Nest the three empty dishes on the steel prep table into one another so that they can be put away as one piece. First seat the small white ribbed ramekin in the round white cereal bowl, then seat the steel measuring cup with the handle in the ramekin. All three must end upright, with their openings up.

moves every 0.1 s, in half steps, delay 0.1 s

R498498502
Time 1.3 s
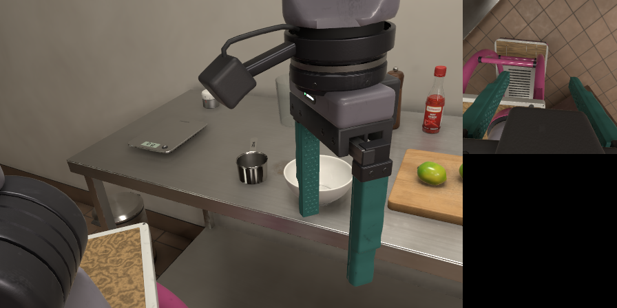C528 R511557315500600500524500403080e426446311

R502502512500498500500
R508506528502496498500
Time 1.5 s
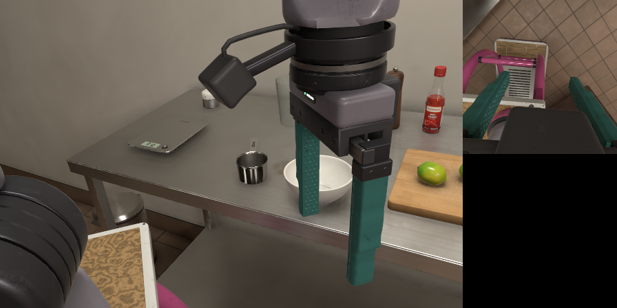C528 R511557315500600500525500403080e426446311

R515512556502492496500
R525520584504488492500
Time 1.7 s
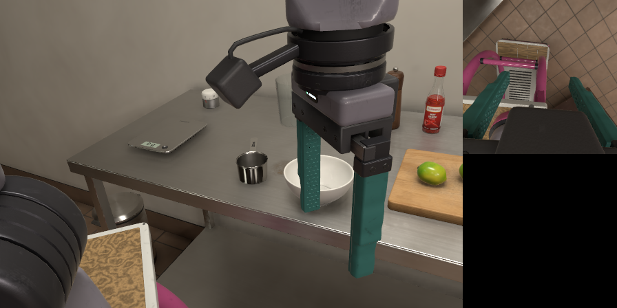C528 R512558319501600501527501404080e427446311

R531526600506486492500
R533526604506486492500
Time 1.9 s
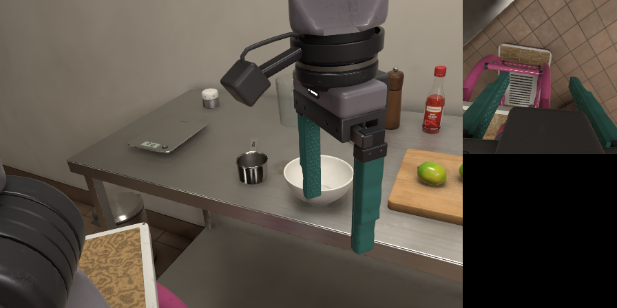C528 R515561329503600502531501405080e431445312

R533526604506486492500
R533526604506484490500
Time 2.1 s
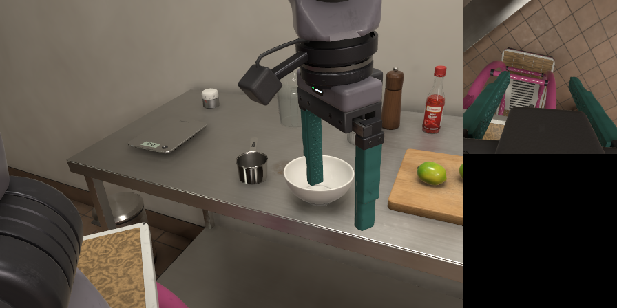C528 R519564340506600504536502407080e437445313

R533526604506484490500
R533524606506486492500
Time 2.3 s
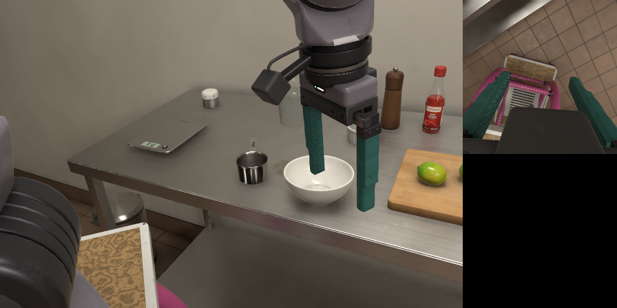C528 R523567352509599507542502409080e444445315

R533524606506486492500
R531526604508484492500
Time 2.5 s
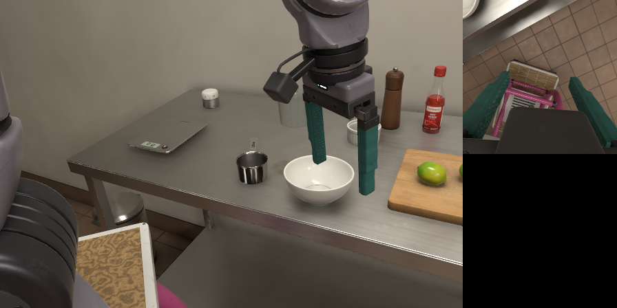C528 R526570363511599509547503412080e451446318

R531526604508484492500
R533526604506486490500
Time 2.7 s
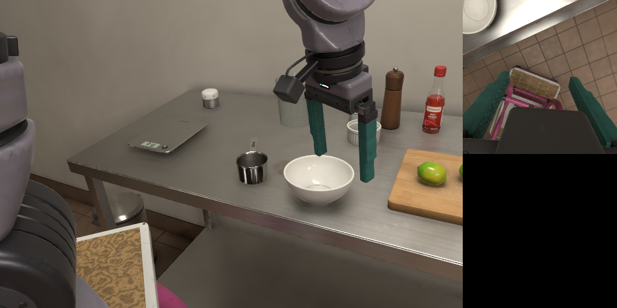C528 R530573374513598512552504415080e459448322

R533524604506486490500
R531524604506484492500
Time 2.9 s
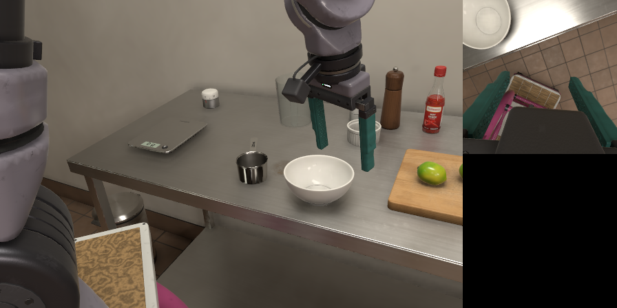C528 R533576386515598515557504418080e466450327

R533524604506484492500
R533526604506486490500
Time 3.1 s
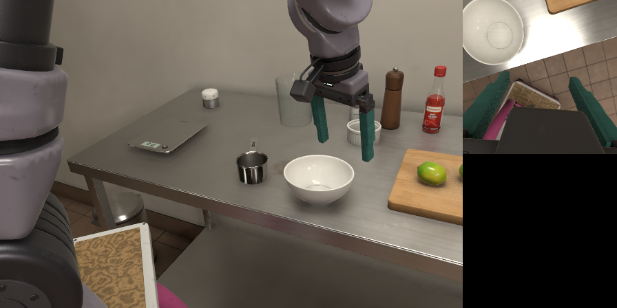C528 R537579397517597518562504421080e473453332

R531526602506486490500
R531524604506484492500
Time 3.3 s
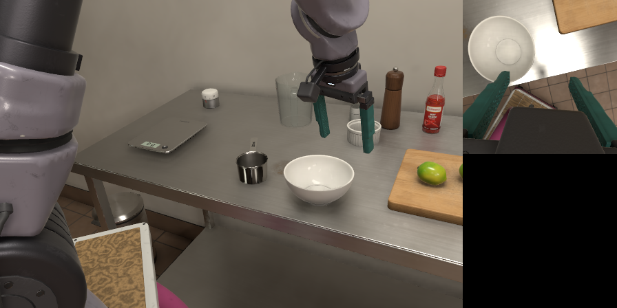C528 R540582409519596520566503425080e478456339

R533524602506484492500
R533524602508486492460
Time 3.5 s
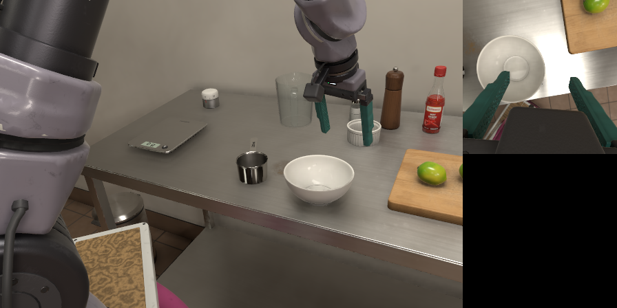C528 R544585420520595524570503429080e484461345

R531524604508486490460
R531524602506484490460
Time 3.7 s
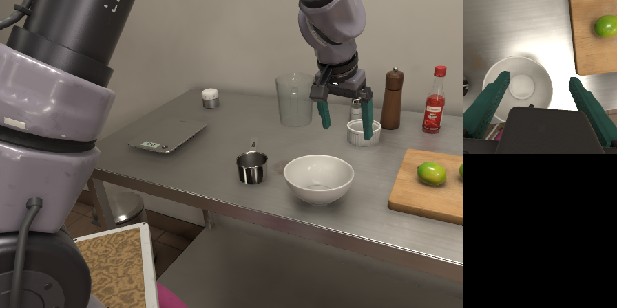C528 R548588432521594527574503433080e488466351

R531524604506484492500
R533524604506486492469
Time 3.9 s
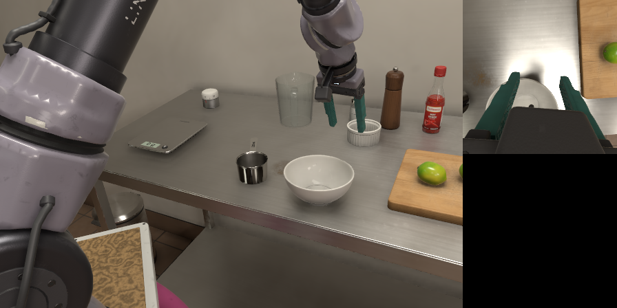C528 R550590440522593529577501436053e492471358

R531524602506486490500
R531524602506486490500
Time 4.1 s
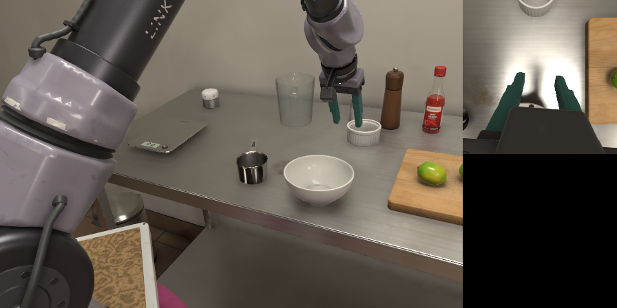C528 R555594455523591533581500442040e496478364

R531524602506484492500
R531524604508484492500
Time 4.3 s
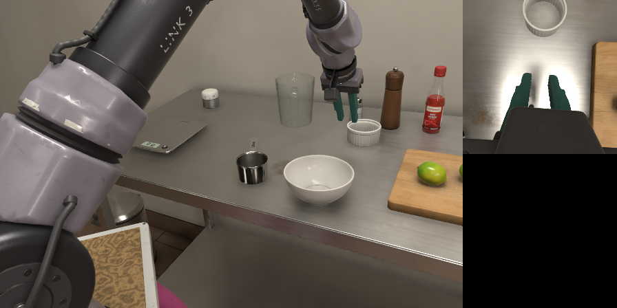C528 R558597466524590536584499446022e499486371

R531524604508486490500
R531524604506486490500
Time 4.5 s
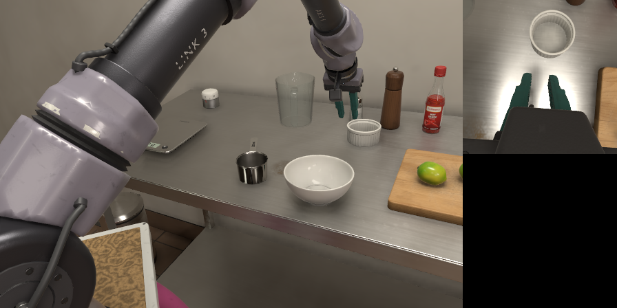C528 R561600477524588540587498452022e502494377

R527528592506486492500
R523532576506488494500
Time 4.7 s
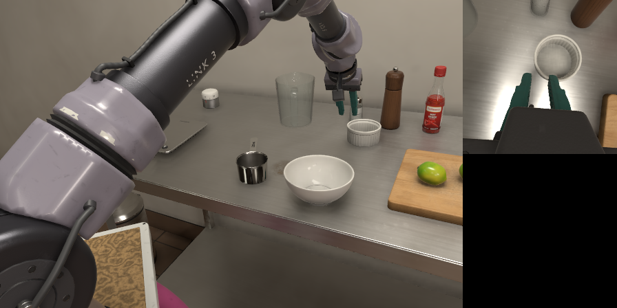C528 R565603489525587542590496456022e504505383

R517530552506490494500
R508524528
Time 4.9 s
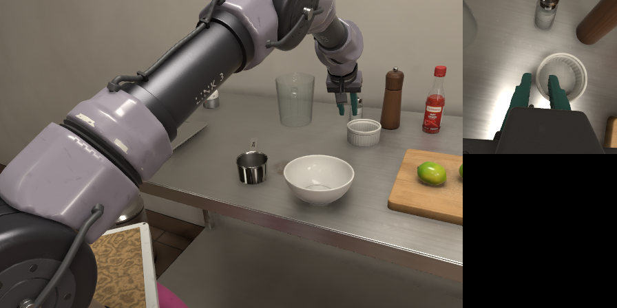C528 R567607496525586545591495460022e506515388

R502514510502498496500
R498504502502498498500
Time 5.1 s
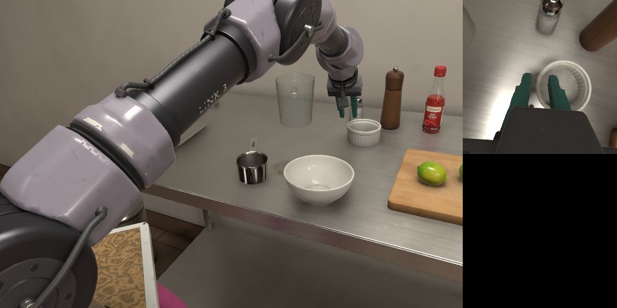C528 R568610498525585546592494461022e507520390

hold
R500496496500500500500
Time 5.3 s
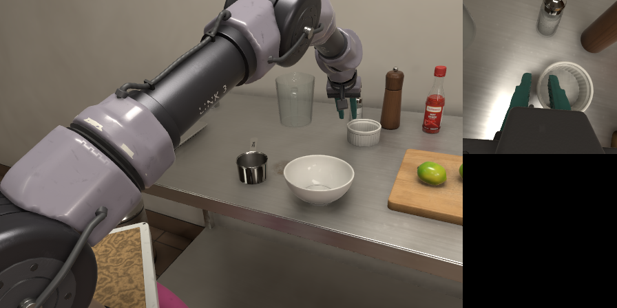C528 R568611499525585547592494462022e507521390

hold
hold
R498504498
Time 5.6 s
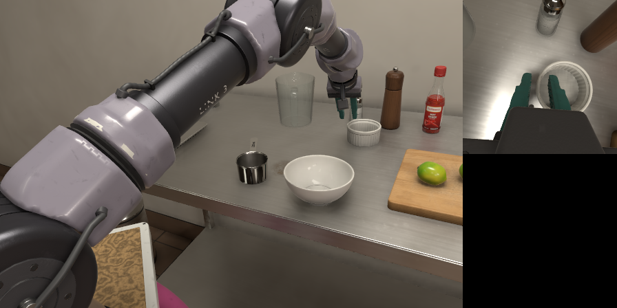C528 R568611498525585547592494462022e507521390

R498520496
R498532494
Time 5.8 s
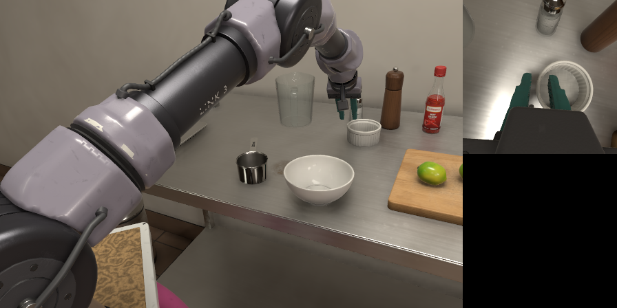C528 R568612498525585547592494462022e507521390

R498536494
R498530496
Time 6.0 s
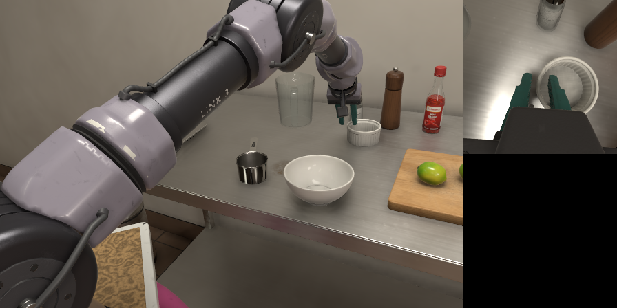C528 R568616498525585547592494462022e508523390

R498520498
R498508500
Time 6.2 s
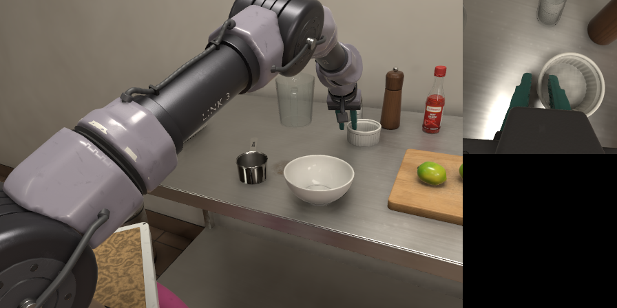C528 R568620498525585547592494462022e508525390

hold
hold
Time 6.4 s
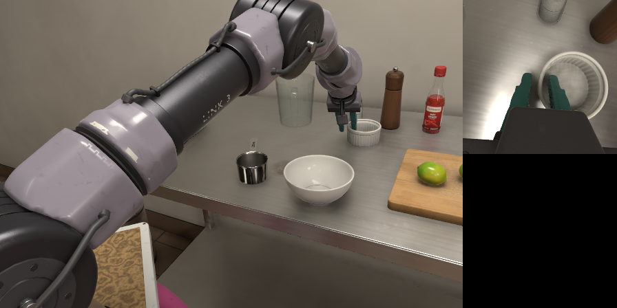C528 R568620498525585547592494462022e508526391

R498496498500500500478
hold
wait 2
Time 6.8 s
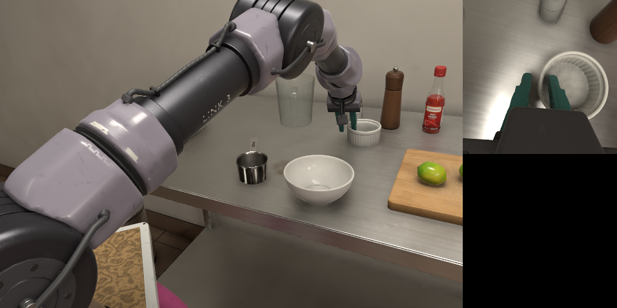C528 R568620498525585547592494462022e508526391

hold
hold
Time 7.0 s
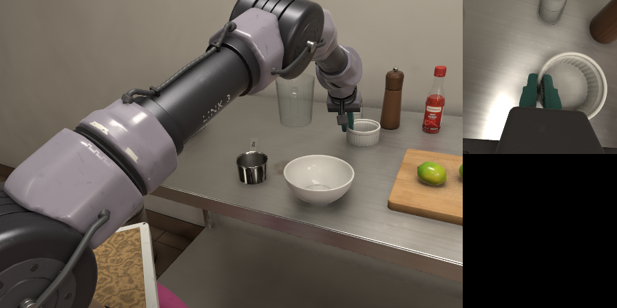C528 R568620498525585546592494462007e508526391

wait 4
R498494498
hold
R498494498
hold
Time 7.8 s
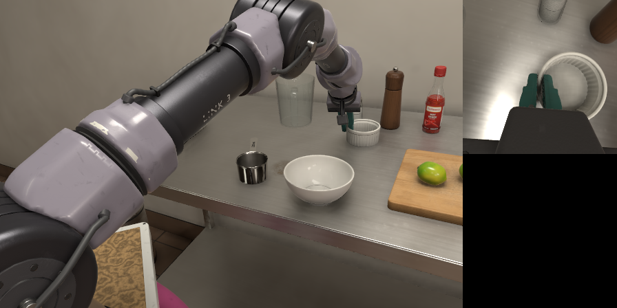C528 R568620498525585547592494462007e508526391

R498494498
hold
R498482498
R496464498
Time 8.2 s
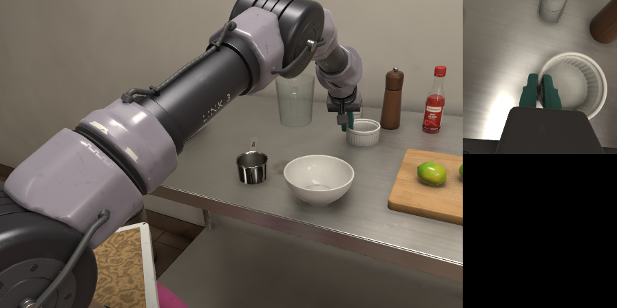C528 R568620497525585547592494462007e508526391

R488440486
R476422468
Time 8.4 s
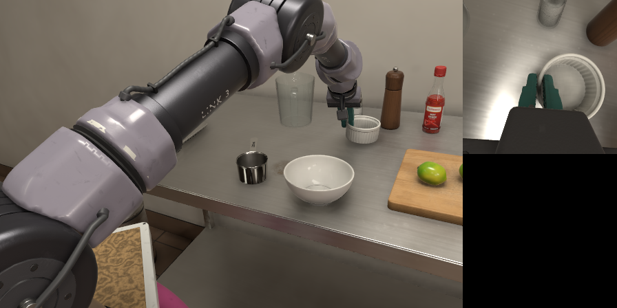C528 R567616497525585547592494462011e508524390

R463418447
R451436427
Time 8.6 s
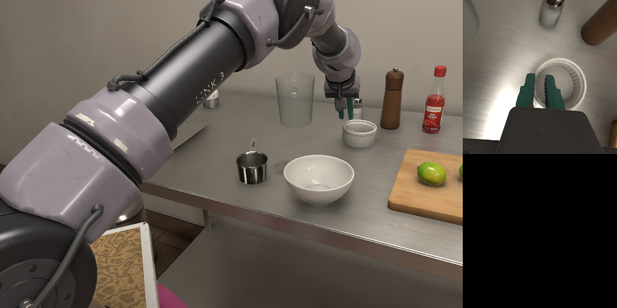C528 R564607493525585547592494462001e507514387

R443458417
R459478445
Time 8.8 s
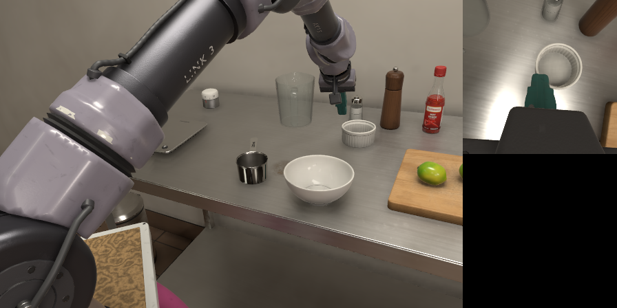C528 R560602487525585547592494462000e504502382

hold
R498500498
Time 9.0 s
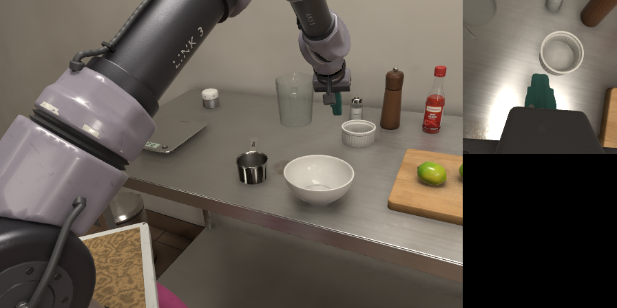C528 R556599481525585547592494462000e501494377

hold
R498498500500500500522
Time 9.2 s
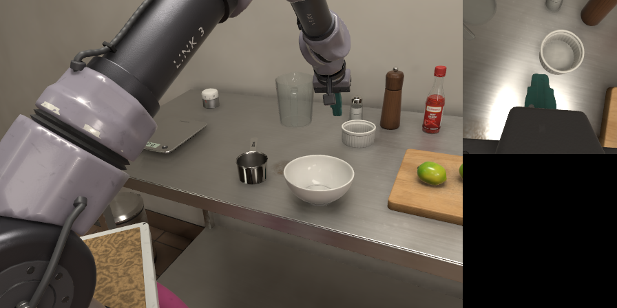C528 R556600480525585547592494462000e501494377

R502504506
R508510516
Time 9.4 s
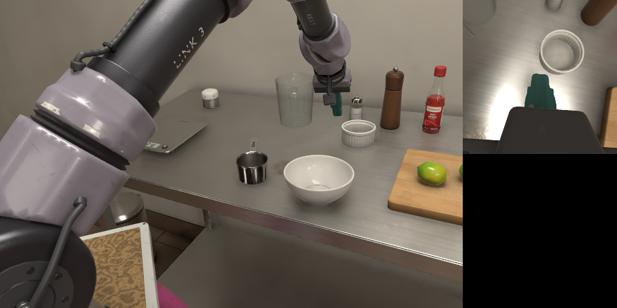C528 R556600480525585547592494462000e501494377

R518522534
R525534554
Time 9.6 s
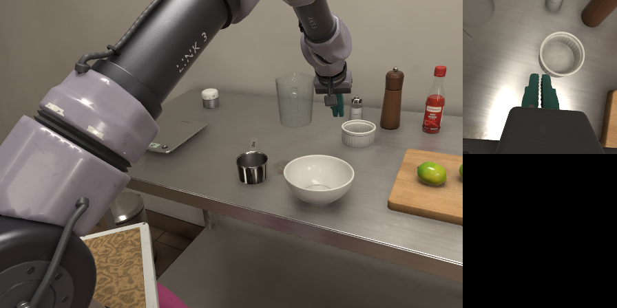C528 R557601483525585547592494462018e502496379

R527540556
R525532548
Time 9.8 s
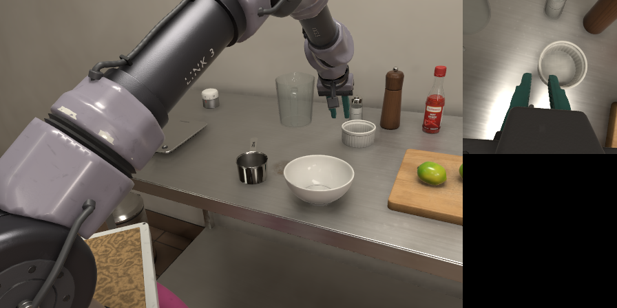C528 R560606489525585546592494462022e504503383

R520522534
R510514522
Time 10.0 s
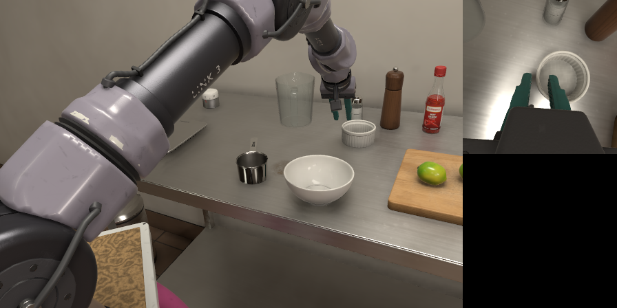C528 R563610494525585546592494462022e505511387

R504504512
hold
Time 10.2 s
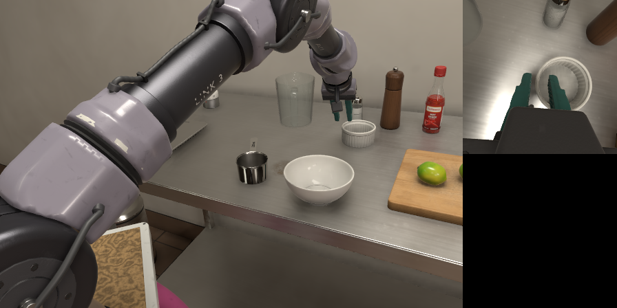C528 R564611496525585546592494462022e506516389

hold
hold
hold
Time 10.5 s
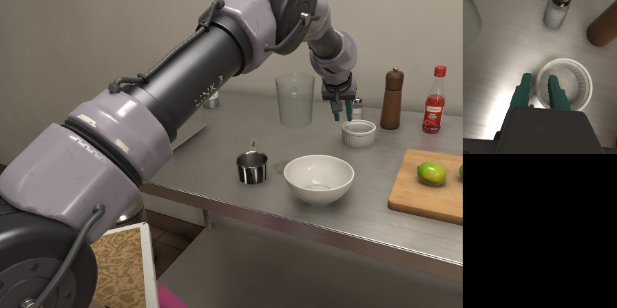C528 R564611497525585547592494462022e506517389

R498510498
R498526498
R498534500
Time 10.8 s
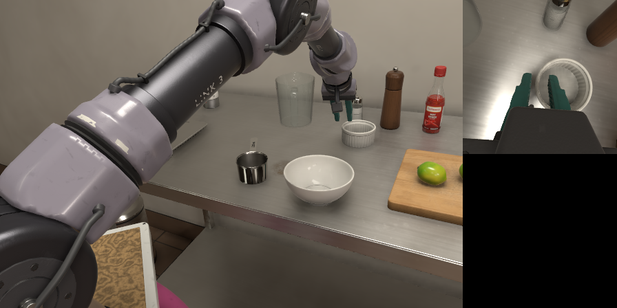C528 R564612497525585547592494462022e506517389

R500530500
R500522498
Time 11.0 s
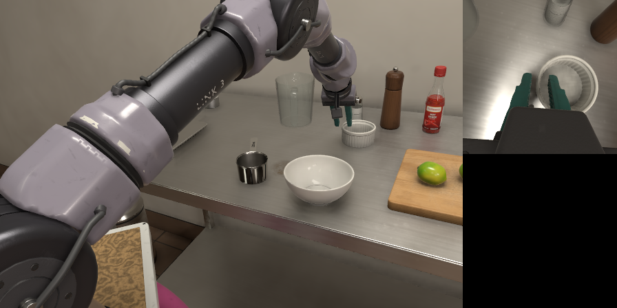C528 R564616497525585547592494462022e506520390

R498512498
R498506498
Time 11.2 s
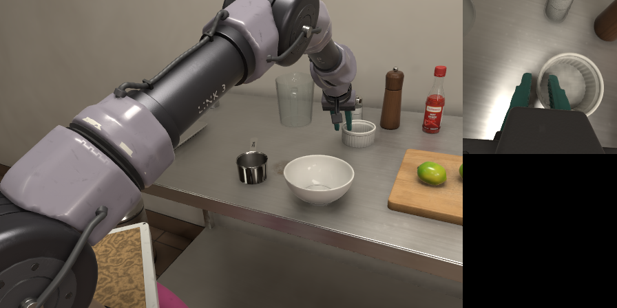C528 R564619497525585547592494462022e506521390

R498500498
hold
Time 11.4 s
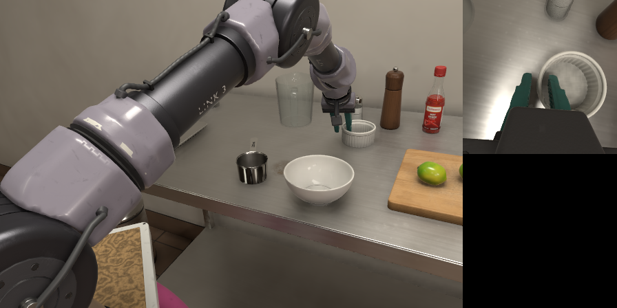C528 R564620497525585547592494462022e507522391

R498496498500500500478
hold
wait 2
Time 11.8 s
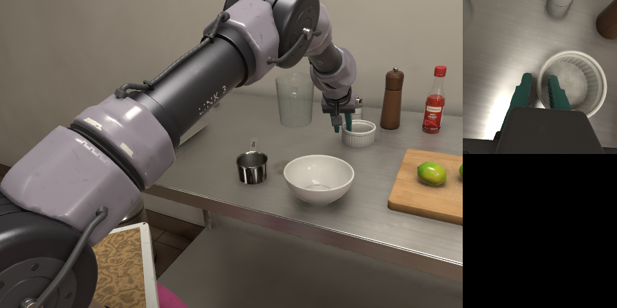C528 R564620497525585547592494462022e507522391

hold
hold
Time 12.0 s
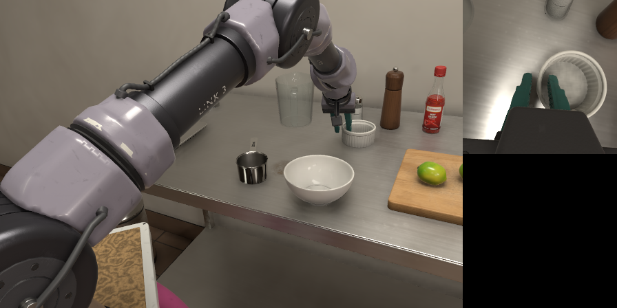C528 R564620497525585547592494462008e507522391

hold
hold
R498478498
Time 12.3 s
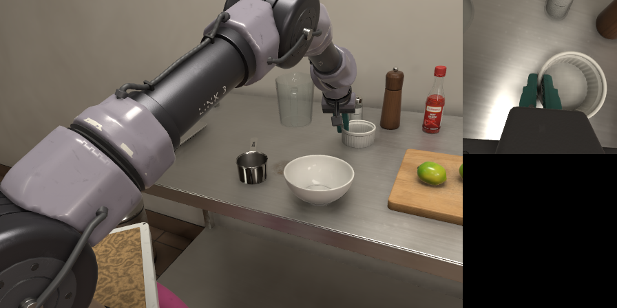C528 R564620497525585547592494462007e507522391

R496456496
R486430482
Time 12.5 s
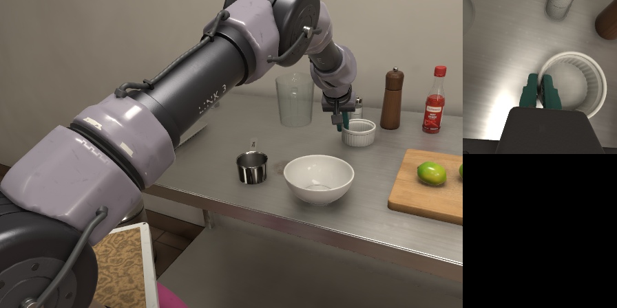C528 R564618496525585547592494462007e507521390

R475418464500500498500
R461422443
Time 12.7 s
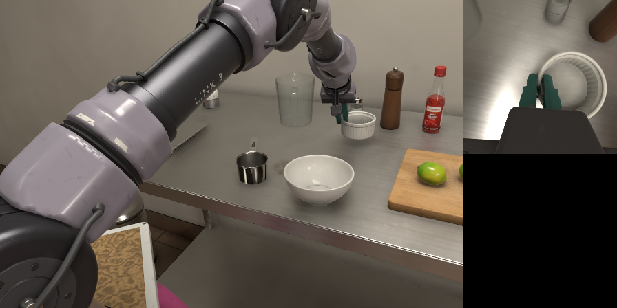C528 R562610494525585547592494462007e506515388

R451440425
R443460413500500500500
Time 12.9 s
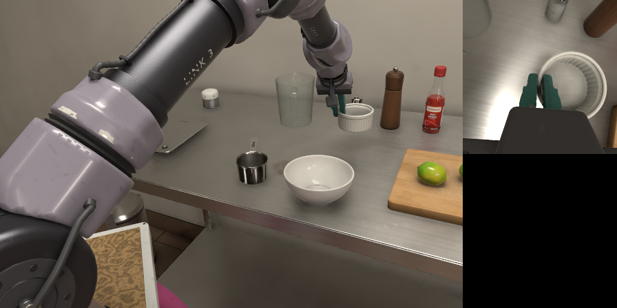C528 R558603487525585547592494462007e503504384

R439472407
R437484407
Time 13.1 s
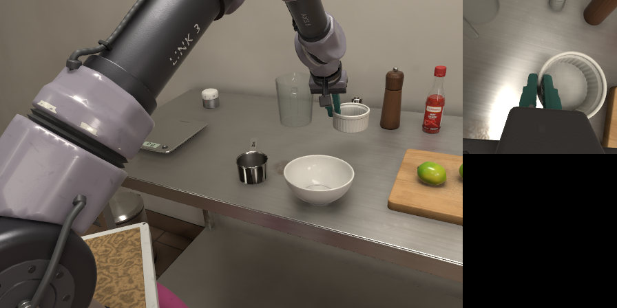C528 R552600478525584547592494462007e500493378

R437490407
R437496405
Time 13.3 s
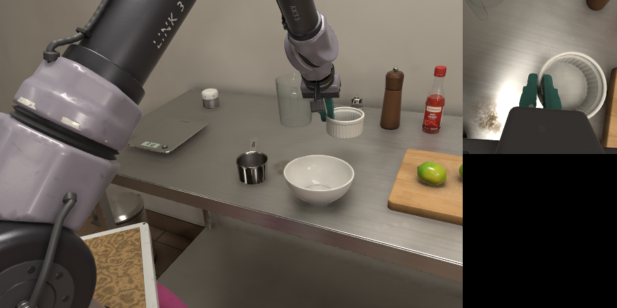C528 R545598468525584547592494462007e496484372

R437496407
R437498407
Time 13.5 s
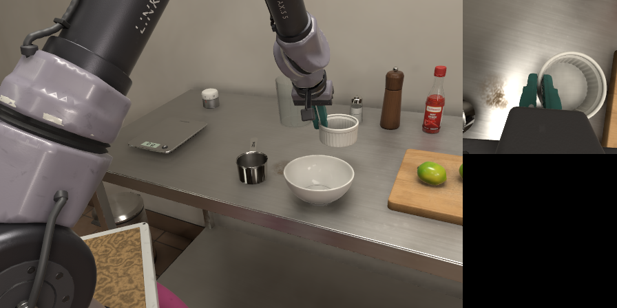C528 R539598458525584547592494462007e491477368

R439498409
R445498419
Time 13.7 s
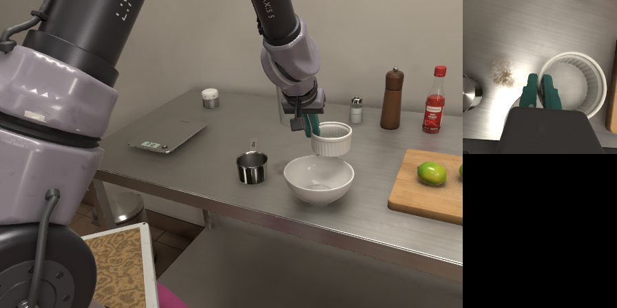C528 R532598448525584547592494462007e486471364

R453500431
R467504452
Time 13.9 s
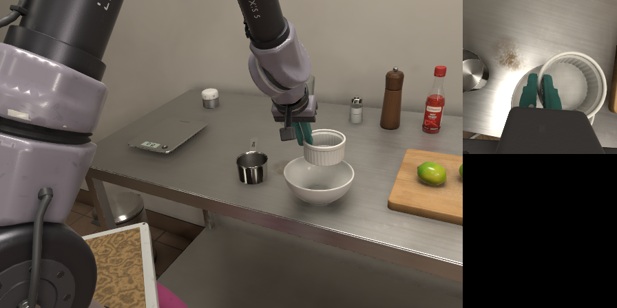C528 R527598439525584547592494462007e482467360

R480506472
R490504488
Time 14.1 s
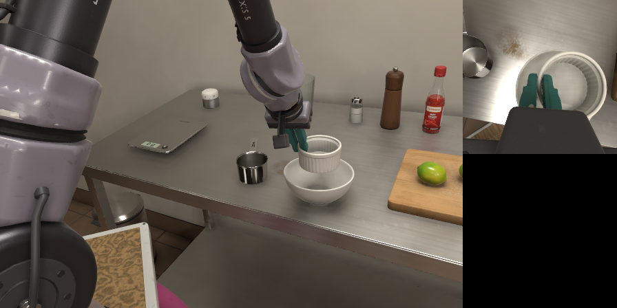C528 R524599435525585547592494462007e479464358

hold
hold
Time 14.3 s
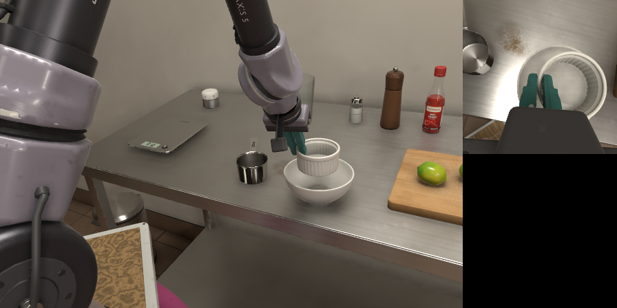C528 R523600434525585547592494462007e479464358

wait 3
R500498500
hold
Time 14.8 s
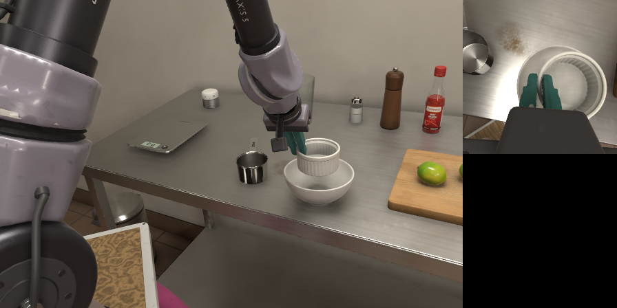C528 R523600434525585547592494462007e479464358

hold
hold
R498516500
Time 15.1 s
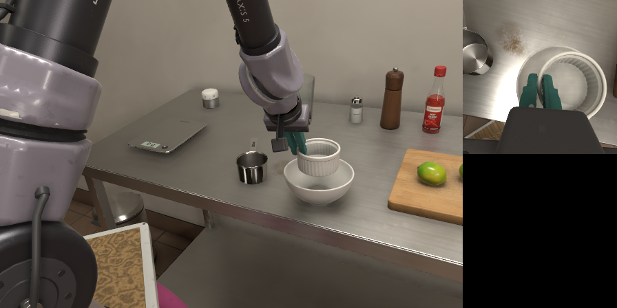C528 R523600434525585547592494462007e479464358

R500538500
R500554500
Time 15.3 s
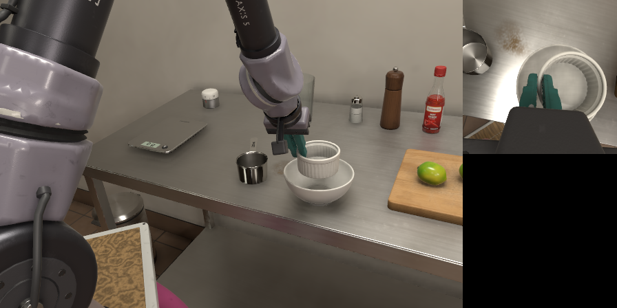C528 R523603434525585547592494462007e479465360

R498556500500500500500
R498546500
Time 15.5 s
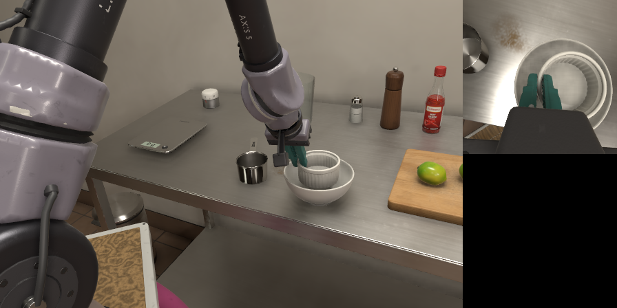C528 R523609434525585547592494462007e481469364

R498530500
R498518498
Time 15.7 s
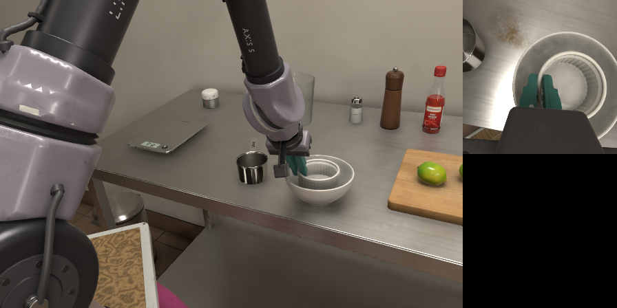C528 R523614434525585547592494462007e483472368

R498510498500500500510
R498504498500500500508
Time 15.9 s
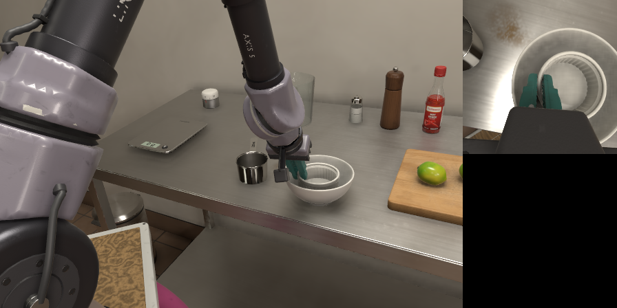C528 R523616434525585547592494462007e484474370

hold
hold
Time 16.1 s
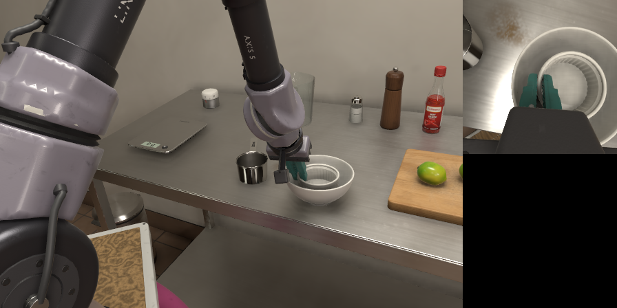C528 R523616434525585547592494462007e484474370

hold
hold
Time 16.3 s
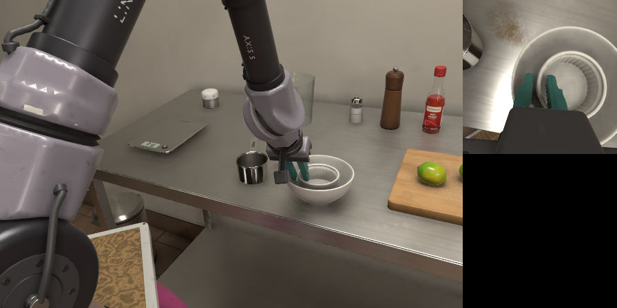C528 R523616434525585547592494462015e484474370

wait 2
R498480500
R498460500498500500500
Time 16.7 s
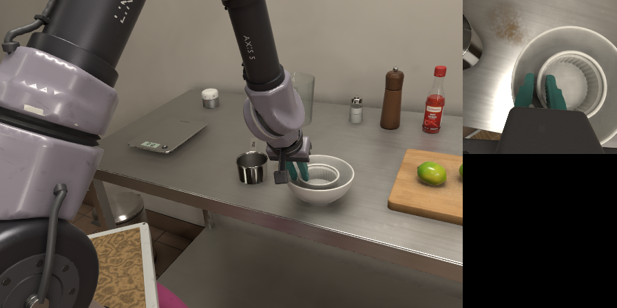C528 R523616434525585547592494462015e484474370

R496444502496498502500
R492440512492496504500
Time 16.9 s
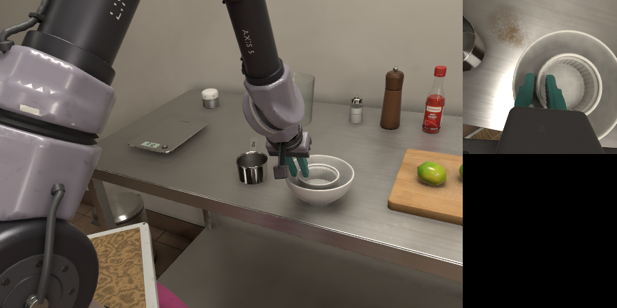C528 R523613434525585546592494462015e483472368

R480452534486494506500
R467472560480490508533
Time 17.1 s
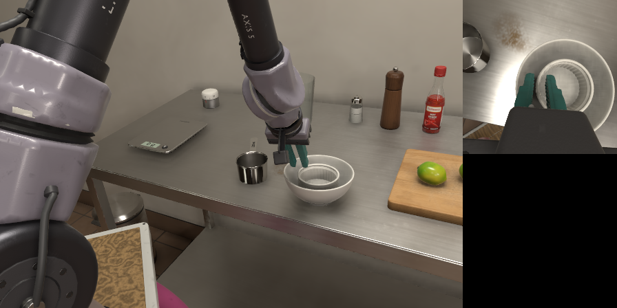C528 R523606435523587545593494463015e482468363

R457490579476488510500
R453502589474488510500
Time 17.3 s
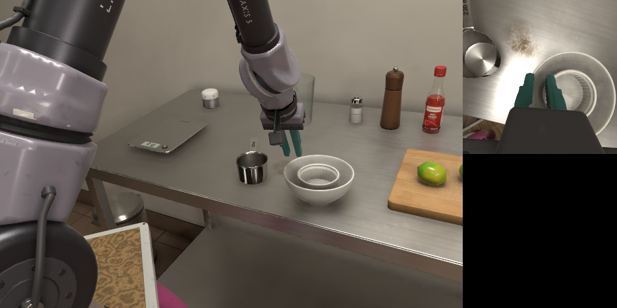C528 R519603441519590539594494467015e481468363

R451506591472488510500
R451508591472486510500
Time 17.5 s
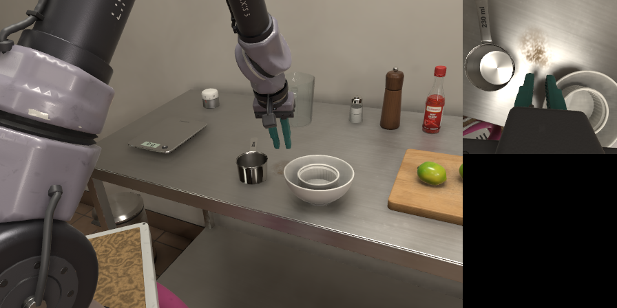C528 R515603451514594530596495472023e482472369

R451508589474486510500
R453510585474488510500
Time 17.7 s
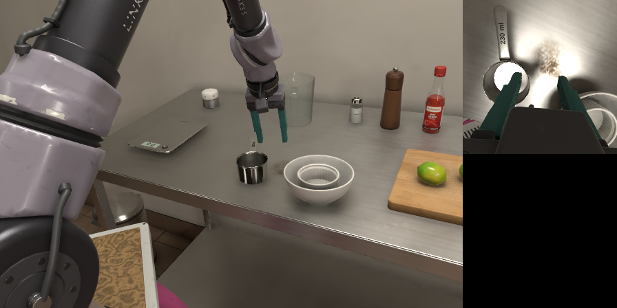C528 R510604461509597521597496477048e482479377

R459514575476490510500
R467520560480490508500
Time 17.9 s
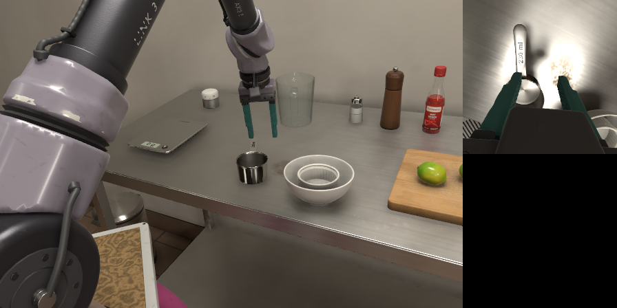C528 R505605471505599511598497482048e482487386

R480522536488494506500
R490518514494496502500
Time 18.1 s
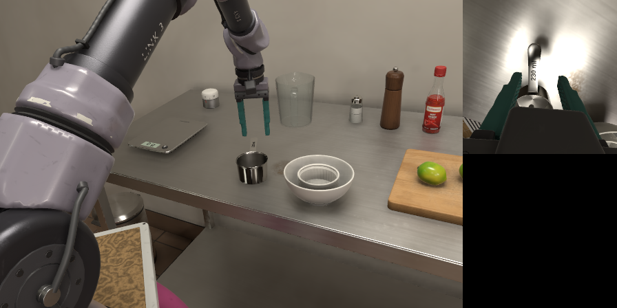C528 R501608478501600503599499486048e481495393

R498510502496498500500
hold
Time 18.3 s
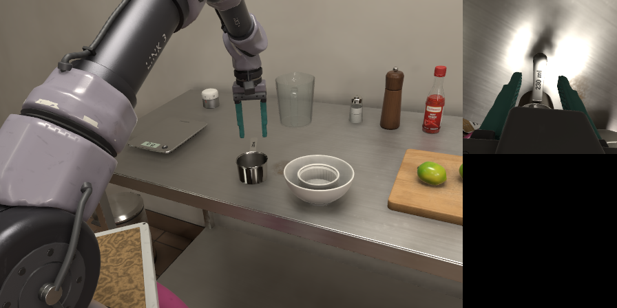C528 R500610480500600500599500488048e481499396

R500498498
hold
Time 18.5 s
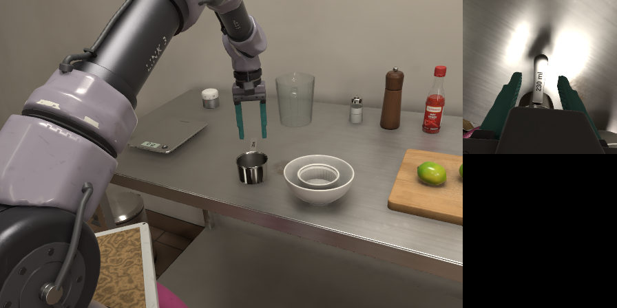C528 R500611480500600499599500488048e481500397

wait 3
R500496496
hold
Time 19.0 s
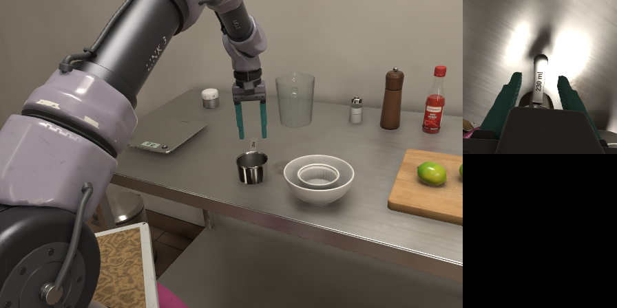C528 R500611480500600499599500488048e481500397

hold
hold
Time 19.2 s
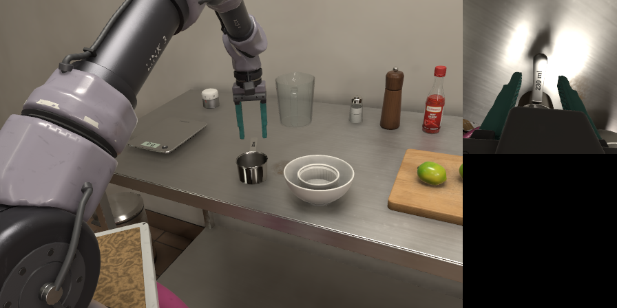C528 R500611479500600499599500488048e481500396

R498508498500500500486
R498520498
R498528498
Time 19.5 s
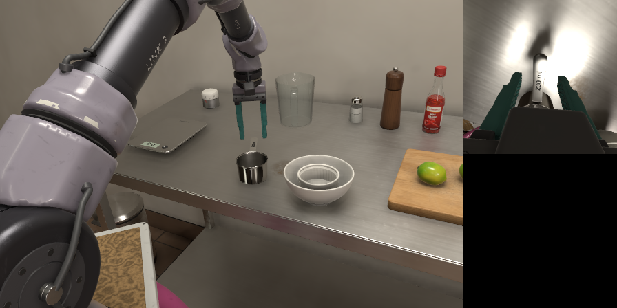C528 R500611479500600499599500488048e481500397

R498526498
R498520498
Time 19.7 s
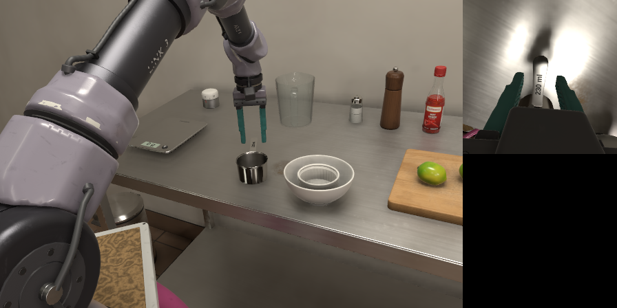C528 R500615479500600499599500488034e481502398

R498512498
hold
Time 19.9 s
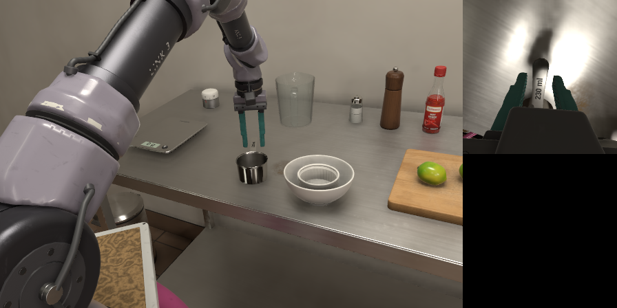C528 R500617479500600499599500488034e481503398

R500498498
R500498498502500500466
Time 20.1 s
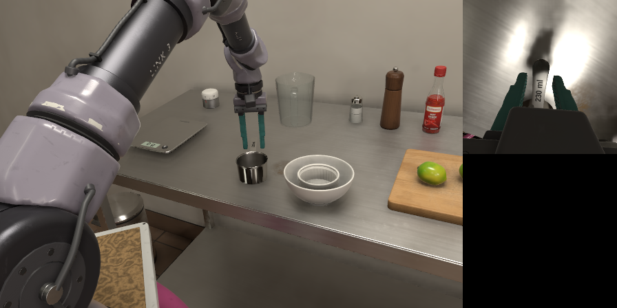C528 R500618479500600499599500488034e482504398

hold
R498496498
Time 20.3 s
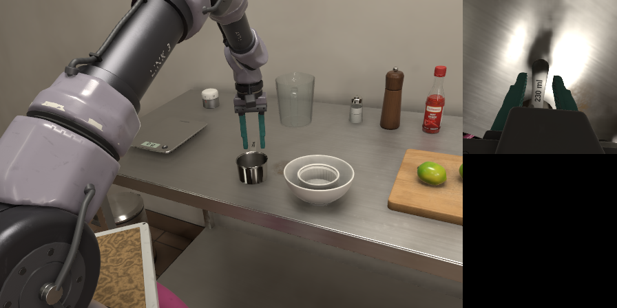C528 R500618479500600500599500488034e482504398

hold
hold
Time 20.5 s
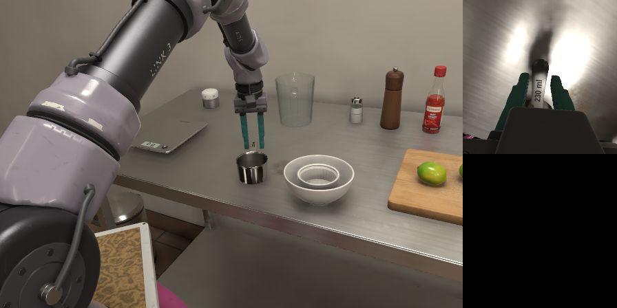C528 R500618479500600500599500488019e482503398

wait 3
R498480498
R500460496
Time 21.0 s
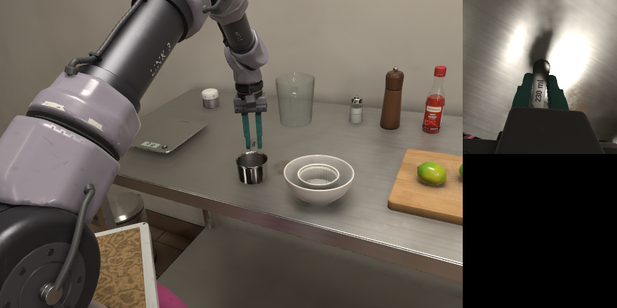C528 R500618479500600500599500488018e482503398

R508434490
R520416480
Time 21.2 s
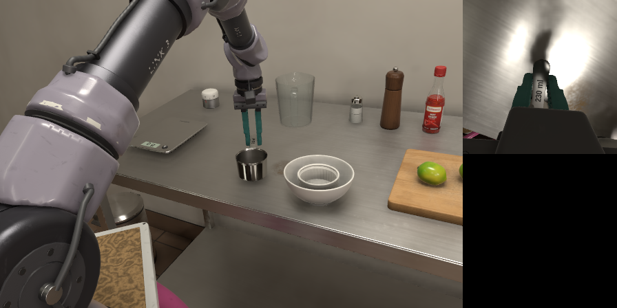C528 R500615479500600500599500488018e481501397

R538418465
R557436451
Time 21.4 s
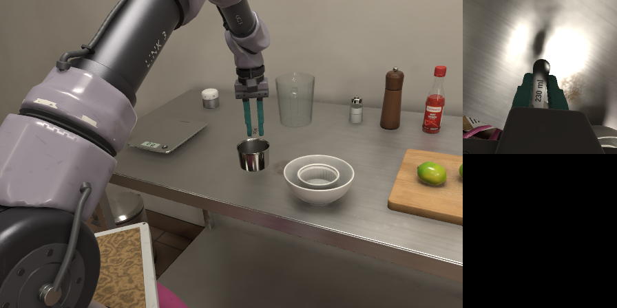C528 R502606477500600500599500488018e481496394

R571460441
R577478437
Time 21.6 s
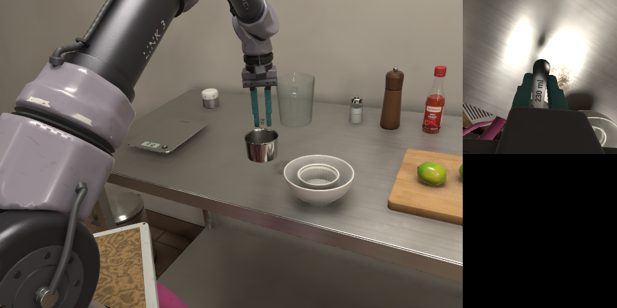C528 R508599472500600501599500488018e484491389

R579490433
R579494435
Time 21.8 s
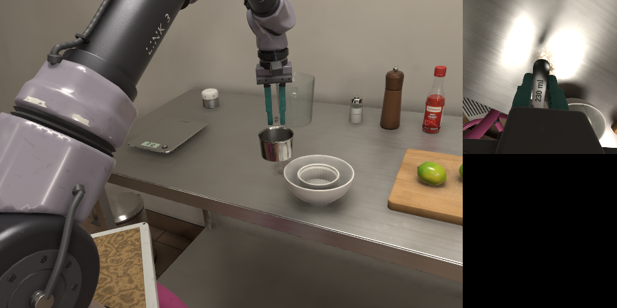C528 R517597466500600500599500488018e487489384

R569498441
R557500453
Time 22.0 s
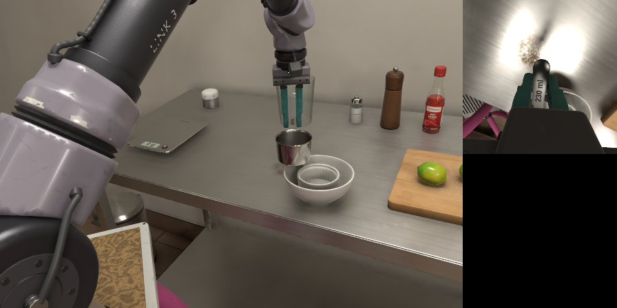C528 R525596459500600500599500488018e491487379

R536502469
R520506480
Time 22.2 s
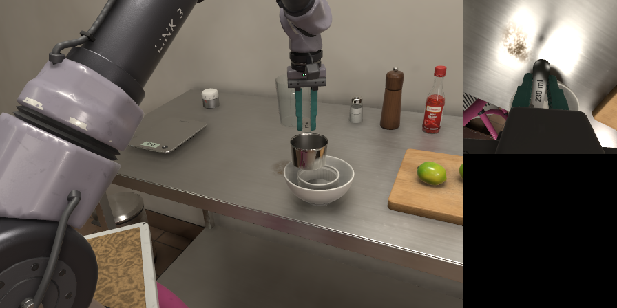C528 R532597454500600501599500488018e494486376

R508504490
hold
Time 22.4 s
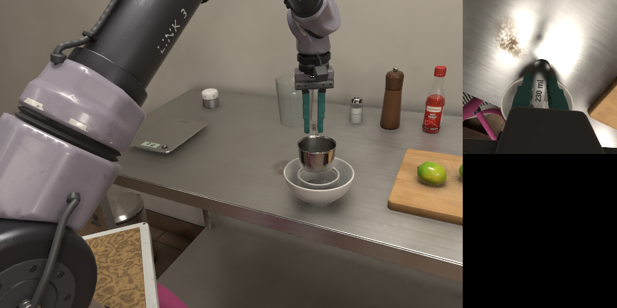C528 R534597452500600500599500488018e496487375

hold
hold
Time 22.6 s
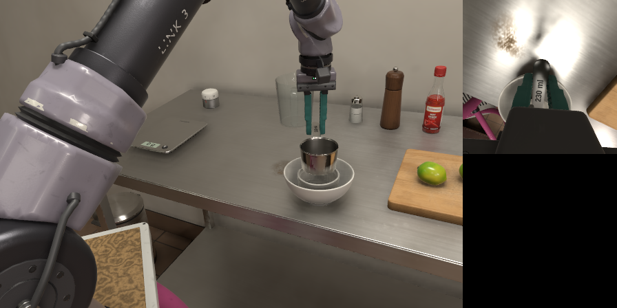C528 R535598451500600500599500488018e496487375

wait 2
R496496502
R494496502
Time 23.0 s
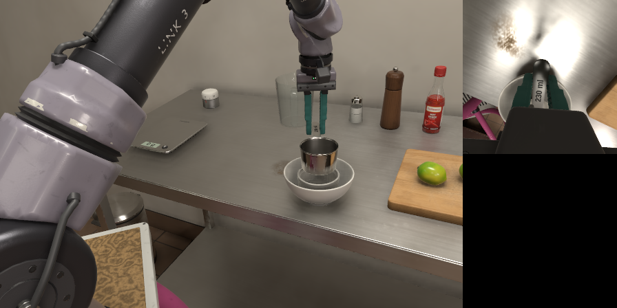C528 R535598451500600500599500488018e496487375

hold
hold
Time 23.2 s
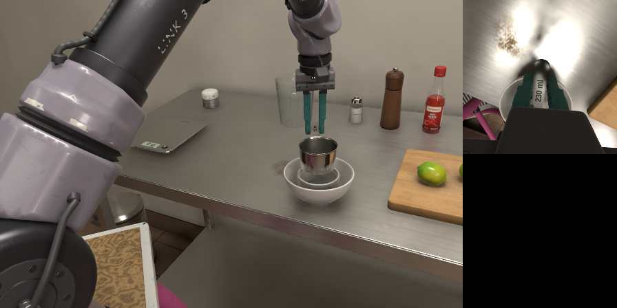C528 R535598452500600500599500488018e496487375

hold
R498510500
R500524500
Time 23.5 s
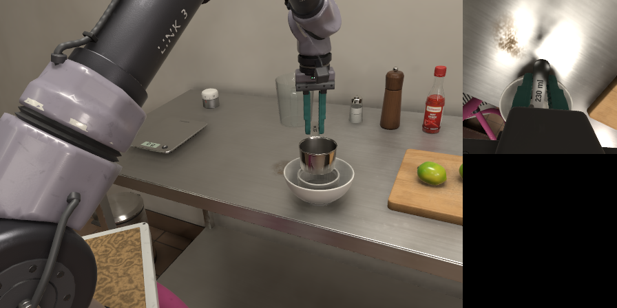C528 R535598452500600500599500488018e496487375

R500530500
R498530500e514516502
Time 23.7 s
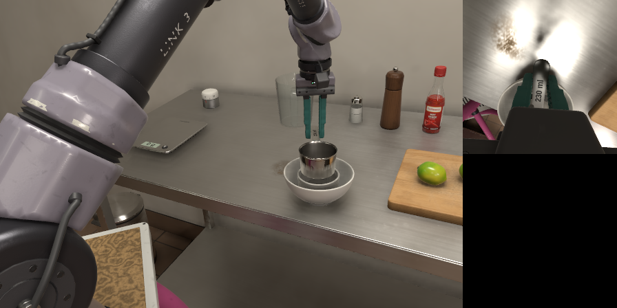C528 R535601452500600500599500488018e496488376

R496532498e514516502
R498532498e510514506
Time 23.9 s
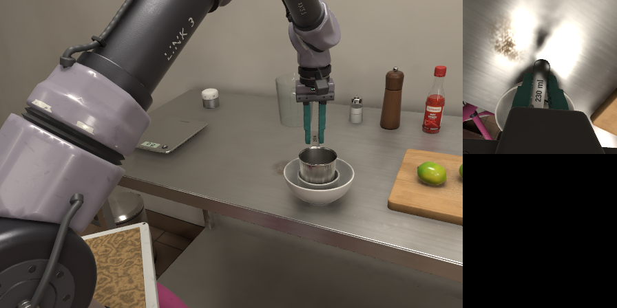C528 R535604452500600500599500488018e498490377

R498528500e506514508
R498522500
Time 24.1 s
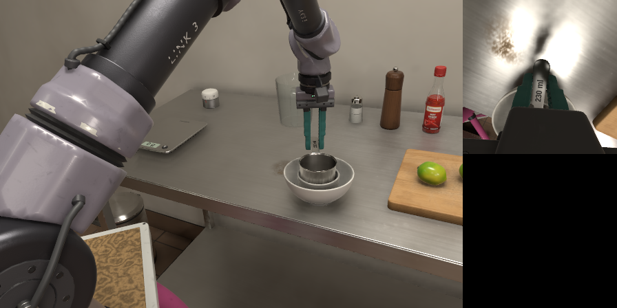C528 R535609452500600500599500488018e499492377

R498514500
R498508498
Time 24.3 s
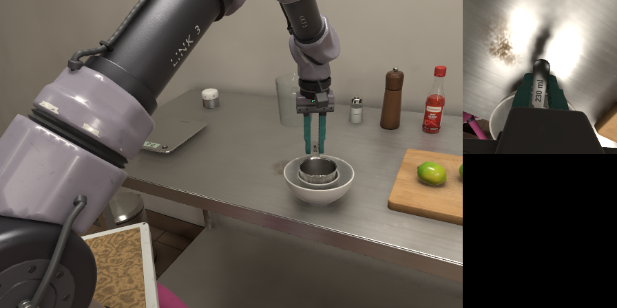C528 R535611452500600500599500488018e500493378

hold
hold
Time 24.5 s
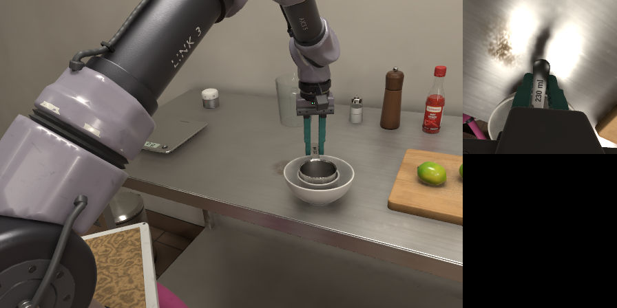C528 R535612452500600500599500488018e500494379

hold
R498498500500500500518
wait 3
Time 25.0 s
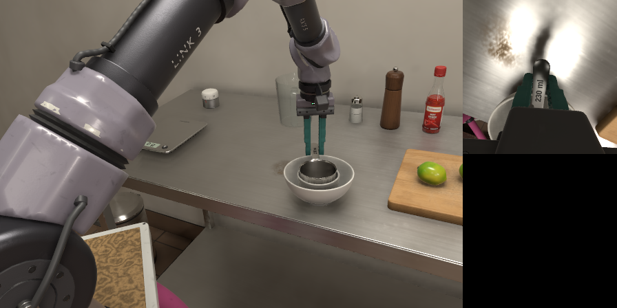C528 R535612452500600500599500488018e500494379

R498496498
hold
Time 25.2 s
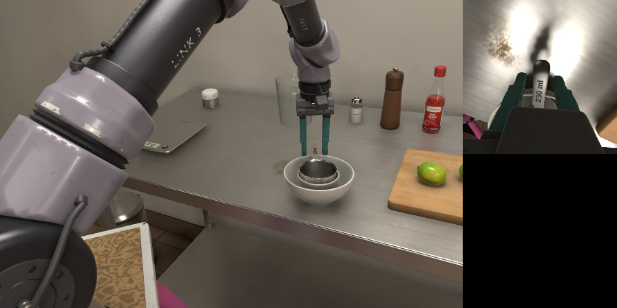C528 R535612452500600500599500488036e500494379

R498486498
R498470500
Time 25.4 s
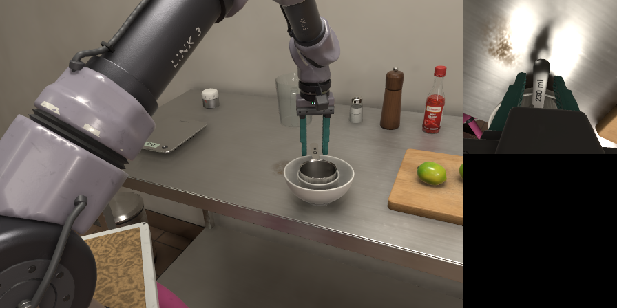C528 R535612452500600500599500488036e500494379

R494444494502500500540
R490416486502500500540
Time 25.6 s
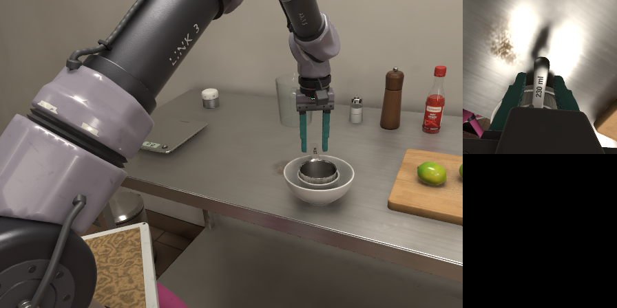C528 R535608452500600500599500488036e499493378

R482406476500500500540
R474418466498500500540
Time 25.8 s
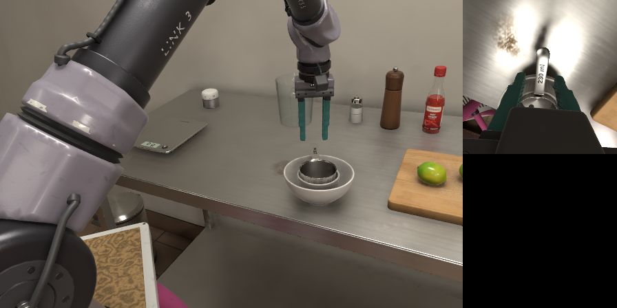C528 R534598450500600501599500488054e497487375

R474442466498500500511
R480464474
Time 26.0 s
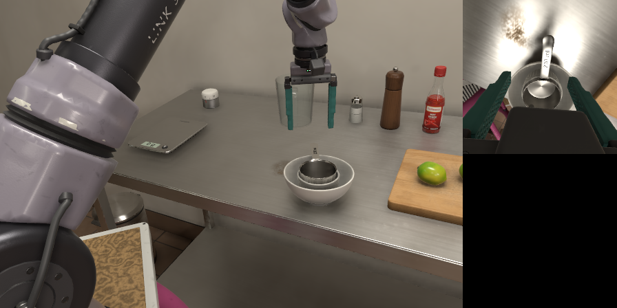C528 R531590446500600501599500488076e494481370

R488480484500500500500
hold
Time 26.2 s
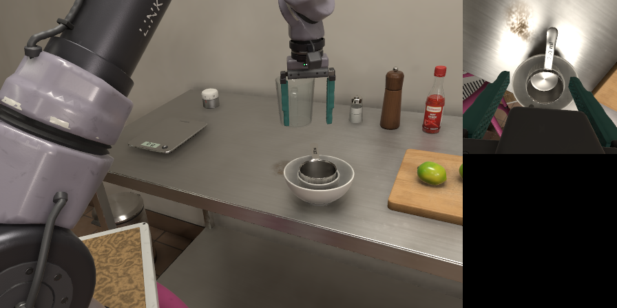C528 R529588444500600501599500488080e492477367

hold
hold
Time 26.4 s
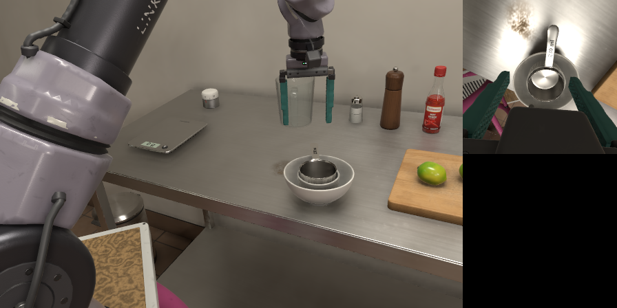C528 R529587444500600501599500488080e491476366

hold
hold
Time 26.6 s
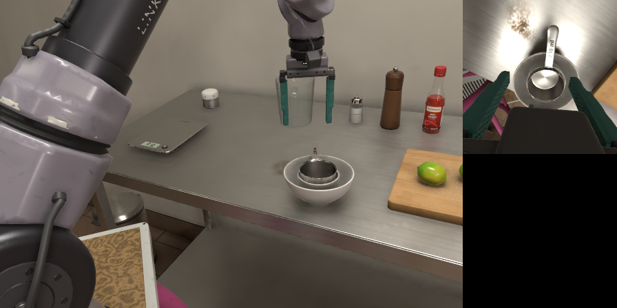C528 R529587444500600501599500488080e491476367

hold
hold
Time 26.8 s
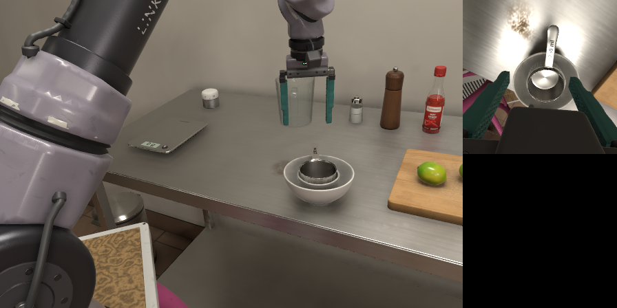C528 R529587444500600501599500488080e491476367

hold
hold
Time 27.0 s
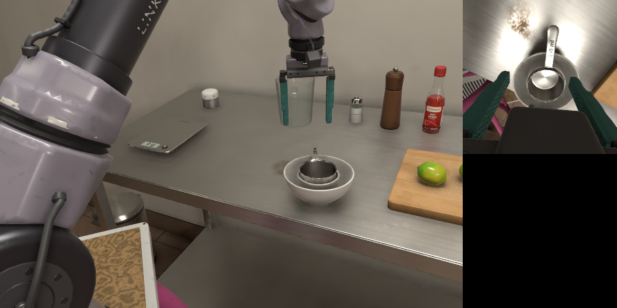C528 R529587444500600501599500488080e491476367

done
